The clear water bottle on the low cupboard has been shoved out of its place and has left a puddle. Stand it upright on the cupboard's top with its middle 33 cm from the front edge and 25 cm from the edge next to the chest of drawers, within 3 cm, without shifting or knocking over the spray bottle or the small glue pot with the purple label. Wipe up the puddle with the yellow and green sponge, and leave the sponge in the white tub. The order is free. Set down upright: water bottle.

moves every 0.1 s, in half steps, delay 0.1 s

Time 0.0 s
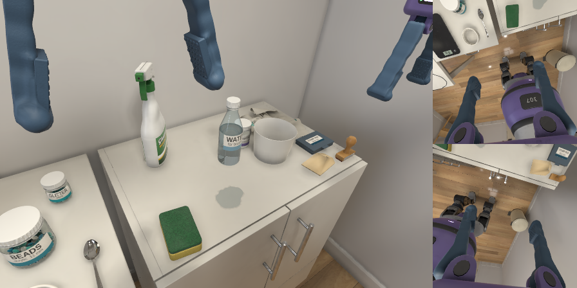C537 R573534336500600500583500556100e652491326 L492519288500600500583500556100e453460219

hold
R497504503501500502500
R489510506505502503500
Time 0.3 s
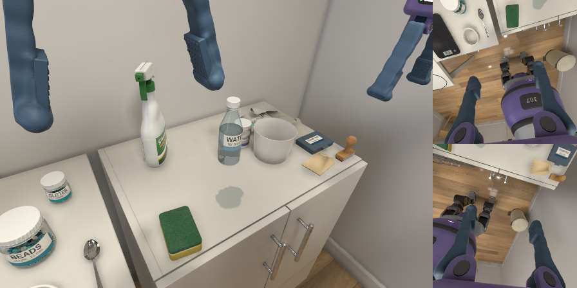C537 R573534336500600500583500556100e652491326 L493519288500600500583500556100e453460219

R477518513512504506500
R466528522519504508500
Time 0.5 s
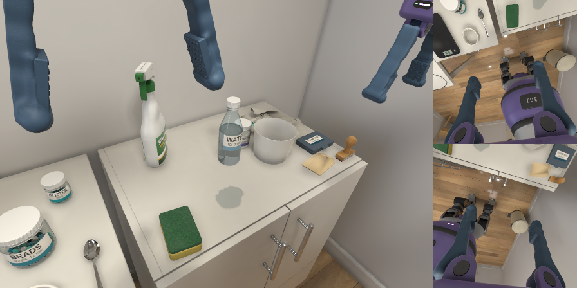C537 R571536337498600505584499554100e651492326 L493519288500600500583500556100e453460219

R456538528524506511500
R448546531528508516500
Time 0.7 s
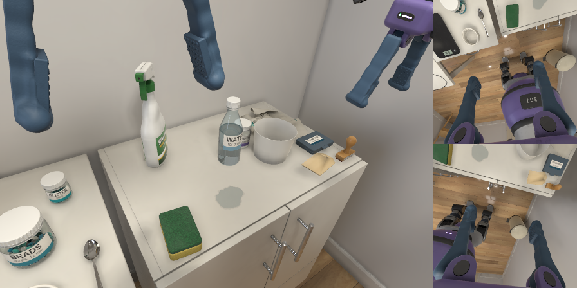C537 R566540340494599514585498553100e649493328 L493519288500600500583500556100e453460219

R445548534531508516500
R444548535531506516500
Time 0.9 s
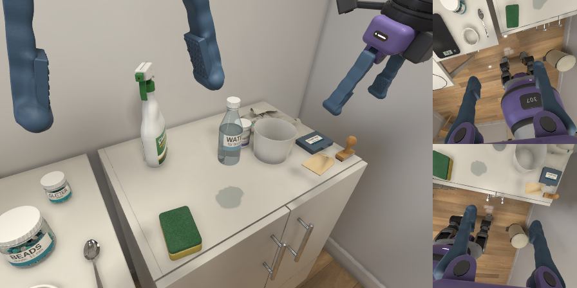C537 R560546344489596525587497550100e646494329 L493519288500600500583500556100e453460219

R445550537531508516500
R445548537532508518500e460514514
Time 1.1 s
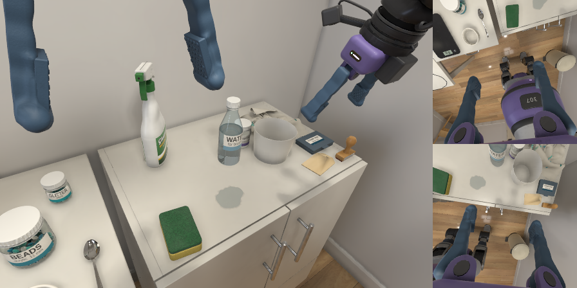C537 R554551348485592537588496547100e642496331 L493519288500600500583500556100e453460219

R444548535532508518500e456514515
R444546535532508518500
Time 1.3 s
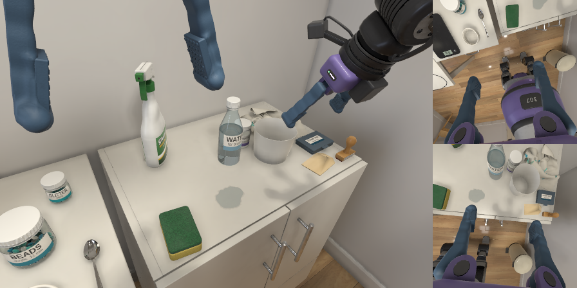C537 R548557352481586548590496543100e637497333 L493519288500600500583500556100e453460219

R444548535532508518500
R444548535531508516500
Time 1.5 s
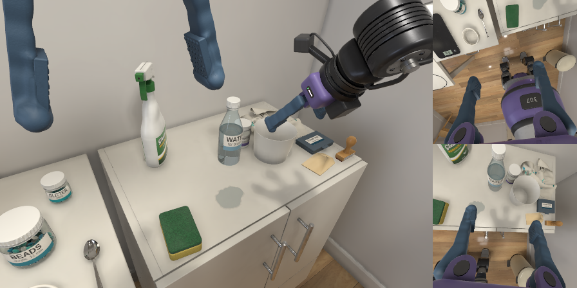C537 R542562356477578558592497540100e631501335 L493519288500600500583500556100e453460219

R446546535533508515500
R444546535534508516500
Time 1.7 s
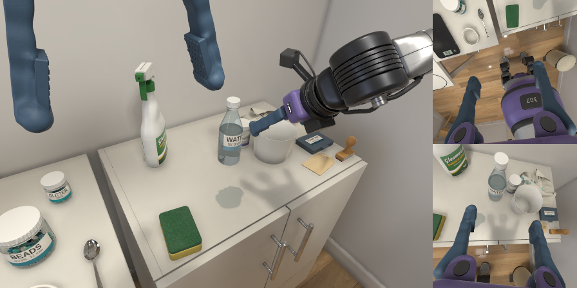C537 R536567360476569568593497537100e624505336 L493519288500600500583500556100e453460219

R446548535531506516500
R449550536528506516500
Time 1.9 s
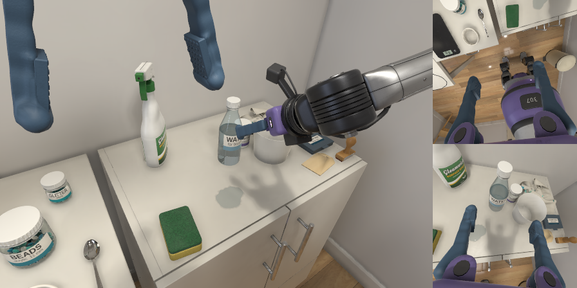C537 R529572364474560576594498534100e617511337 L492519288500600500583500556100e453460219

R458548537523506512500
R466546535516504507500e447522494
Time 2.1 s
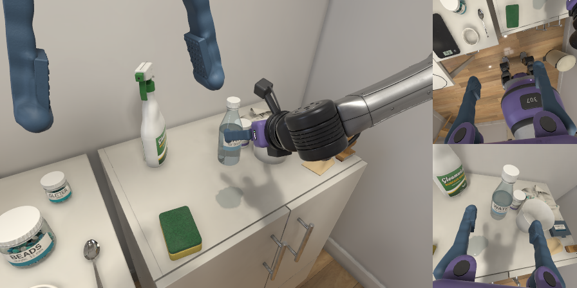C537 R525578368473551581595499532100e611516336 L493519288500600500583500556100e453460219

R480538529509502505500e453492496
R489524522505500503500e469492497
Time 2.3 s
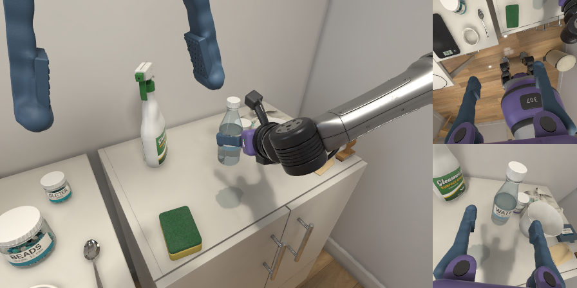C537 R522582372473548584595500531100e605516336 L492519288500600500583500556100e453460219

R496514514e486496498
Re494496499
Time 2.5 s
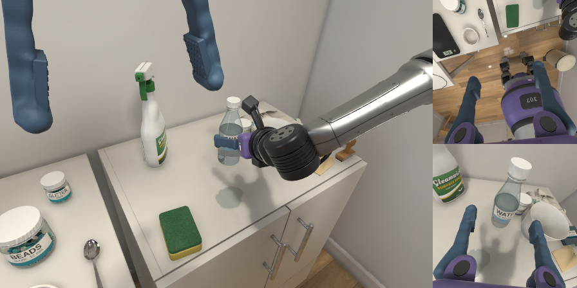C537 R521584373472547584595500531100e604515335 L492519288500600500583500556100e453460219

hold
hold
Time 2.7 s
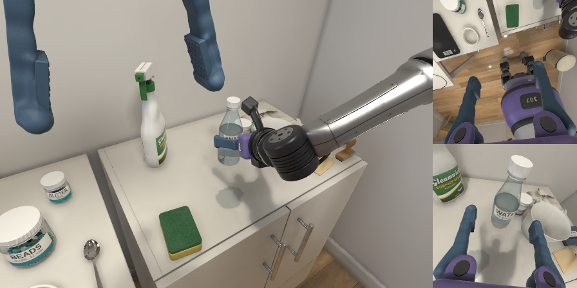C537 R521584373472547584595500531100e604515335 L492519288500600500583500556100e453460219

R500500503500500500493
R499508511
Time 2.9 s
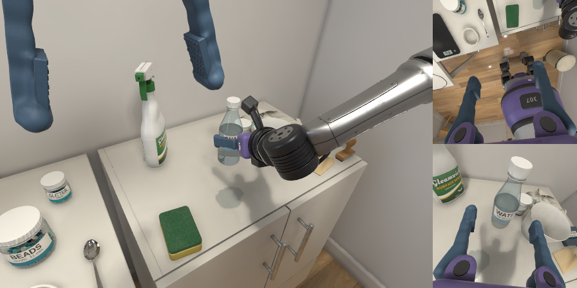C537 R521584373472547584595500531100e604515335 L493519288500600500583500556100e453460219

R495516522500500500485
R489526540
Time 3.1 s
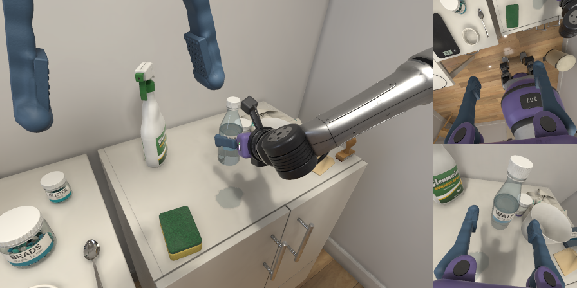C537 R521585375472547584595500531088e603516335 L493519288500600500583500556100e453460219

R483534555e474516493
R481534556
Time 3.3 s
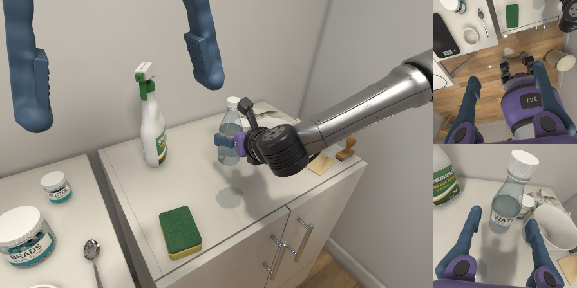C537 R520589380473547584595500531085e602517335 L493519288500600500583500556100e453460219

R484526547
R489520532
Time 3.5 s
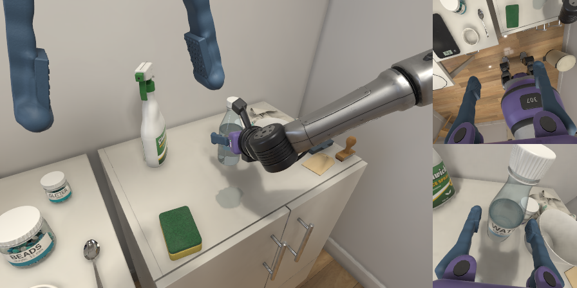C537 R518592386473547584595500531085e598519334 L492519288500600500583500556100e453460219

R493510521
hold
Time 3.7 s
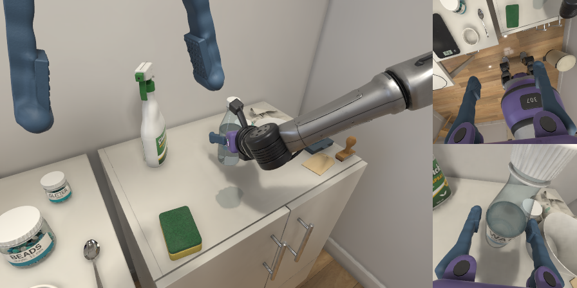C537 R516594390472547584595500531085e596522333 L493519288500600500583500556100e453460219

hold
R500500500500500500460
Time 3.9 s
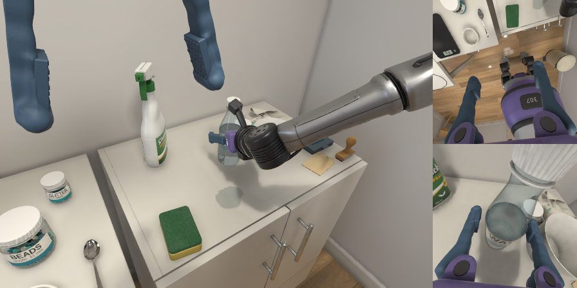C537 R516594390472547584595500531085e596522333 L492519288500600500583500556100e453460219

R501500502500500500460
R500500500500500500460
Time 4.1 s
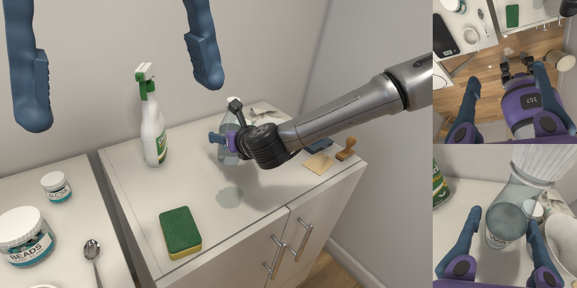C537 R516594390472547584595500531079e596522333 L493519288500600500583500556100e453460219

R500500500500500500460
R500500500500500500490
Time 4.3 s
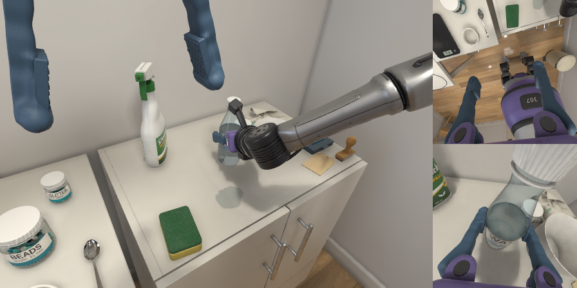C537 R516594390472547584595500531061e596522333 L492519288500600500583500556100e453460219

R500500500500500500490
R500500500500500500490
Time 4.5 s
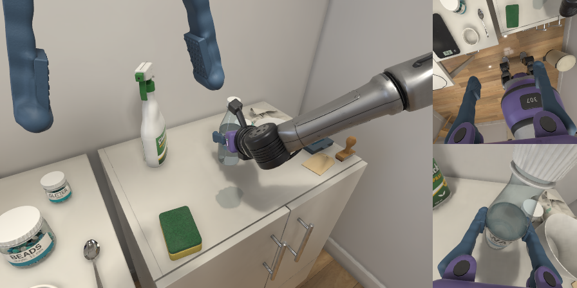C537 R516594390472547584595500531061e596522333 L492519288500600500583500556100e453460219

hold
hold
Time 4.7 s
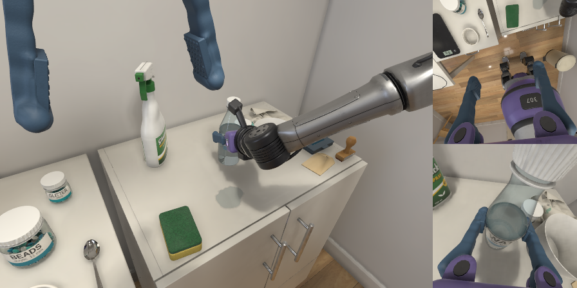C537 R516594390473547584595500531061e596522333 L492519288500600500583500556100e453460219

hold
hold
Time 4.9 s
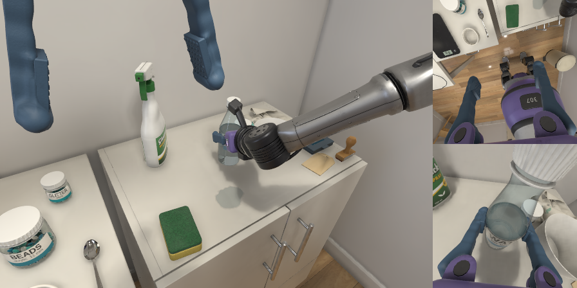C537 R516594390473547584595500531061e596522333 L493519288500600500583500556100e453460219

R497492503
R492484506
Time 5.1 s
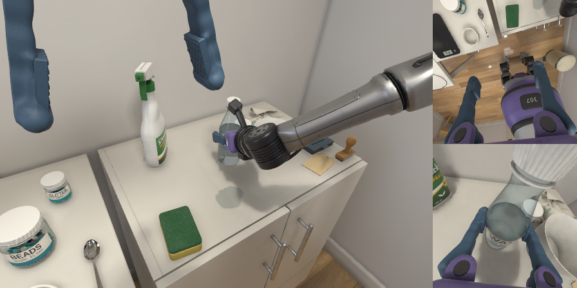C537 R516594390473547584595500531061e596522333 L492519288500600500583500556100e453460219

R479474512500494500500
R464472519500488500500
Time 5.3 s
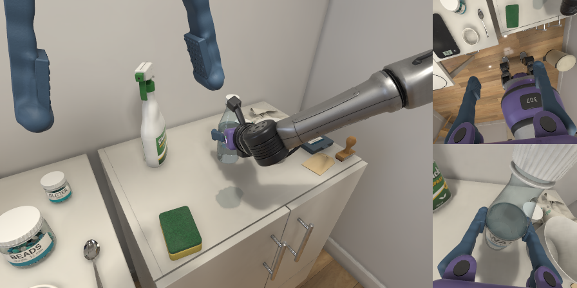C537 R514591392471547583594500533062e595520333 L493519288500600500583500556100e453460219

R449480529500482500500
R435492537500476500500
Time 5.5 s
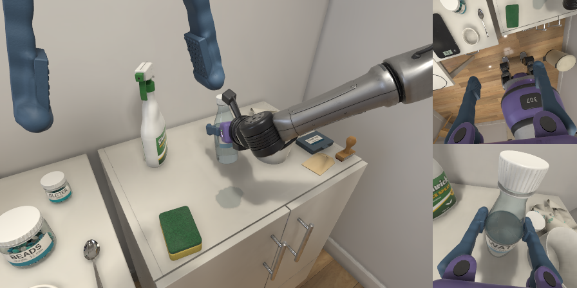C537 R509589395466547582592500539063e593520333 L493519288500600500583500556100e453460219

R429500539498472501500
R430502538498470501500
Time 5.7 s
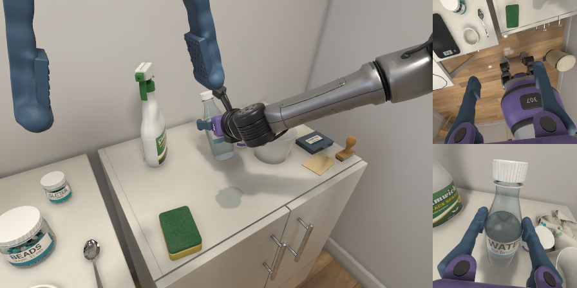C537 R501589400458547577588500548063e588521331 L493519288500600500583500556100e453460219

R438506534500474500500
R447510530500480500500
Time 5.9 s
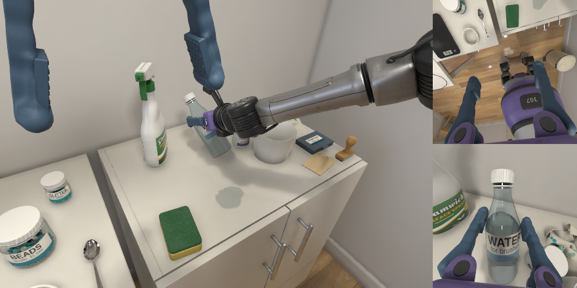C537 R494589404450547573582500557062e582524328 L493519288500600500583500556100e453460219

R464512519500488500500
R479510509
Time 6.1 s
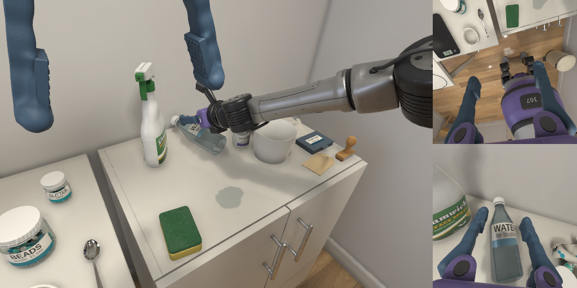C537 R490590406446547570579500561053e576528324 L492519288500600500583500556100e453460219

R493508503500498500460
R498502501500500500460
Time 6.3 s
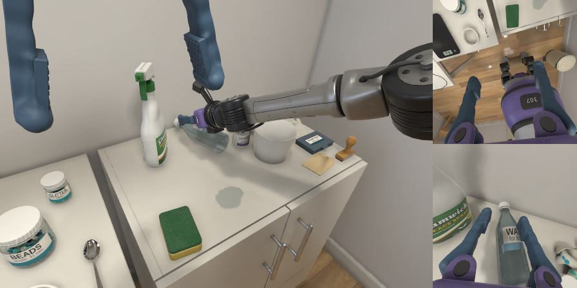C537 R489591407446547570579500561051e573530322 L492519288500600500583500556100e453460219

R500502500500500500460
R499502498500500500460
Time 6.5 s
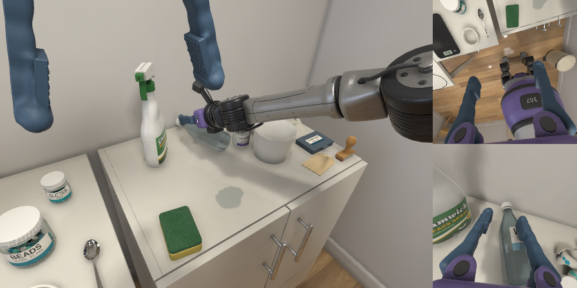C537 R488591407446547570579500561024e573530322 L493519288500600500583500556100e453460219

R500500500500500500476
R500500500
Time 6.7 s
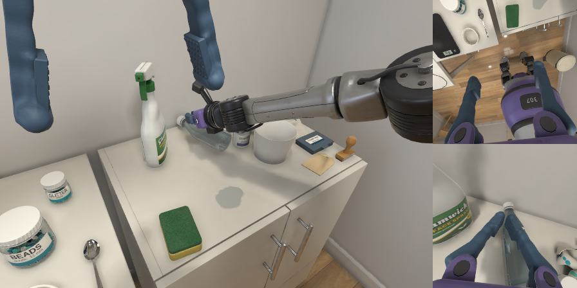C537 R488591407446547570579500561000e573530322 L492519288500600500583500556100e453460219

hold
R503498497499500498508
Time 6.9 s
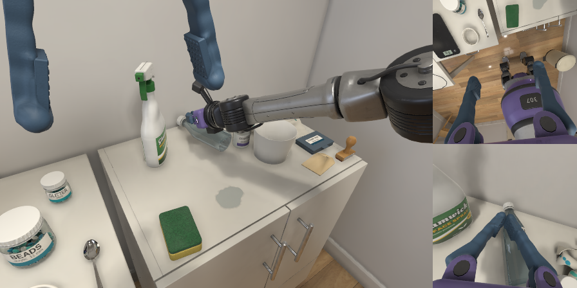C537 R488591407446547570579500561000e573530322 L493519288500600500583500556100e453460219

R507492492497500497500
R515482483493498495526
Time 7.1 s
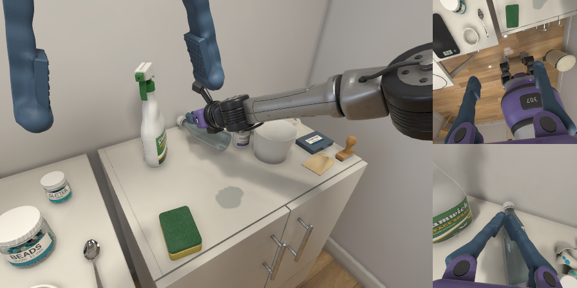C537 R489591406446548569579500561006e575528323 L492519288500600500583500556100e453460219

R525472470491498492500e554444541
R534466465487496487536e563438540
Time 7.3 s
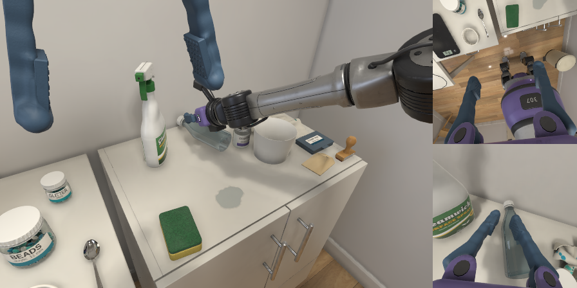C537 R491588404447551568579500562026e577525325 L492519288500600500583500556100e453460219

R540466460482494484500e562436532
R543468461479494483540e556438525
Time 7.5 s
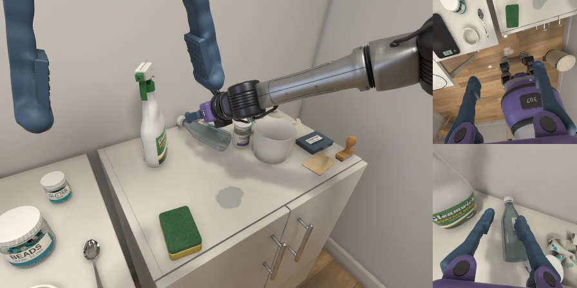C537 R496584399449559563577499563056e587515331 L493519288500600500583500556100e453460219

R544472462478494482532
R540478470479494483529
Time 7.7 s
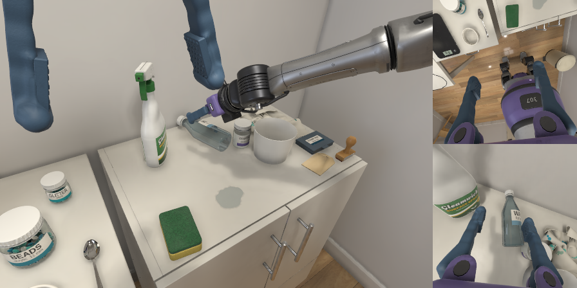C537 R499581395451565558576500565083e590511333 L493519288500600500583500556100e453460219

R529486479484496487500
R517492486491498492500
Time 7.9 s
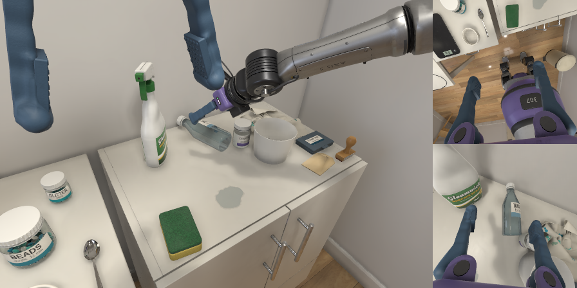C537 R504579393454571552575500566100e594506334 L493519288500600500583500556100e453460219

R508496494
hold
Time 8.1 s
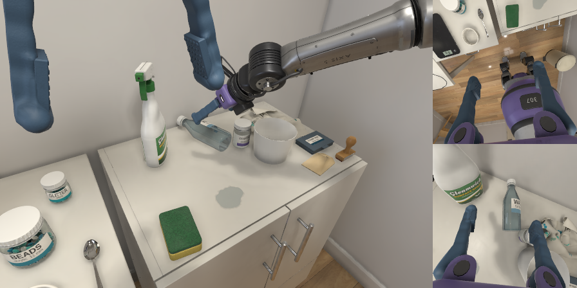C537 R505578391455574550575500567100e596503334 L493519288500600500583500556100e453460219

R500500500499500498500
hold
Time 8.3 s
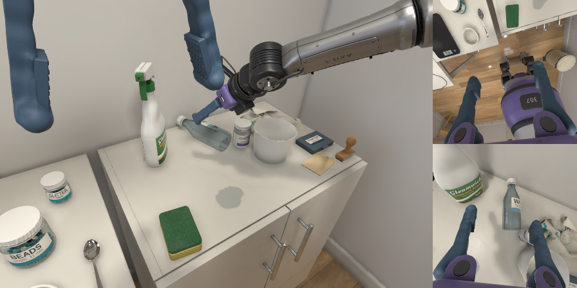C537 R505578391455574550575500567100e596503334 L493519288500600500583500556100e453460219

hold
hold
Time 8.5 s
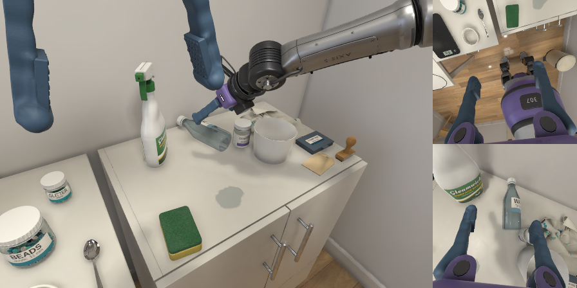C537 R505578391456574550575500567100e596503334 L492519288500600500583500556100e453460219

L500498500
R500498500e503504500 Le503508497
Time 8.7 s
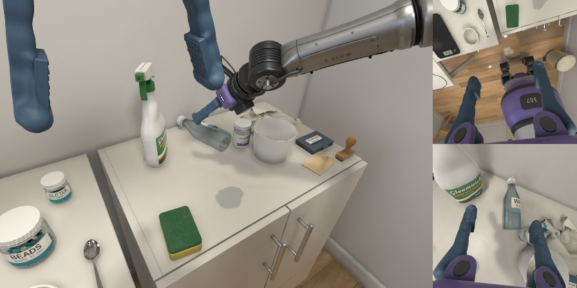C537 R505578391456574550575500567100e596503334 L493519288500600500583500556100e453460219

Re506508501 Le505514496
Re506510501 Le505518496
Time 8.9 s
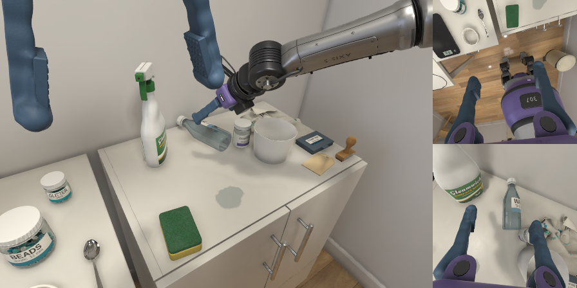C537 R505578391456574550575500567100e596504334 L493519288500600500583500556100e453461218

Re506510501 Le506518498
Re507514499 Le507522497
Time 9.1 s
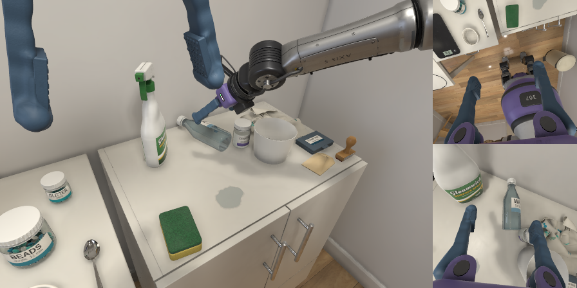C537 R505578391455574550575500567100e597505334 L492519288500600500583500556100e453462218

Re507516499 Le507524497
Re507518499 Le509526498
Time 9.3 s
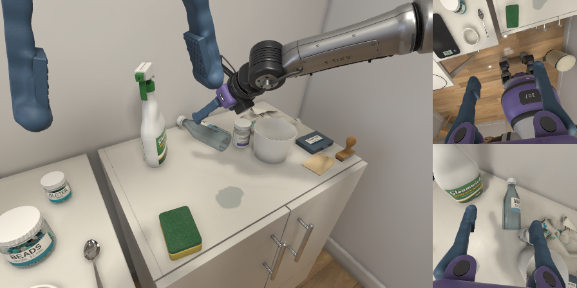C537 R505578391456574550575500567100e598507334 L493519288500600500583500556100e454466218

Re507518499 Le510526497
Re507520499 Le512528498
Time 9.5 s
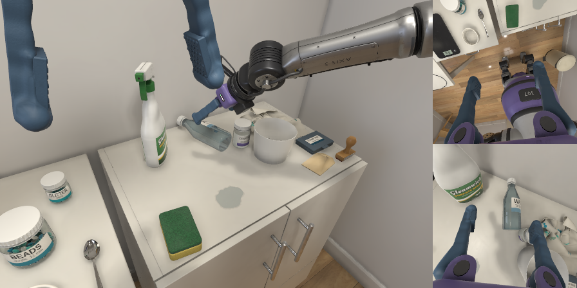C537 R505578391456574550575500567100e599509334 L492519288500600500583500556100e456469217

Re507522499 Le512530498
Re506522498 Le512530498
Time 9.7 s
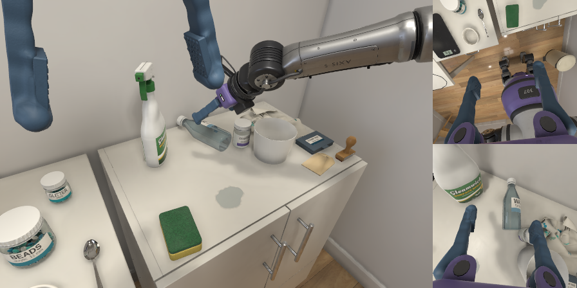C537 R505578391455574550575500567100e600512334 L493519288500600500583500556100e457472217

Re506522498 Le512530498
Re506522498 Le513530500
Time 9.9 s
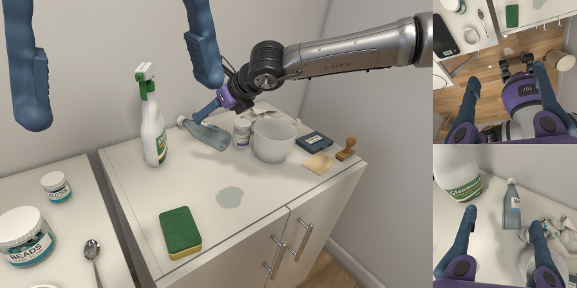C537 R505578391455574550575500567100e600514333 L492518288500600500583500556100e458476217

Re506522498 Le513528500
R498500501e503520497 Le511524501
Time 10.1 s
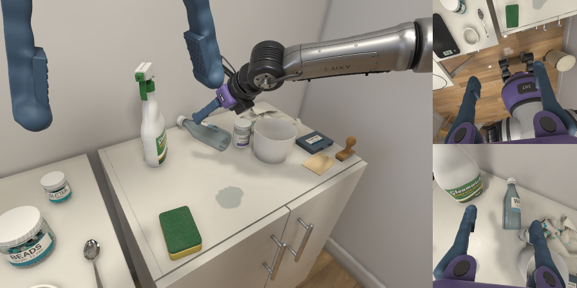C537 R505578391455574550574500567100e601517333 L493518288500600500583500556100e459479217

Re503516497 Le508520501
Re503512497 L500502500e507516499
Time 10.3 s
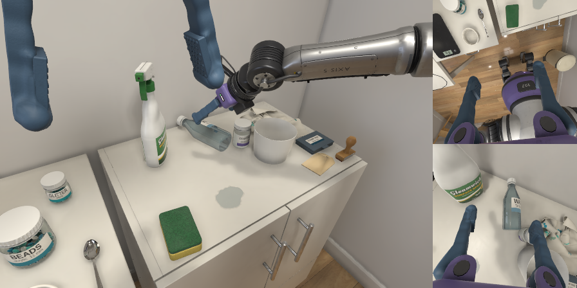C537 R505578391455574550574500567100e601519333 L493518288500600500583500556100e460481217

Le506512501
hold
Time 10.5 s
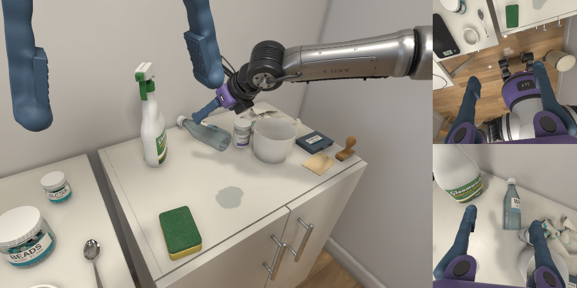C537 R505578391455574550575500567100e601520332 L492519288500600500583500556100e461483217

R500502500
hold
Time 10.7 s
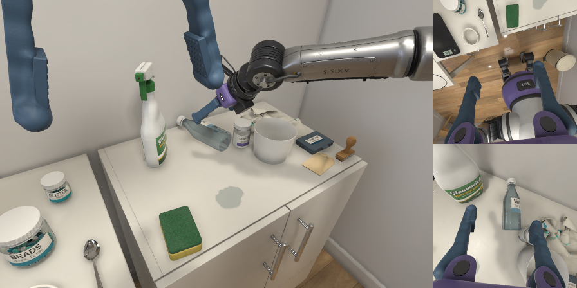C537 R505578391455574550575500567100e601520332 L493518288500600500583500556100e461483217

hold
hold
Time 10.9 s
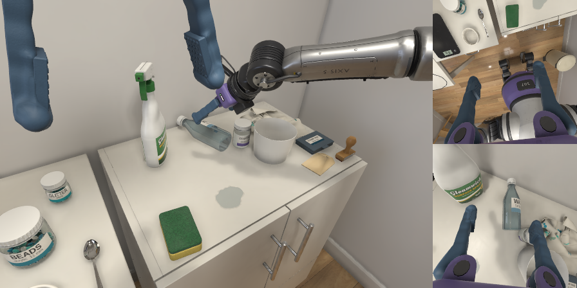C537 R505578391455574550575500567100e601520332 L493519288500600500583500556100e461483217

R501510504503498495500
R502520512508498491496
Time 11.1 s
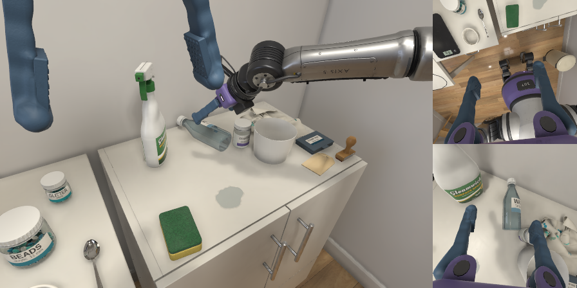C537 R505579392456575550574498567100e601520332 L493519288500600500583500556100e461483217

R501536520513496484500
R500548528517494479492
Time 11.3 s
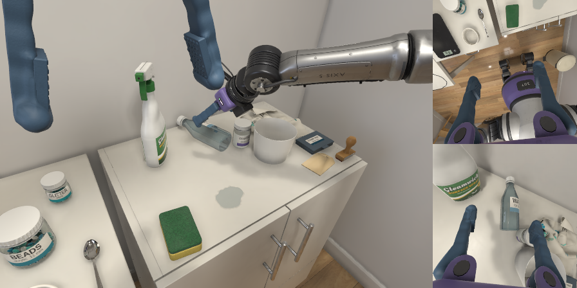C537 R505582394460574553573491568096e598521332 L493519288500600500583500556100e461483217

R501556533520494477500
R499558534518494478497
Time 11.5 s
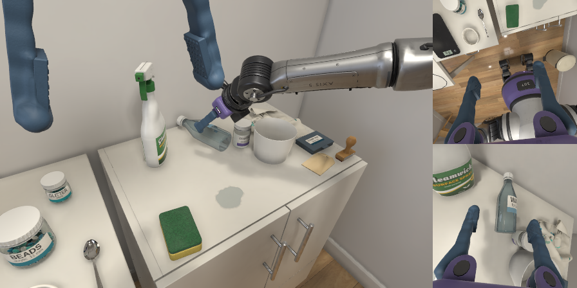C537 R505589397465574558570479569092e593525332 L493519288500600500583500556100e461483217

R494554533513496484500
R489550532508498491500
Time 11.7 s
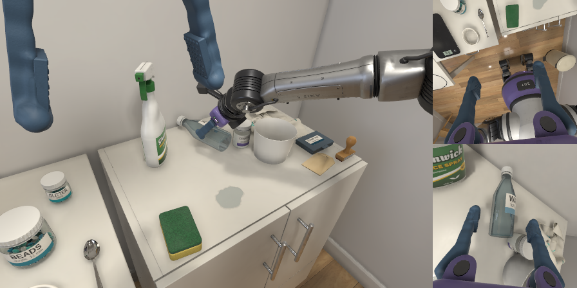C537 R505595401469573561567472569089e588529331 L493519288500600500583500556100e461483217

R487548531
R484546531502500499497
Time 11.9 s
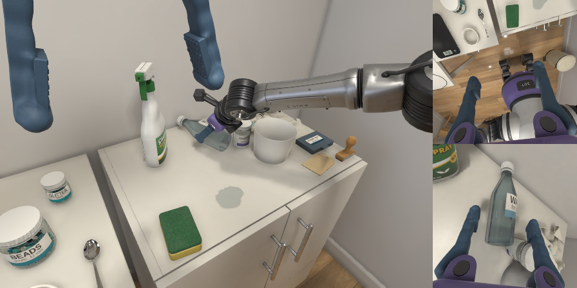C537 R504599404470573561566469569089e586532331 L493519288500600500583500556100e461483217

R485540530
R487532526
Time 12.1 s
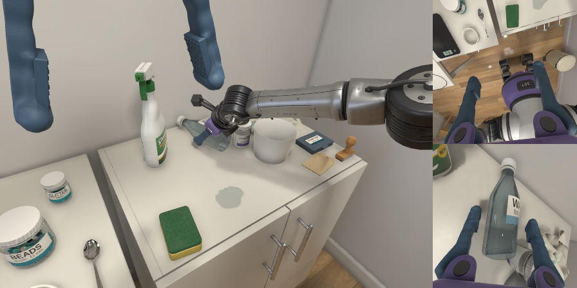C537 R502604407471573561566469569086e582538329 L493519288500600500583500556100e461483217

R491520518
R495512509
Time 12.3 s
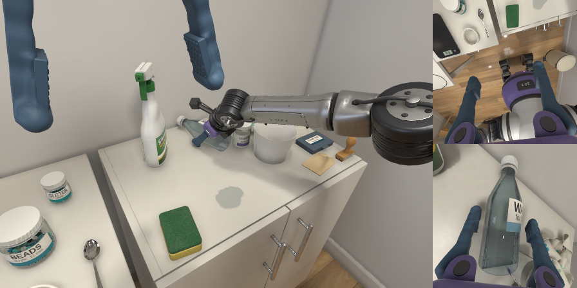C537 R501607410471573561566469568086e576546326 L492519288500600500583500556100e461483217

R497504505
hold
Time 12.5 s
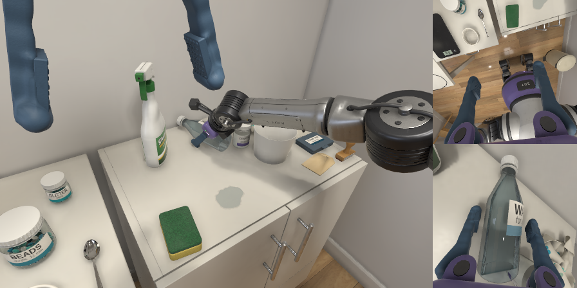C537 R500608411470573562566469569086e575547326 L493519288500600500583500556100e461483217

R498504501500500500460
R498504501500500500460
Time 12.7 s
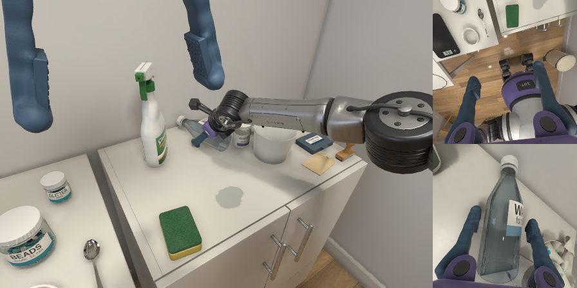C537 R500608411470573561566469569086e575547326 L493519288500600500583500556100e461483217

R500504500500500500460
R501500502501500502460
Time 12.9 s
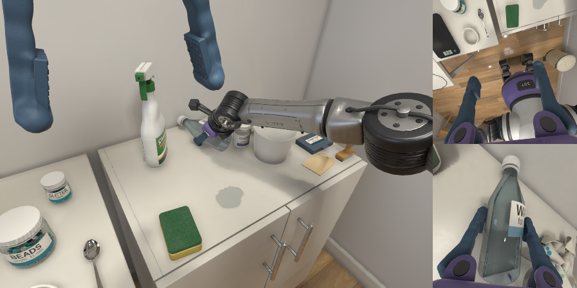C537 R500608411470573561566469569062e575547326 L492519288500600500583500556100e461483217

R501500502500502500490
R501500502500502500490
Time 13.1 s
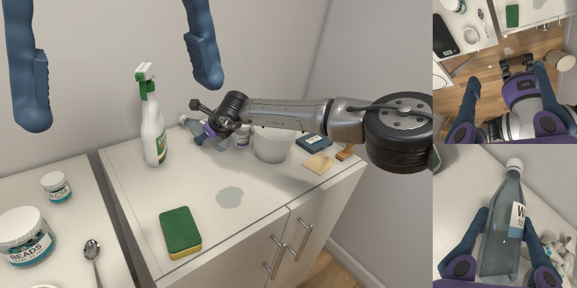C537 R500608411471573561566469569061e575547326 L493519288500600500583500556100e461483217

R498500501501500502490
hold
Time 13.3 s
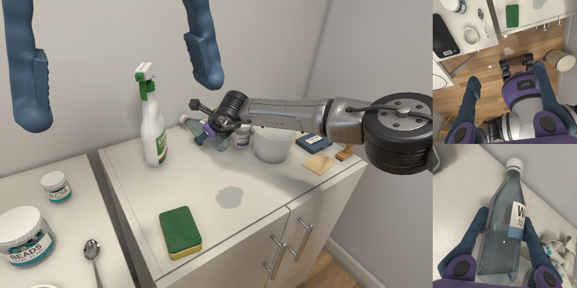C537 R500608411470573561566469568061e575547326 L493519288500600500583500556100e461483217

hold
hold
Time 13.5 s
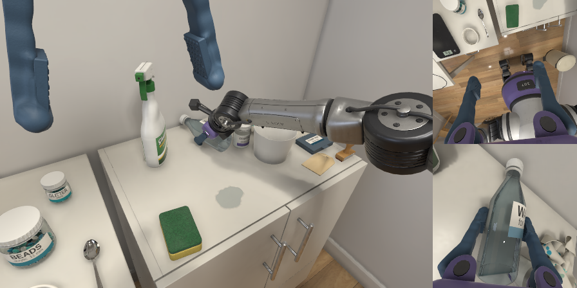C537 R500608411470573561566469568061e575547326 L493519288500600500583500556100e461483217

hold
R499494496
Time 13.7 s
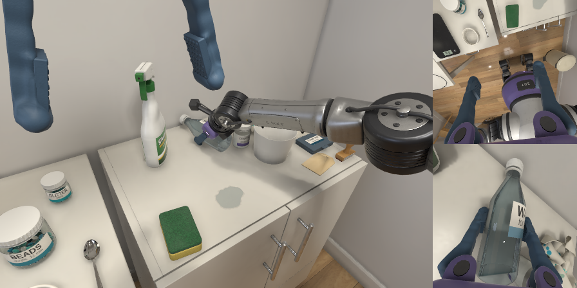C537 R500608411470573561566469568061e575547326 L493519288500600500583500556100e461483217

R498488491
R499476483
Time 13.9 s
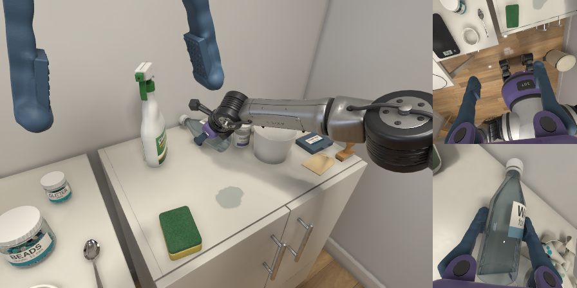C537 R500607410470573562566469568061e576545326 L492519289500600500583500556100e461483217

R504470473
R511472460497500503500
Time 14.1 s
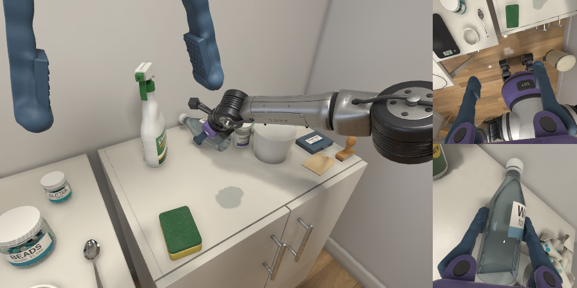C537 R500604407470573562566469568061e579541328 L492519288500600500583500556100e461483217

R521484450492500506500
R529492443491500508500e563464524
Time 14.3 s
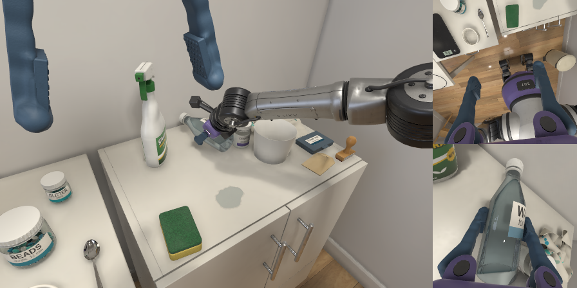C537 R502603403469573561567471569061e582537329 L492519288500600500583500556100e461483217

R534496437489500509500e572474522
R537498434488500510500
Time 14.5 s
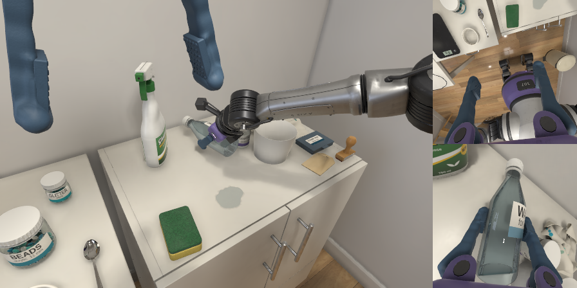C537 R506602395466574557568477570061e593532333 L492519288500600500583500556100e461483217

R540498437489500509500
R542500441489500509500
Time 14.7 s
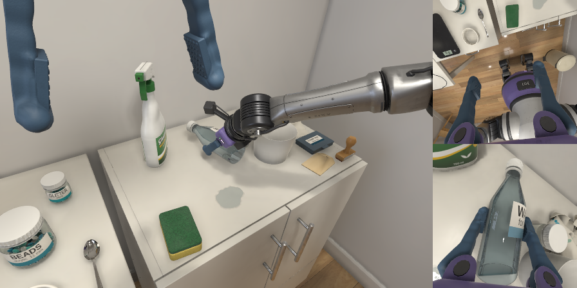C537 R510602388463575555569482570061e600529334 L493519288500600500583500556100e461483217

R545502444489502509500
R547502450492502509500
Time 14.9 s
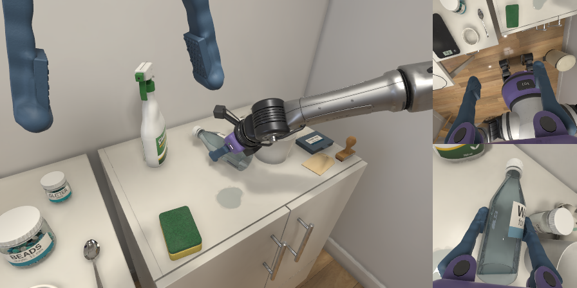C537 R515603381461576552570488571061e608528335 L493519288500600500583500556100e461483217

R551502451492500509500
R551500451491500508500
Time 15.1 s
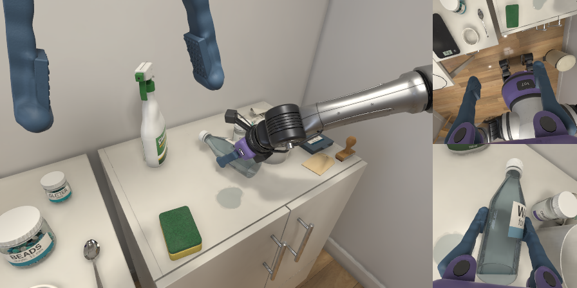C537 R521603376458576550570492571061e615527335 L492519288500600500583500556100e461483217

R549502453491500508500
R541506459492500506500
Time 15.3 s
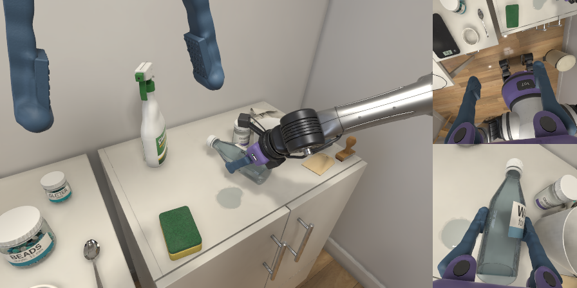C537 R526603370456576548571496571061e622527335 L493519288500600500583500556100e461483217

R532510469494500505500e536502497
R519516482
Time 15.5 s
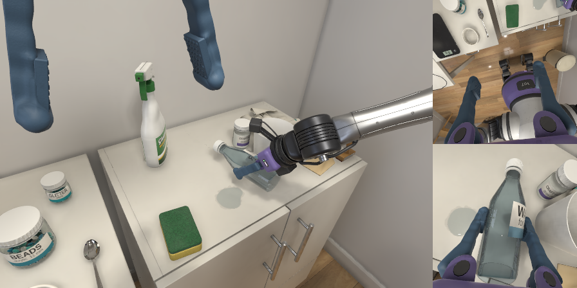C537 R530604367455576546571500571061e627528335 L493519288500600500583500556100e461483217

R509520492
R503518497
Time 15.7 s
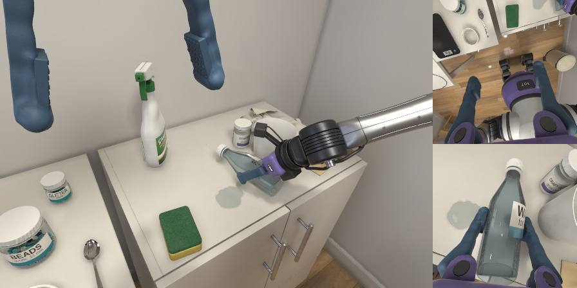C537 R531606366454577545571500571061e627528335 L493519288500600500583500556100e461483217

R500512500500500500529
hold
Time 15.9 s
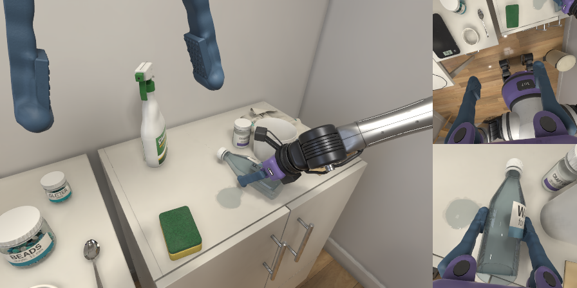C537 R531608366455577545571500571061e627530335 L493519288500600500583500556100e461483217

hold
R500502500
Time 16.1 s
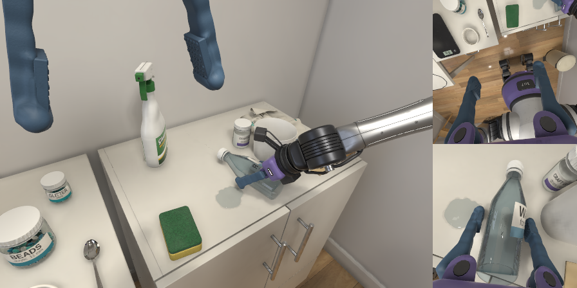C537 R531608366454577545571500571090e627530335 L493519288500600500583500556100e461483217

hold
R502494499496500495500
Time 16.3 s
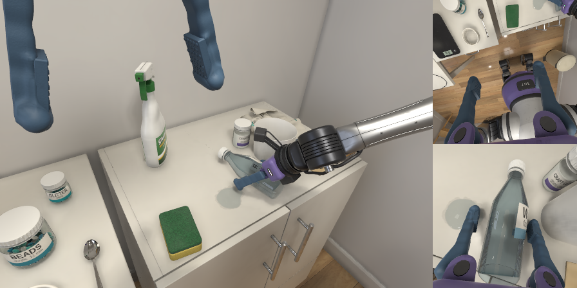C537 R531608366454577545571500571090e627530335 L493519288500600500583500556100e461483217

R503482500491500492500e499488498
R501466502486502486500e496484498
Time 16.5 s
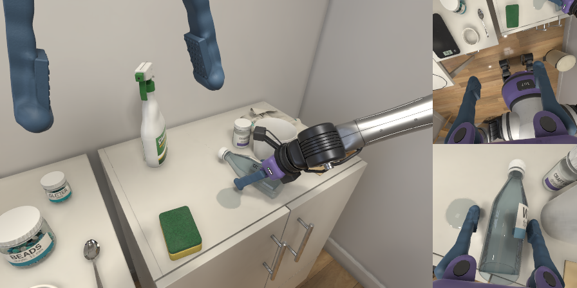C537 R531607366456578544570500571090e627529335 L493519288500600500583500556100e461483217

R502458499481502479500
R500458497478500476500
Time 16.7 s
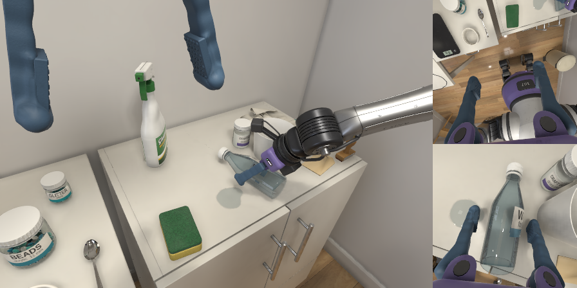C537 R531602366463585537571500570090e625526334 L493519288500600500583500556100e461483217

R499462498476498476503
R497474503474500474500
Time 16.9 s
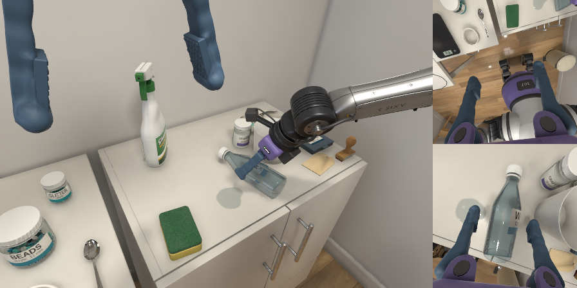C537 R531597366471591529571500571090e622523334 L492519288500600500583500556100e461483217

R497486505474500474505
R494492505474500474500
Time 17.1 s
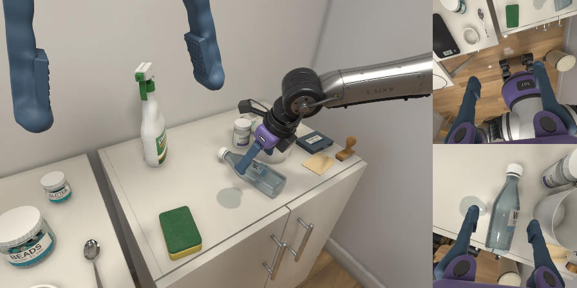C537 R531596366480596520571500571095e616522334 L493519288500600500583500556100e461483217

R494494505476500476500
R492494506477500475500
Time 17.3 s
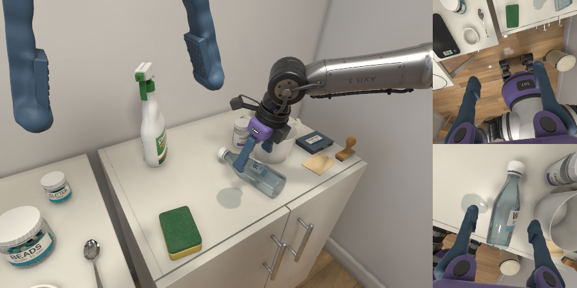C537 R530595367489599510571501571095e610523334 L493519288500600500583500556100e461483217

R494494505477500475504
R494492505477500475500
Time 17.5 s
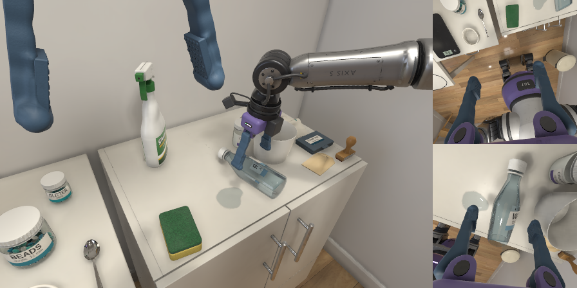C537 R529594367496600503571500571099e606524334 L493519288500600500583500556100e461483217

R495494507480500478500
R495494504485500484500
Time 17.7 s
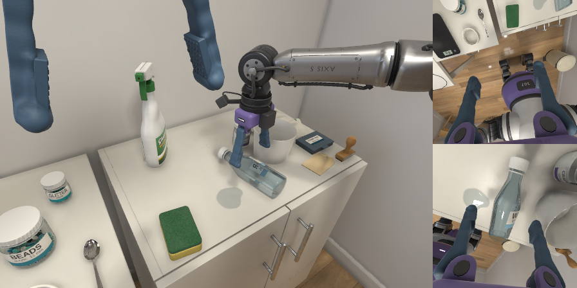C537 R529593368506600494570500571099e597526333 L493519288500600500583500556100e461483217

R497496503491500489500
R498498501496502495500
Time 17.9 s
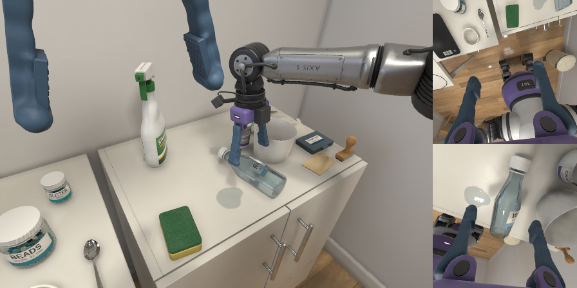C537 R528593368511599488570500571099e588529331 L493519288500600500583500556100e461483217

hold
R501500502500500500500
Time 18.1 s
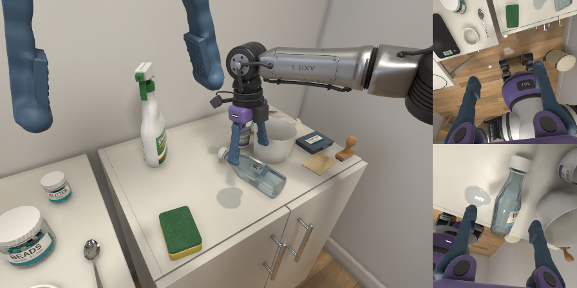C537 R528593368512598487571501570099e588529331 L492519288500600500583500556100e461483217

hold
hold
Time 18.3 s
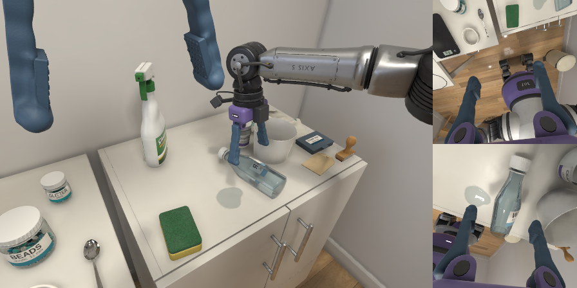C537 R528593368512598487571501571099e588529331 L493519288500600500583500556100e461483217

R501508502497498497496
R501518504496498495488
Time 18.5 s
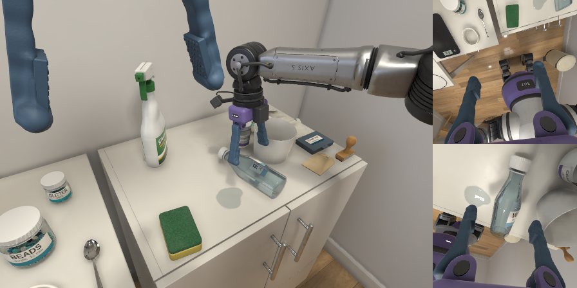C537 R529593368513598487570501571099e587530330 L493519288500600500583500556100e461483217

R501532504494496492500
R503542503492496491485
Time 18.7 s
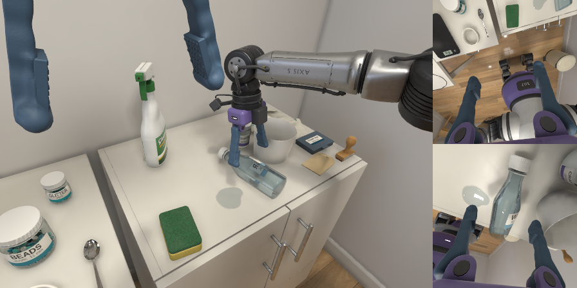C537 R529597369516598484569500572087e583533330 L493519288500600500583500556100e461483217

R506546501495498494500
R507546497497498497500
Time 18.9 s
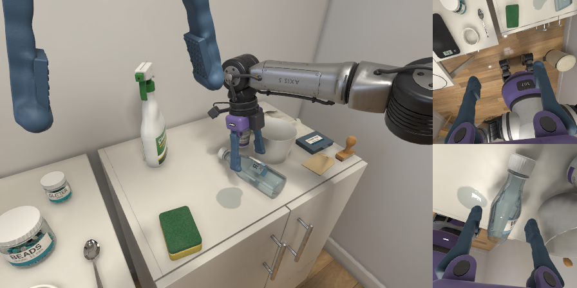C537 R529602369518597482569500573083e580537329 L492519288500600500583500556100e461483217

R509540495
R508534494
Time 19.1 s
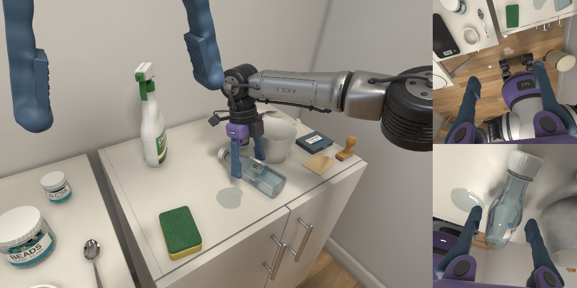C537 R530605368519596482568501573083e580538329 L493519288500600500583500556100e461483217

R505522496
R502512499
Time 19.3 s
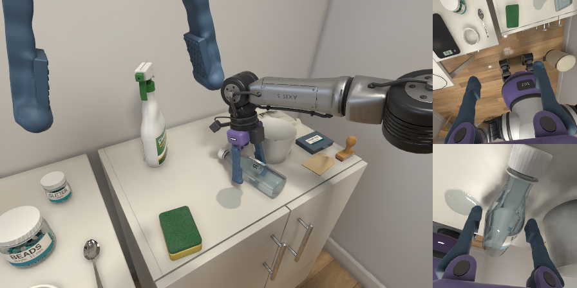C537 R531609368519596482568500573083e582540329 L493519288500600500583500556100e461483217

R502506499
hold
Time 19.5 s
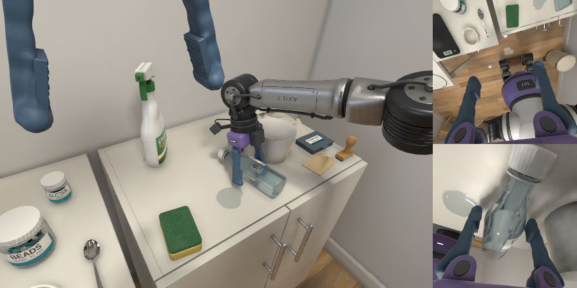C537 R531610368519597482568500573083e582540329 L493519288500600500583500556100e461483217

R500500500
R500500500500500500460
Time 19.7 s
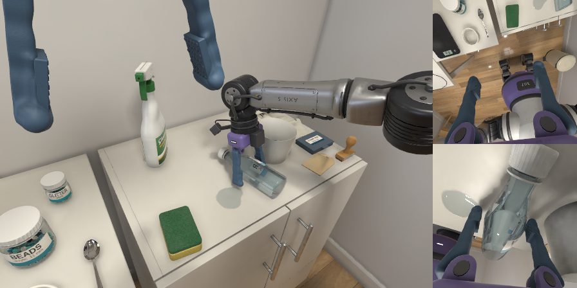C537 R531610368519597482568500573083e582540330 L493519288500600500583500556100e461483217

R500500500500500500460
R500500500500500500460
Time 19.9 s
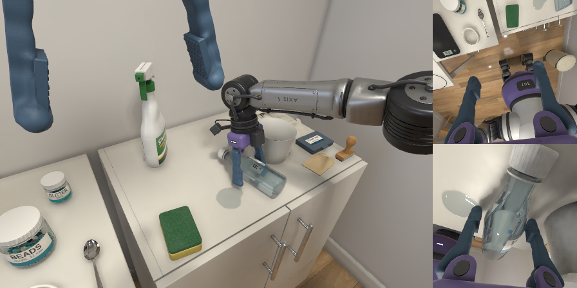C537 R531610368519597482568500573075e582540330 L493519288500600500583500556100e461483217

R500500500500500500460
R500500500500500500490
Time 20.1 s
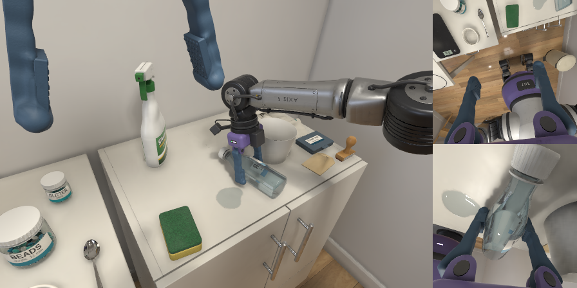C537 R531610368519597482568500573061e582540330 L493519288500600500583500556100e461483217

R500500500500500500490
R500500500500500500490
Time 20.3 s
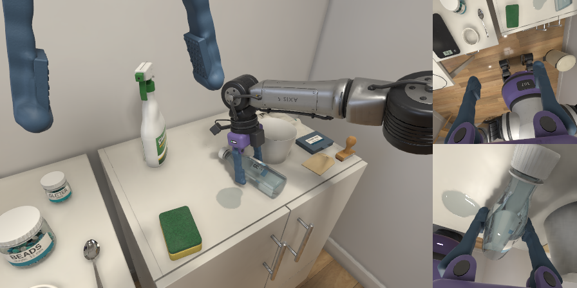C537 R531610368519597482568500573061e582540330 L493519288500600500583500556100e461483217

hold
hold
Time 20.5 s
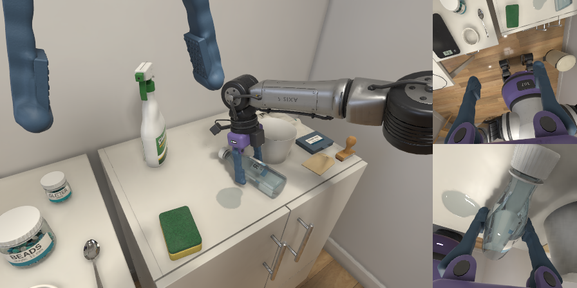C537 R531610368519597482568500573061e582540330 L493519288500600500583500556100e461483217

hold
hold
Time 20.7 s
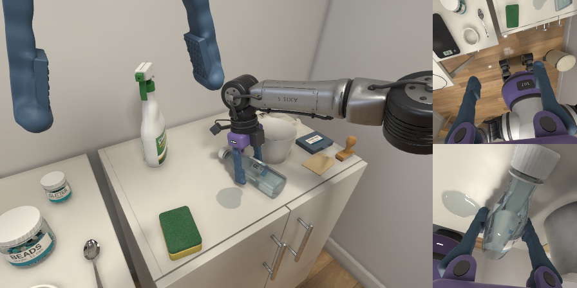C537 R531610368519597482568500573061e582540330 L493519288500600500583500556100e461483217

R500490500504502502500
R498478501508502507500
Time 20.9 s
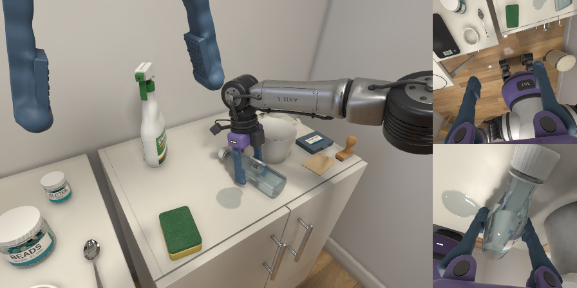C537 R531610368518597483569500573061e584539330 L492519288500600500583500556100e461483217

R497460505514504512500
R492448509520506515500
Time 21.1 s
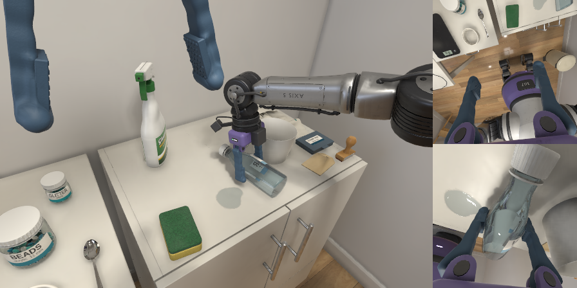C537 R531607368516598486569499572061e586538331 L492519289500600500583500556100e461483217

R481450518525506518500
R472462525526506520500
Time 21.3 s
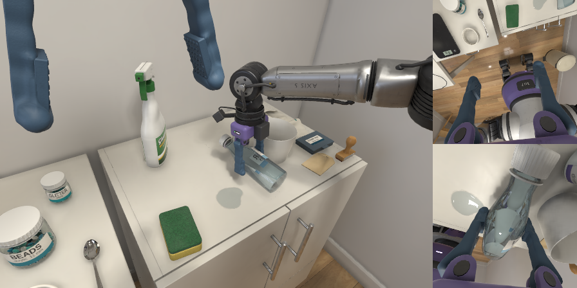C537 R529600370507600498571496570061e593530333 L493519288500600500583500556100e461483217

R464472532526506520500
R458474537528506521500
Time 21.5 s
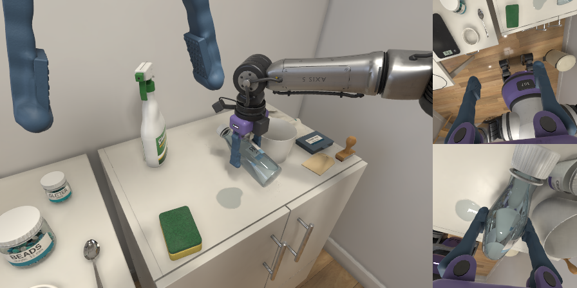C537 R525597374500600508574495568061e595528333 L493519288500600500583500556100e461483217

R456476538528508521500
R459476538529508520500
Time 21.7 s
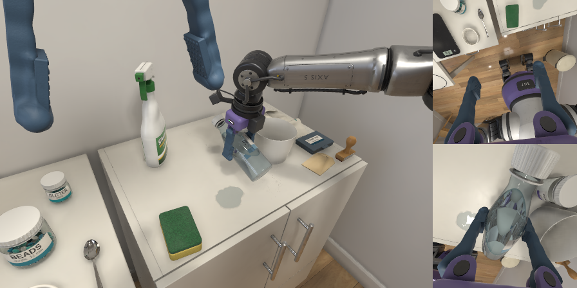C537 R520595378492598519576494565061e595527333 L492519288500600500583500556100e461483217

R459478538530506522500
R459478538530506522500
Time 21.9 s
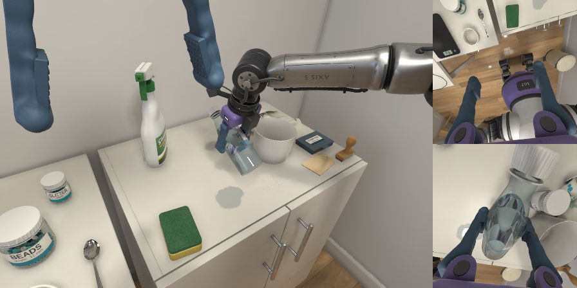C537 R516593381487595528578492562061e595526332 L493519288500600500583500556100e461483217

R459480538529508520500
R459482538529508520500
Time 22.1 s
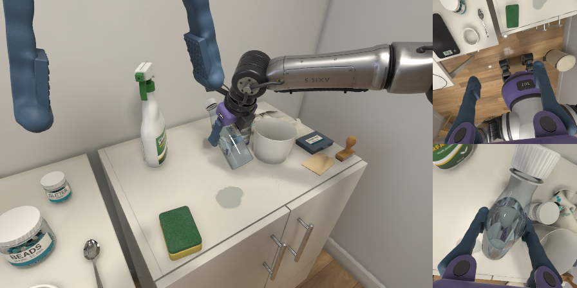C537 R511591387479588542581492559061e594525332 L493519288500600500583500556100e461483217

R459488538530506522500
R460492537530506522500
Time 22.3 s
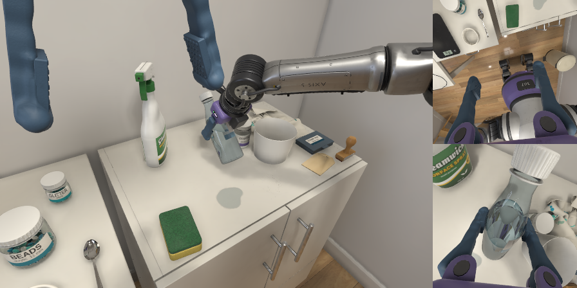C537 R506590391473581552583492556061e593525332 L492519288500600500583500556100e461483217

R462494536530508522500
R462494536530508522500
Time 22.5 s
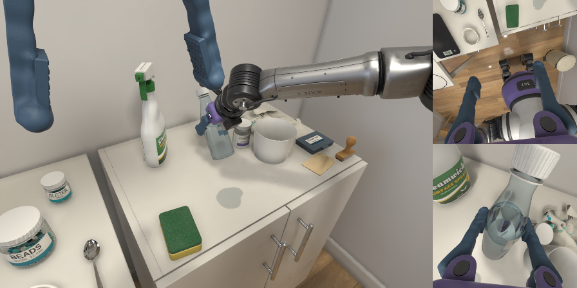C537 R502589395468572562585492552061e590526331 L493519288500600500583500556100e461483217

R462494536529508520500e471530495
R462496536529508520500e472540494
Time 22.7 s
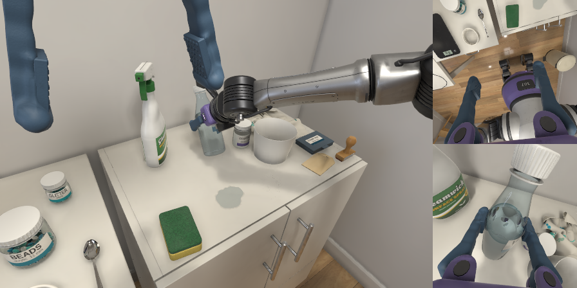C537 R499589398466564568586493550061e589527331 L492519288500600500583500556100e461483217

R462496536530506522500
R465496533530506522500
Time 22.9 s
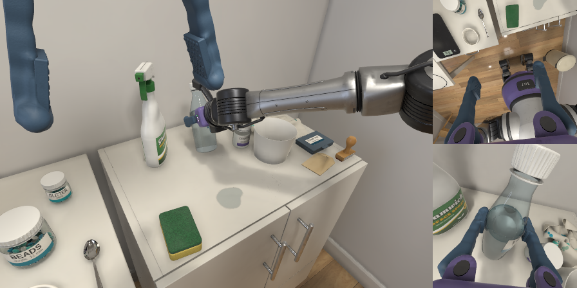C537 R494588403462551578589495546061e583534330 L493519289500600500583500556100e461483217

R473500524529508520500
R483504517526508520500
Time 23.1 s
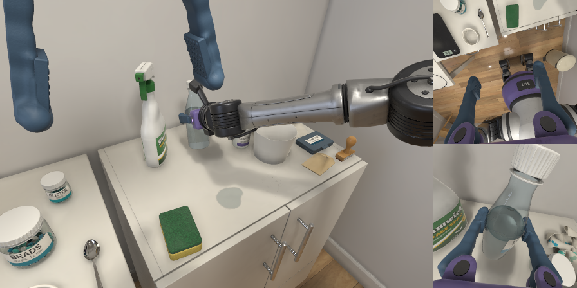C537 R490589406461539583590497543061e580539328 L492519288500600500583500556100e461483217

R492506509520506515500
R498504504515502509500e491516495
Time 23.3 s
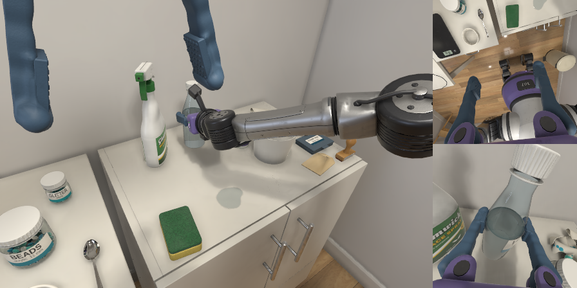C537 R489590407461530587591500541061e578543327 L492519289500600500583500556100e461483217

R501500502508502504500
hold
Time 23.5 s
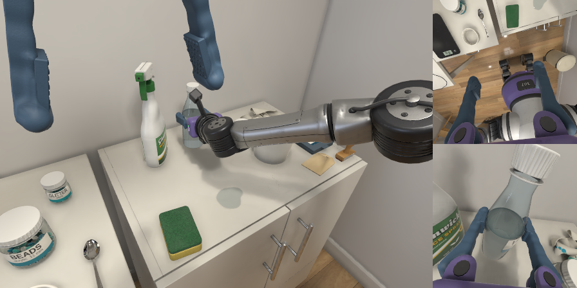C537 R489590408461526588591500541061e577543327 L492519288500600500583500556100e461483217

hold
hold
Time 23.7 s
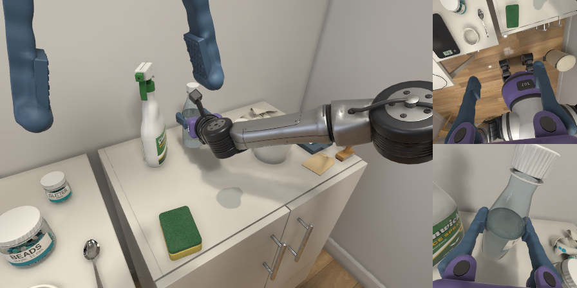C537 R489590408461526588591500541061e577543327 L492519288500600500583500556100e461483217

R502504499
R502510499
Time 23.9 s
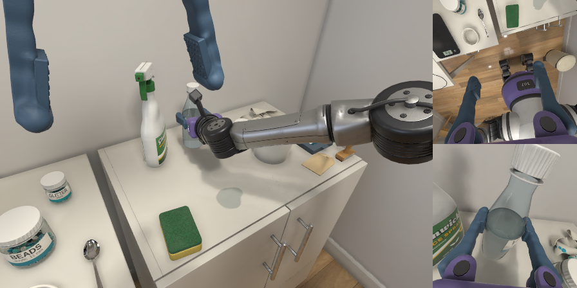C537 R489590408461526588591500541061e577544327 L492519288500600500583500556100e461483217

R500512500
R500514500501500502519
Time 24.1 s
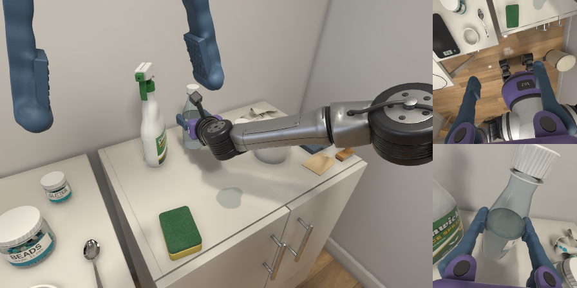C537 R489591408461526588591499540061e577544327 L493519288500600500583500556100e461483217

hold
hold
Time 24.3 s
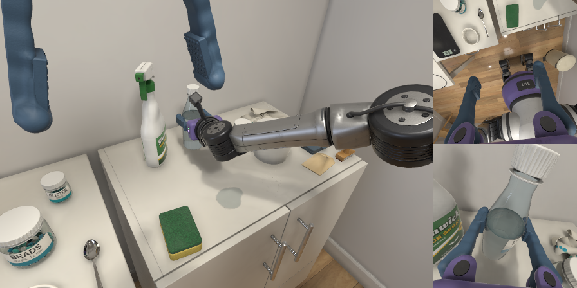C537 R489592407461525588591500541066e576545327 L493519288500600500583500556100e461483217

hold
hold
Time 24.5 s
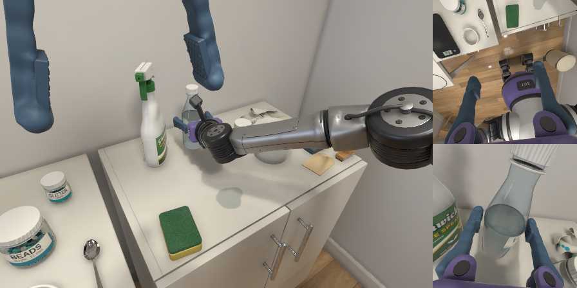C537 R489593408461526588591500540080e576546327 L492519289500600500583500556100e461483217

hold
hold
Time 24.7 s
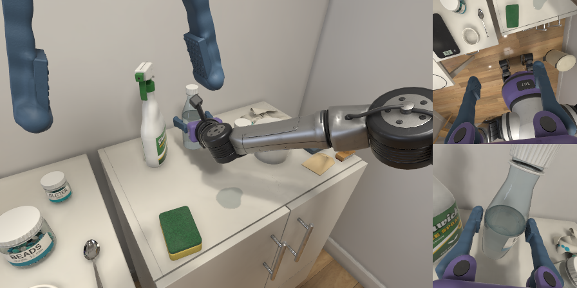C537 R489593407461525588591500541080e576546327 L493519288500600500583500556100e461483217

hold
hold
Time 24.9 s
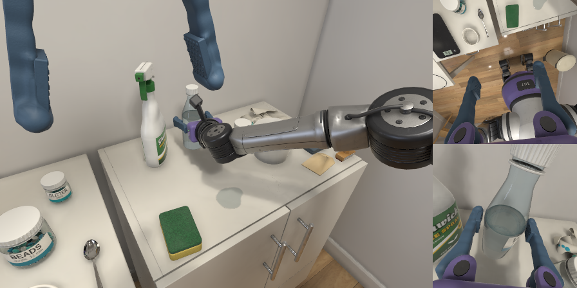C537 R489593408461525588591500541080e576546327 L493519288500600500583500556100e461483217

R504498492
R508496481
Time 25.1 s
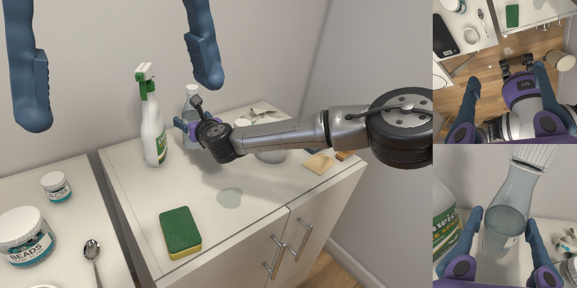C537 R489593407461525588591500541080e576546327 L493519288500600500583500556100e461483217

R515488465
R522484451499500498500
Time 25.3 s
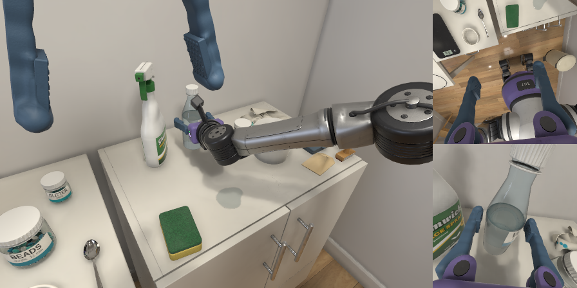C537 R491592403461526588591500541080e580542328 L492519288500600500583500556100e461483217

R525482442496500498500
R524484434493500498503
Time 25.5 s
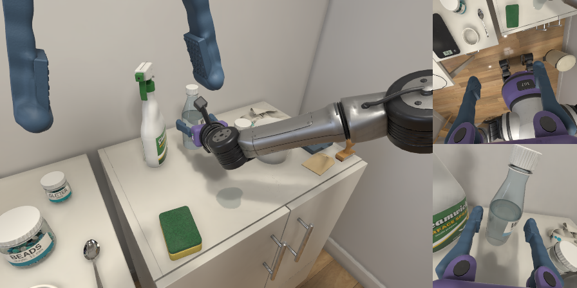C537 R494589397461527588591500541080e584538330 L493519288500600500583500556100e461483217

R519488434488500494500
R510490436482500491506
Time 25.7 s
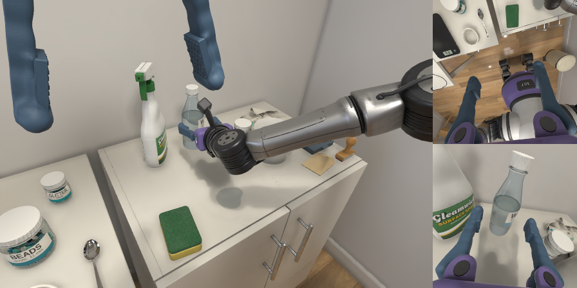C537 R496588389461531587591500541081e588534331 L493519288500600500583500556100e461483217

R502494439476500489500e502460496
R498496440470500485504
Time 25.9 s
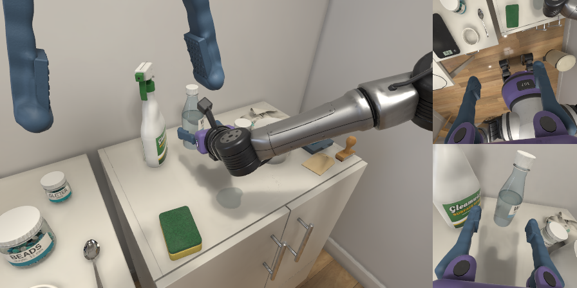C537 R496587382462540584591500541086e589529331 L493519288500600500583500556100e461483217

R494496438467500485500
R494498438467502485503
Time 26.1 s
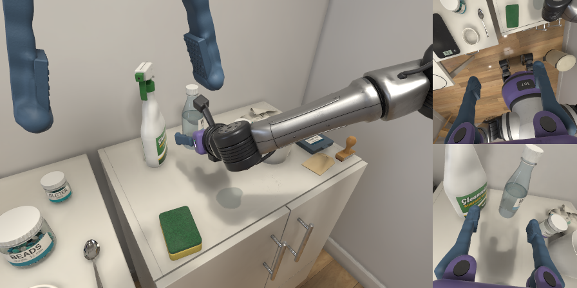C537 R496587377464549580591500541090e588527331 L493519288500600500583500556100e461483217

R495498440467502485500
R495496440467500485503
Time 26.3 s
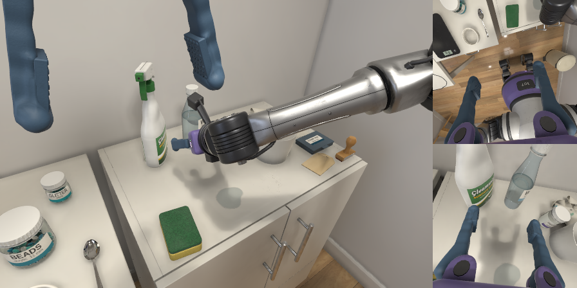C537 R495587370468560573592500540093e588524330 L493519288500600500583500556100e461483217

R495496440467500485500
R495496440467500485503
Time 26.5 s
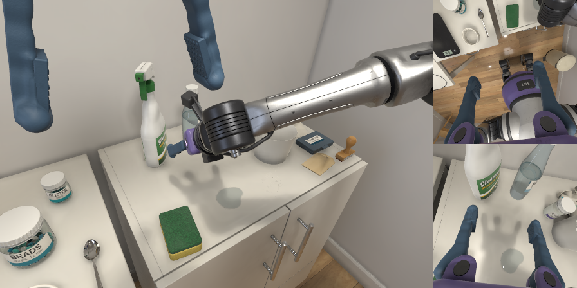C537 R495586364471570565591500540096e587522329 L493519288500600500583500556100e461483217

R495500440467500485500
R495502440467500485500
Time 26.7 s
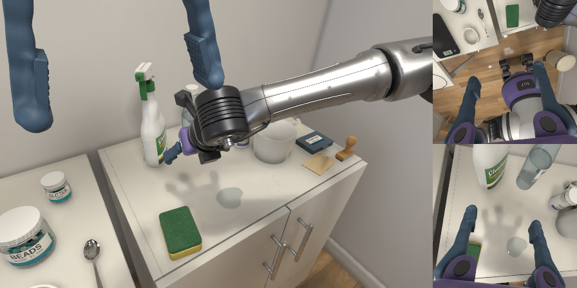C537 R494586355476581553591500540099e585521328 L493519288500600500583500556100e461483217

R497508438467500485500
R498512440469500487500
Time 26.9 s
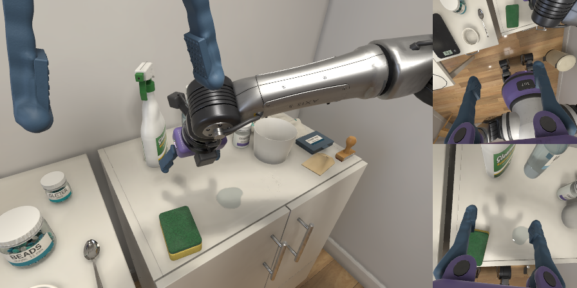C537 R494586348481589543592500540099e582521327 L493519288500600500583500556100e461483217

R495514440469500487500
R495516440467500485500
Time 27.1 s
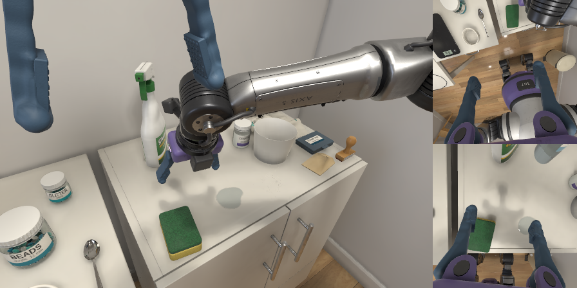C537 R493588342486594532592501540099e580523326 L493519288500600500583500556100e461483217

R497518438469500484500
R498518440470500485500
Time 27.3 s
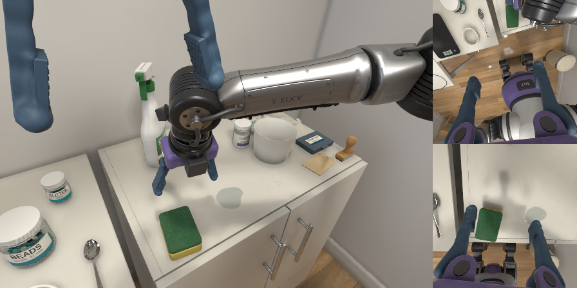C537 R493589336490597523591500540099e578524326 L493519288500600500583500556100e461483217

R496516444473500488500
R496514454477500490500
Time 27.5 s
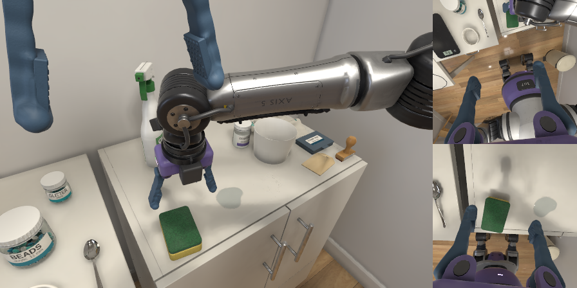C537 R492592328496599509591500540099e574527324 L493519288500600500583500556100e461483217

R499510467482500491500
R499506480488500494500
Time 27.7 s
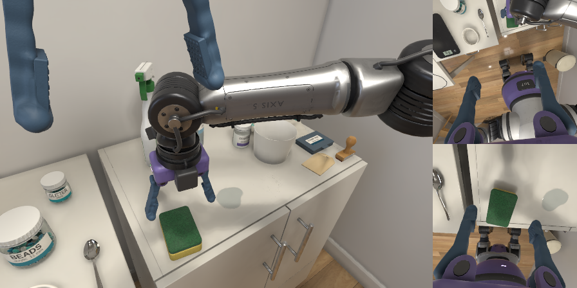C537 R492593325499600502591500540099e572529323 L492519288500600500583500556100e461483217

hold
hold
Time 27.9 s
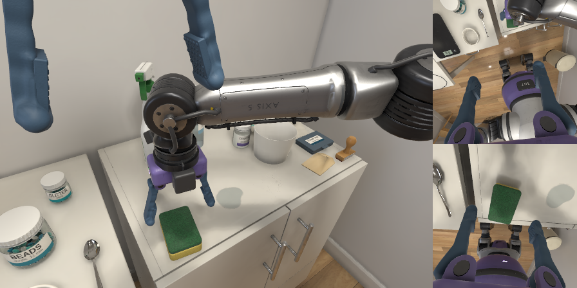C537 R492593323500600500591500540099e572530323 L493519288500600500583500556100e461483217

R500500500
hold
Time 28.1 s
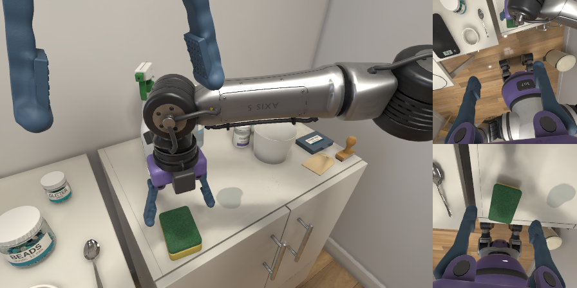C537 R492593323500600500591500540099e571530323 L493519288500600500583500556100e461483217

R500502500
R498512501
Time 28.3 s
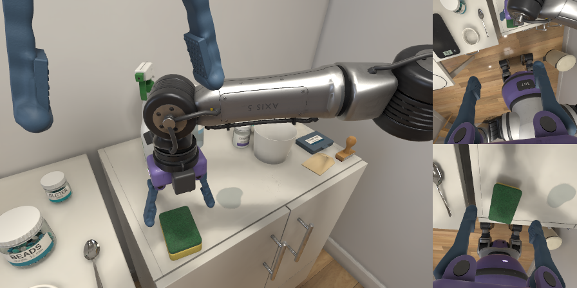C537 R492593323500600500591500540099e572530323 L493519288500600500583500556100e461483217

R498524501500500500492
R497542500
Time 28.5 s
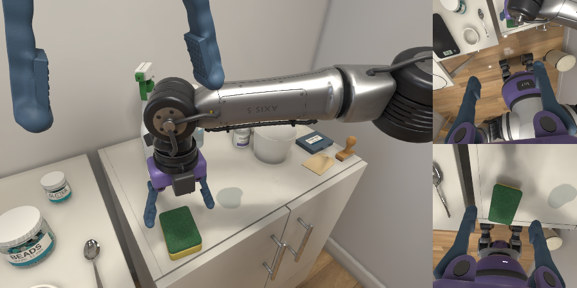C537 R492596323500600500591500540099e571531323 L493519288500600500583500556100e461483217

R496556501500500500488
R497556503
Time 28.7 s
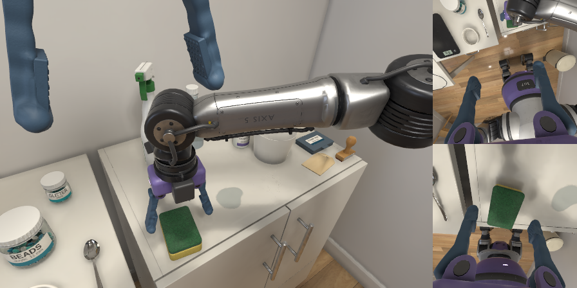C537 R491602323500600500591500540087e570535323 L493519288500600500583500556100e461483217

R498546501
R499532498
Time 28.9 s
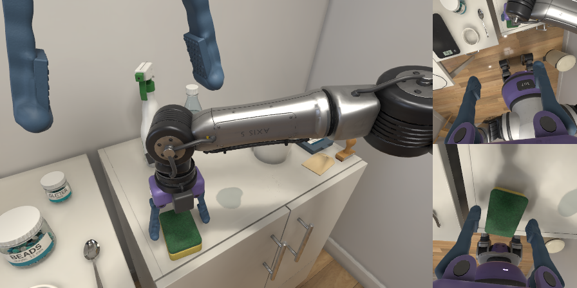C537 R491606324500600500592500540087e570536323 L492519288500600500583500556100e461483217

R500520500
R500508500
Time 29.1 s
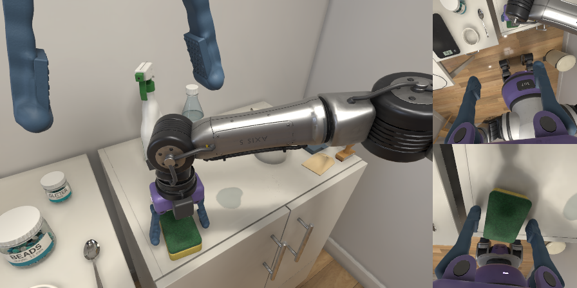C537 R491610324500600500591500540087e569539322 L493519288500600500583500556100e461483217

R500502500500498500500
hold
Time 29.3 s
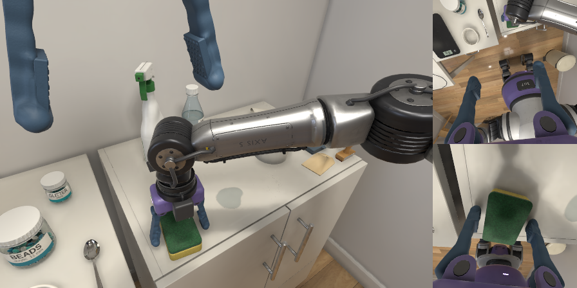C537 R491610324500600500591500541087e569539322 L493519288500600500583500556100e461483217

R500500500500500500461
hold
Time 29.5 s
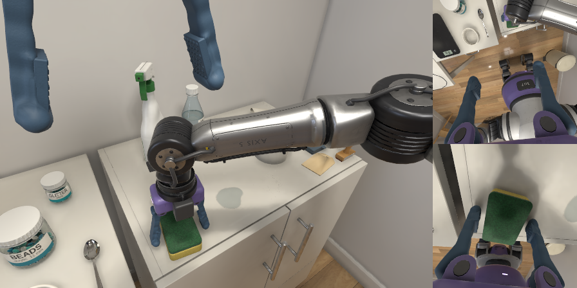C537 R491610324500600500591500541087e569539322 L493519288500600500583500556100e461483217

hold
hold
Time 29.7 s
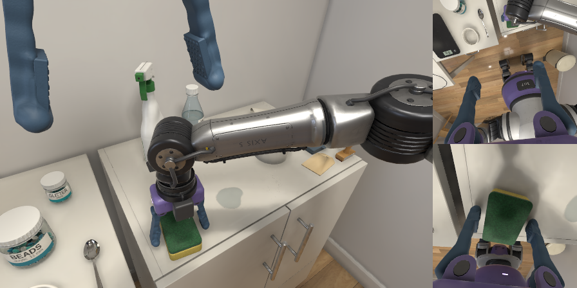C537 R491610324500600500591500541082e569539322 L493519288500600500583500556100e461483217

hold
hold
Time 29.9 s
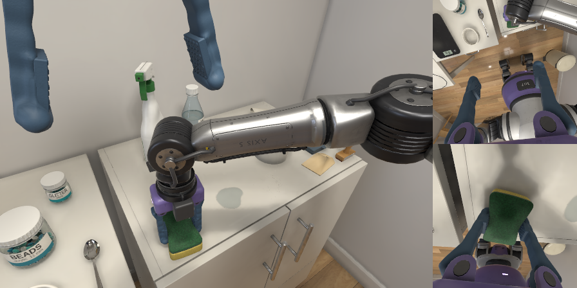C537 R491610324500600500591500541050e569539322 L493519288500600500583500556100e461483217

hold
hold
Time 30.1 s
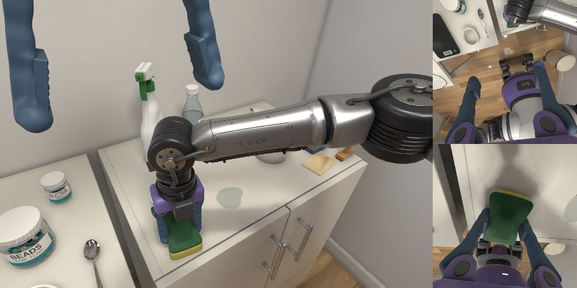C537 R491610324500600500591500541050e569539322 L493519288500600500583500556100e461483217

R503494503
R506486511
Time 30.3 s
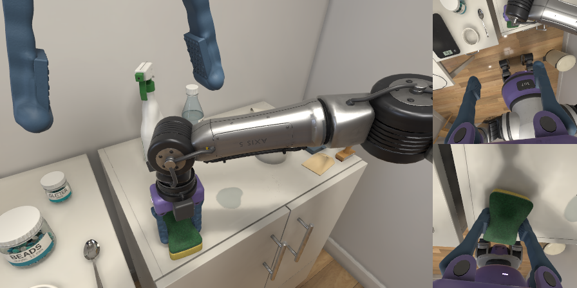C537 R491610324500600500591500541050e570539323 L493519288500600500583500556100e461483217

R514480524
R523480538
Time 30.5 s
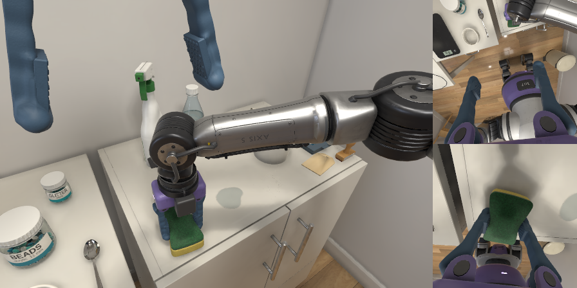C537 R492607326500600500591500541050e571538324 L492519288500600500583500556100e461483217

R533486553
R539496564
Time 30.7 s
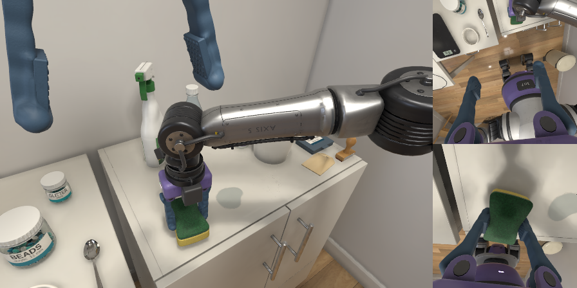C537 R495606330500600500591500541050e573537325 L493519288500600500583500556100e461483217

R537502565e531494516
R532508556e523498512
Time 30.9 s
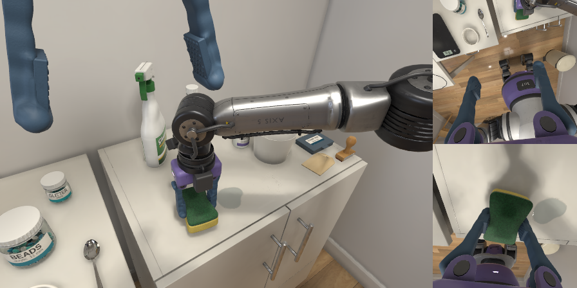C537 R499606337500600500591500541050e577537327 L493519288500600500583500556100e461483217

R523508538
R515508522
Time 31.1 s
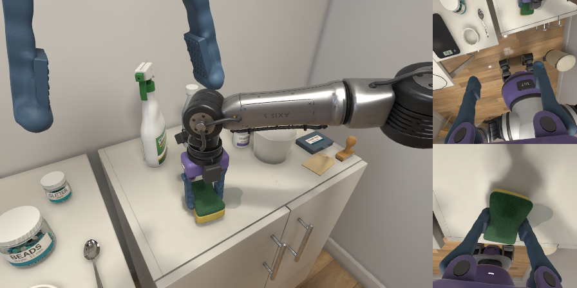C537 R503607344500600500591500541050e580537329 L493519288500600500583500556100e461483217

R506506511
hold
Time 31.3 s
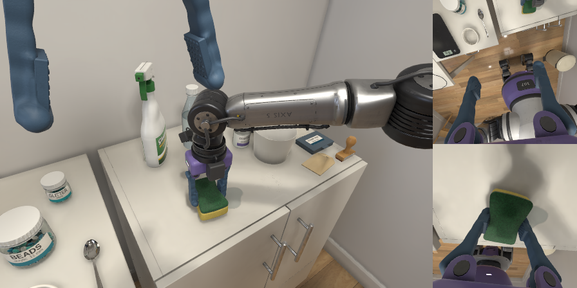C537 R504608345500600500591500541050e581537329 L493519288500600500583500556100e461483217

hold
hold
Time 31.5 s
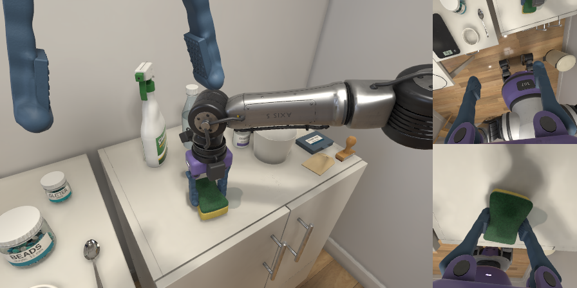C537 R504608345500600500591500541050e581537329 L493519288500600500583500556100e461483217

R503504500
R506510501
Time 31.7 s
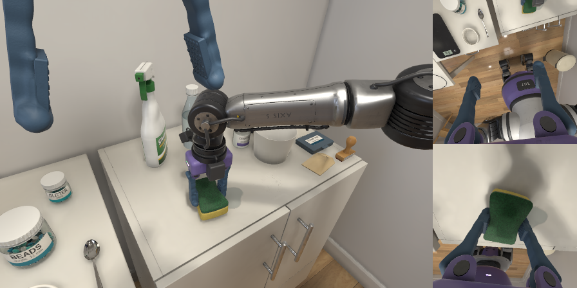C537 R504608345500600500591500541050e581537329 L493519288500600500583500556100e461483217

R512516506
R522516511
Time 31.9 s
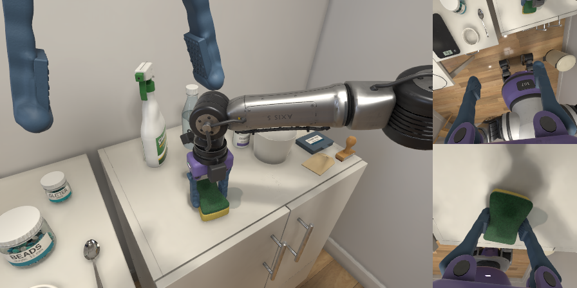C537 R505610345500600500591500541050e582538329 L493519288500600500583500556100e461483217

R534510516
R543506519
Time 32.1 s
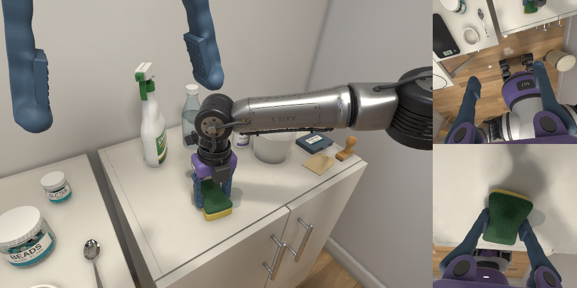C537 R509610347500600500591500541050e585538331 L492519288500600500583500556100e461483217

R547504524
R547504524
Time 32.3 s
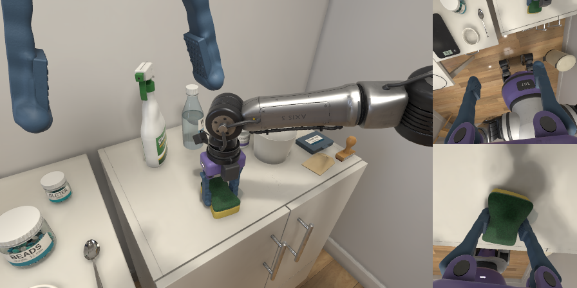C537 R514611349500600500591500541050e590538332 L493519288500600500583500556100e461483217

R548504521
R548504521
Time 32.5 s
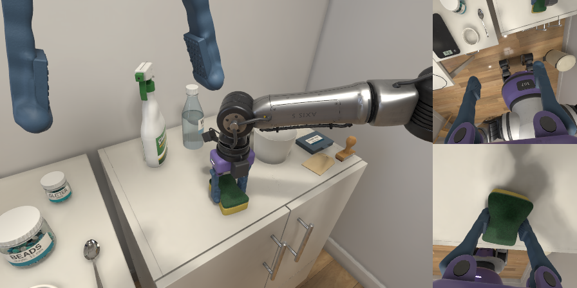C537 R519611351499600500591501541050e595538334 L492519288500600500583500556100e461483217

R549504522
R547502524
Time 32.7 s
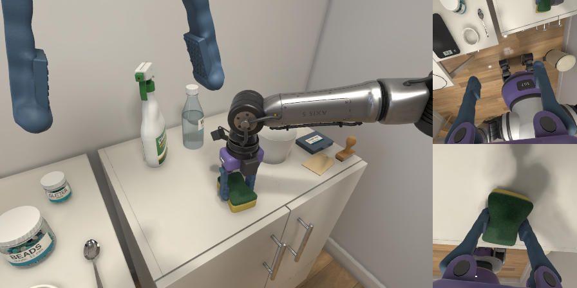C537 R524611354499600500591501541050e600537335 L493519288500600500583500556100e461483217

R543498522
R537492517
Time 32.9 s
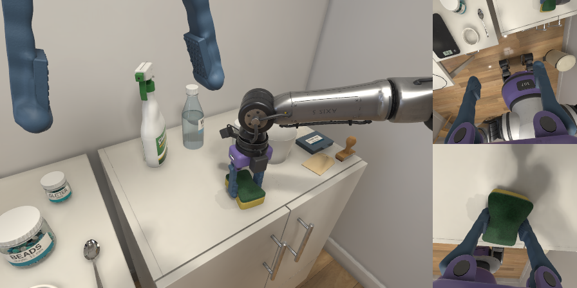C537 R528610356500600500591501541050e604537336 L493519288500600500583500556100e461483217

R525472516
R517448515501502502500
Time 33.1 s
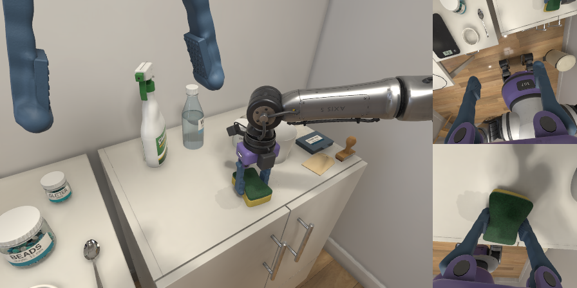C537 R532608358500600500591500541050e607536336 L493519288500600500583500556100e461483217

R511424517503506500500
R509414524503508500500e509456495
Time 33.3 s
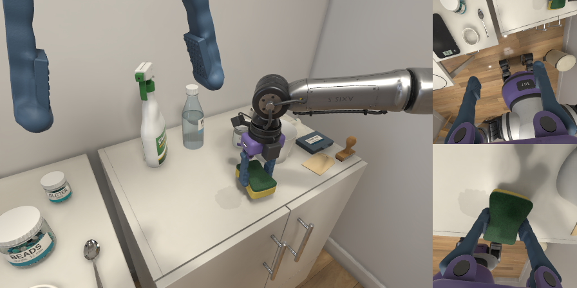C537 R533600359499600501592500539050e609532336 L493519288500600500583500556100e461483217

R511414532503508500500
R515424542503508500500
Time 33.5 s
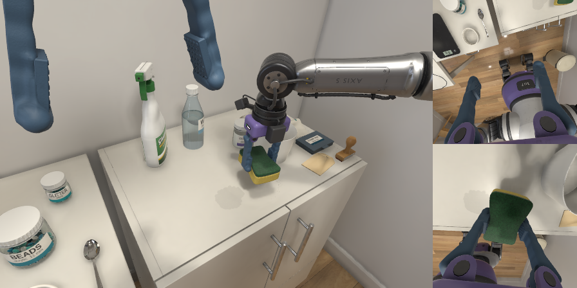C537 R534590363499600502593500536050e610528335 L492519288500600500583500556100e461483217

R524448555503508500500
R531472570503508500500
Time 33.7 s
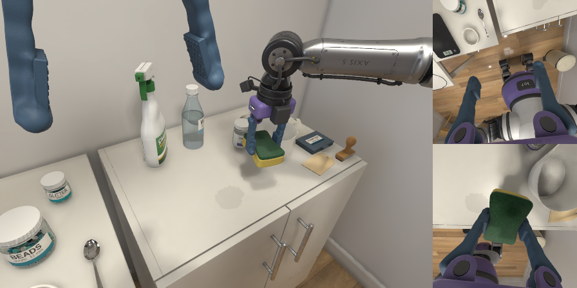C537 R537584369499600503594500533050e611526335 L493519288500600500583500556100e461483217

R535490579503508500500
R538500582503506500500
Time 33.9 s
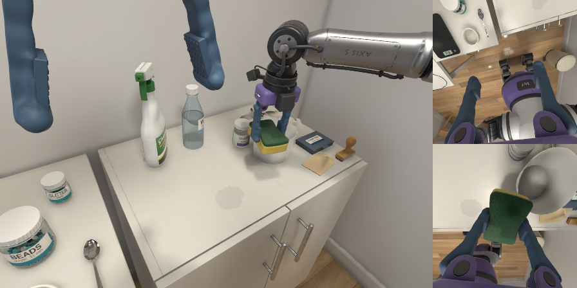C537 R540582375498600504595500531050e611526335 L493519288500600500583500556100e461483217

R539502584504506502500
R536502576506506501500
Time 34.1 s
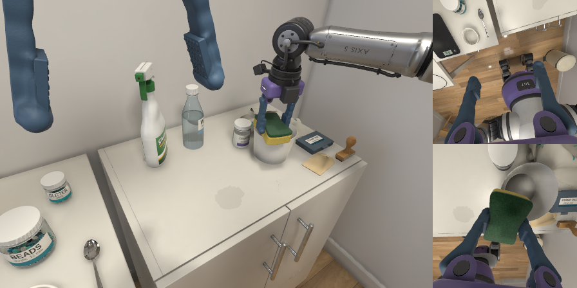C537 R545583386498600505596501528050e610528335 L493519288500600500583500556100e461483217

R526502558
R514500537503502500500
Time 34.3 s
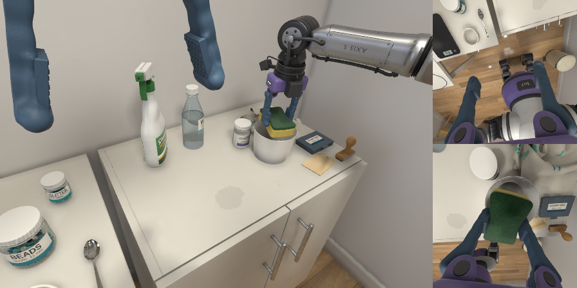C537 R549583393498600506596500527050e608529335 L493519288500600500583500556100e461483217

R507500518
hold
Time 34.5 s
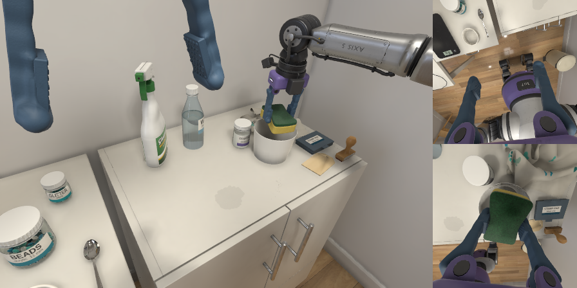C537 R550583396498600506597501526050e607529335 L492519288500600500583500556100e461483217

hold
R500508500
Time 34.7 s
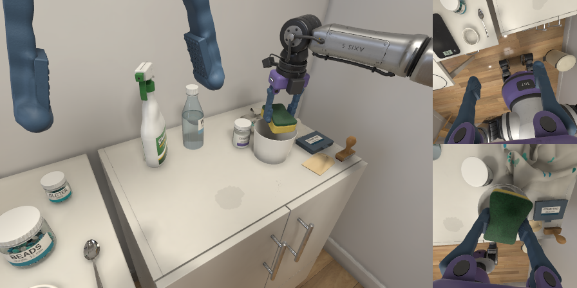C537 R550583396498600507597500526050e607529335 L493519288500600500583500556100e461483217

R500518503
R501534504
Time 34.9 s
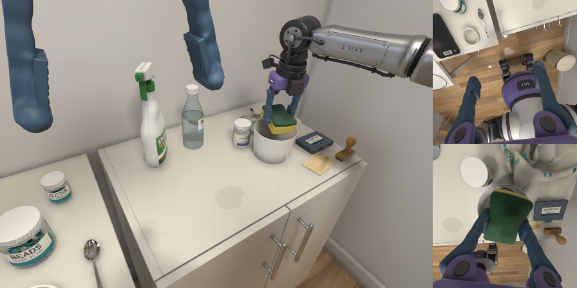C537 R550585396498600507597500526050e607530335 L493519288500600500583500556100e461483217

R501544504
R500550503
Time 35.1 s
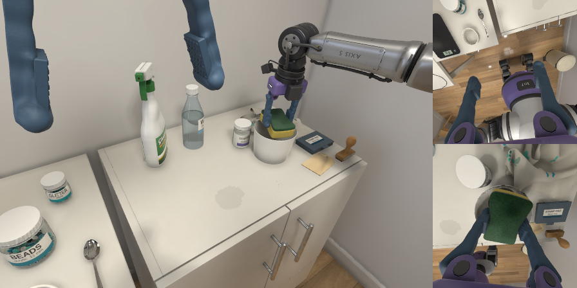C537 R550590396498600507597500526050e607532336 L493519288500600500583500556100e461483217

R501552502
R500546500
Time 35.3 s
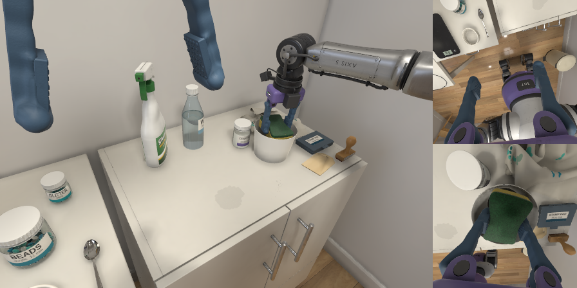C537 R550595396498600507597500526050e607535336 L493519288500600500583500556100e461483217

R500538500
R500528500
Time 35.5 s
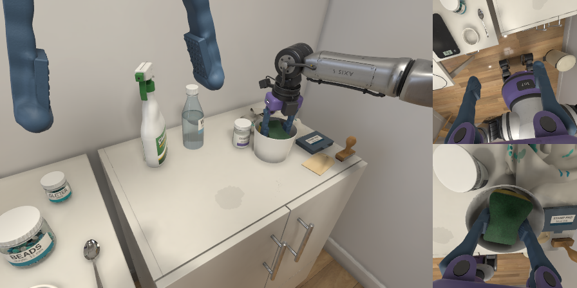C537 R550600396498600507597500526050e607537336 L493519288500600500583500556100e461483217

R500516500500500500518
R500508500
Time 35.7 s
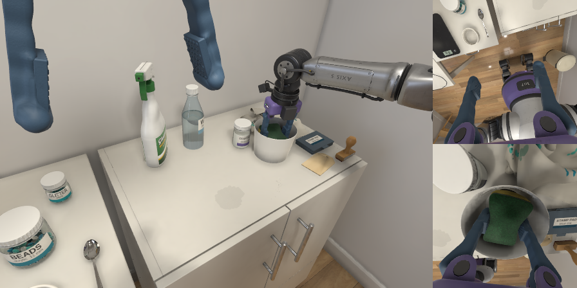C537 R550601396498600507597500526050e607538336 L493519288500600500583500556100e461483217

hold
hold
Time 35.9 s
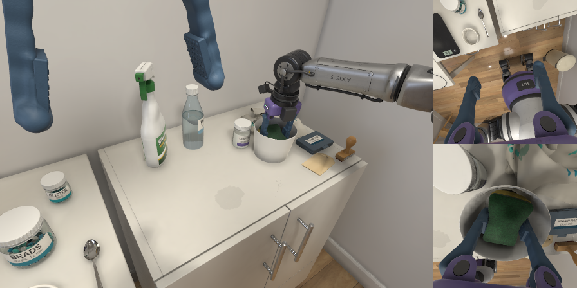C537 R550602396498600507597500526067e607538336 L493519288500600500583500556100e461483217

hold
hold
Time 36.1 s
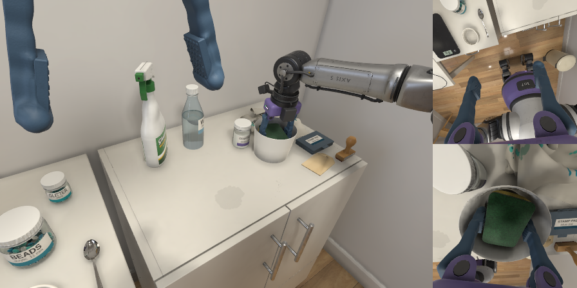C537 R550602396498600507597500526068e607538336 L493519288500600500583500556100e461483217

hold
hold
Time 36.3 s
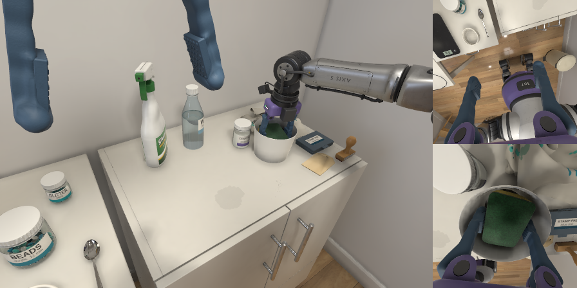C537 R550602396498600507597500526068e607538336 L493519288500600500583500556100e461483217

R500494500
R500486500
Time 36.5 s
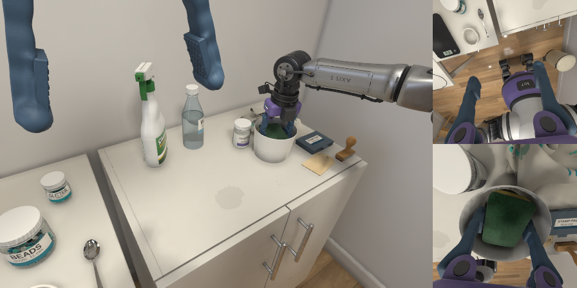C537 R550601396498600507597500526068e607538336 L493519288500600500583500556100e461483217

R500474500
R500460500
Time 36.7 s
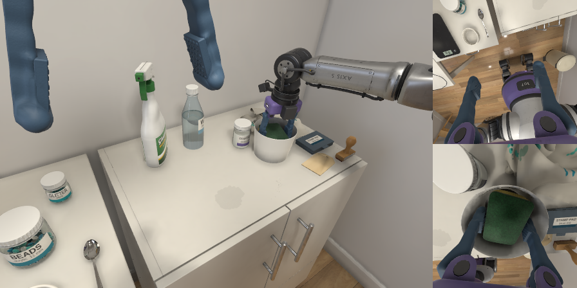C537 R550599396498600507597500526068e607537336 L493519288500600500583500556100e461483217

R500446497e502470499
R502436496e503464497
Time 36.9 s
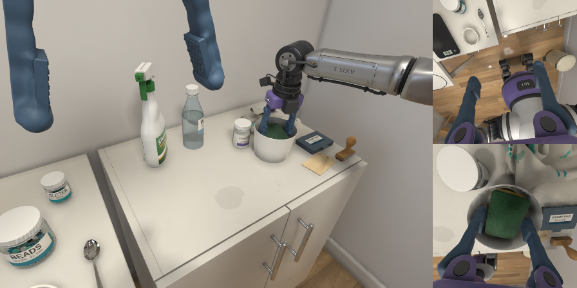C537 R550595396498600507597500526068e607535336 L493519288500600500583500556100e461483217

R507430487e516462497
R511430476e529462497
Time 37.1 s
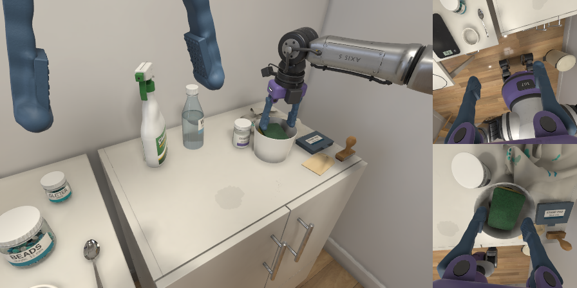C537 R550585395498600507597500526068e609529335 L492519288500600500583500556100e461483217

R516432466
R520438461499500498532
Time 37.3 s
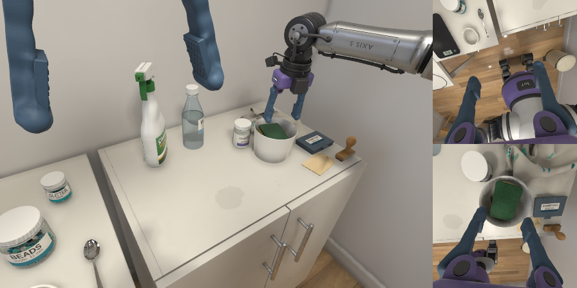C537 R552578391498600507597500526068e614525335 L492519288500600500583500556100e461483217

R515456467
R509472480
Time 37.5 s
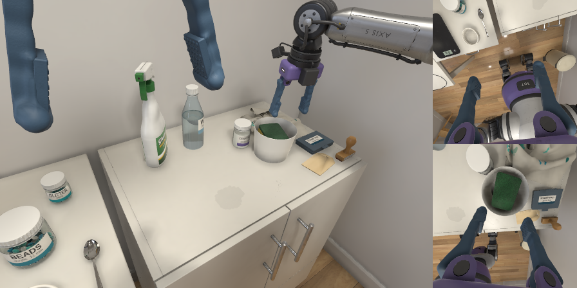C537 R554572387498600507597500526082e618522334 L493519288500600500583500556100e461483217

R504488492
R500496497
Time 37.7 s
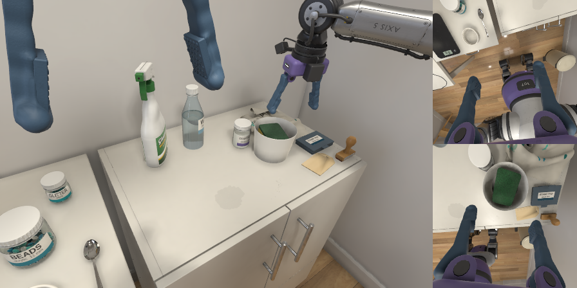C537 R554570386498600507596500526100e619522334 L493519288500600500583500556100e461483217

hold
hold
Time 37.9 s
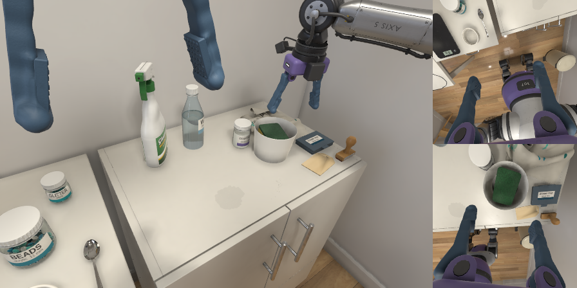C537 R554570386498600507597500526100e619522334 L493519288500600500583500556100e461483217

R500502500
hold
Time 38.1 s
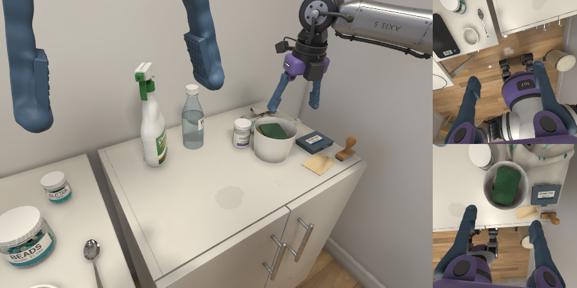C537 R554570386498600507597500526100e619522334 L493519288500600500583500556100e461483217

hold
hold
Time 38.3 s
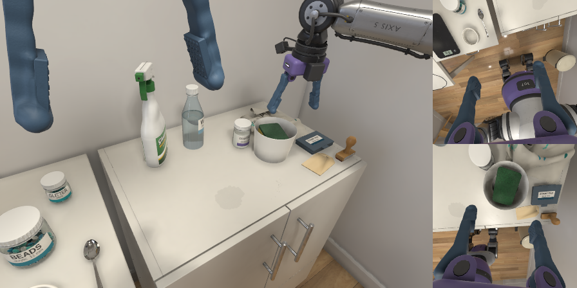C537 R554571386498600507596500526100e619522334 L493519288500600500583500556100e461483217

hold
hold
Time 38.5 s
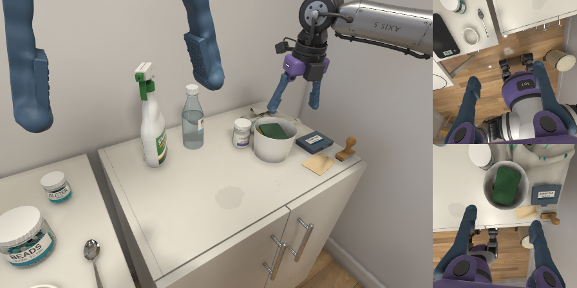C537 R554571386498600507596500526100e619522334 L493519288500600500583500556100e461483217

hold
hold
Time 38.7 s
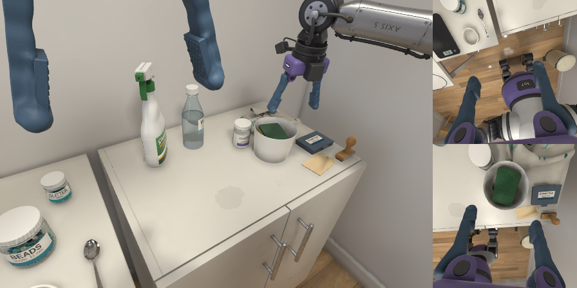C537 R554571386498600507597500526100e619522334 L493519288500600500583500556100e461483217

hold
hold
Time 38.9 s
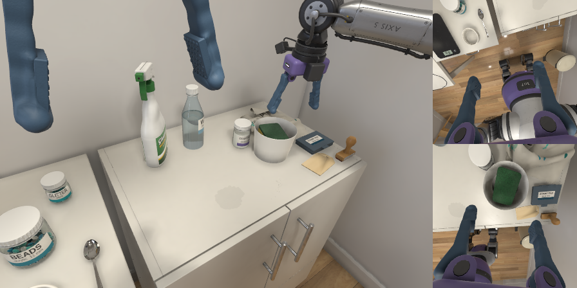C537 R554571386498600507597500526100e619522334 L493519288500600500583500556100e461483217

hold
hold
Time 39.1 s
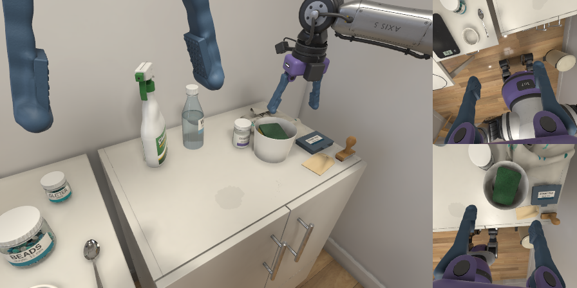C537 R554571386498600507597500526100e619522334 L493519288500600500583500556100e461483217

hold
hold
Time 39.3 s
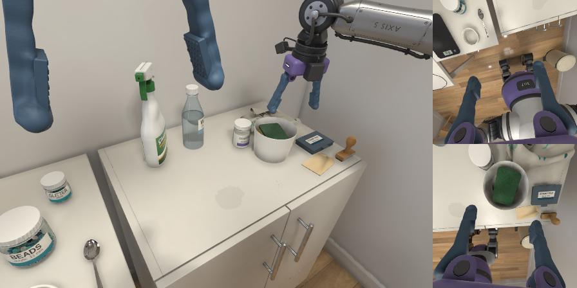C537 R554571386498600507597500526100e619522334 L493519288500600500583500556100e461483217

hold
hold
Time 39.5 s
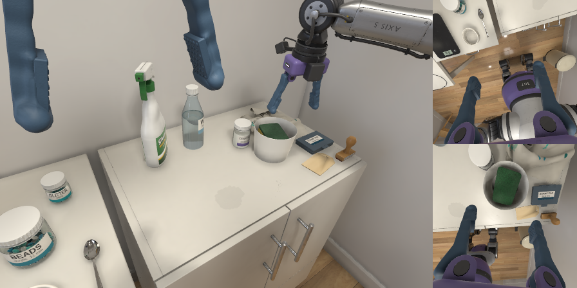C537 R554571386498600507597500526100e619522334 L493519288500600500583500556100e461483217

done
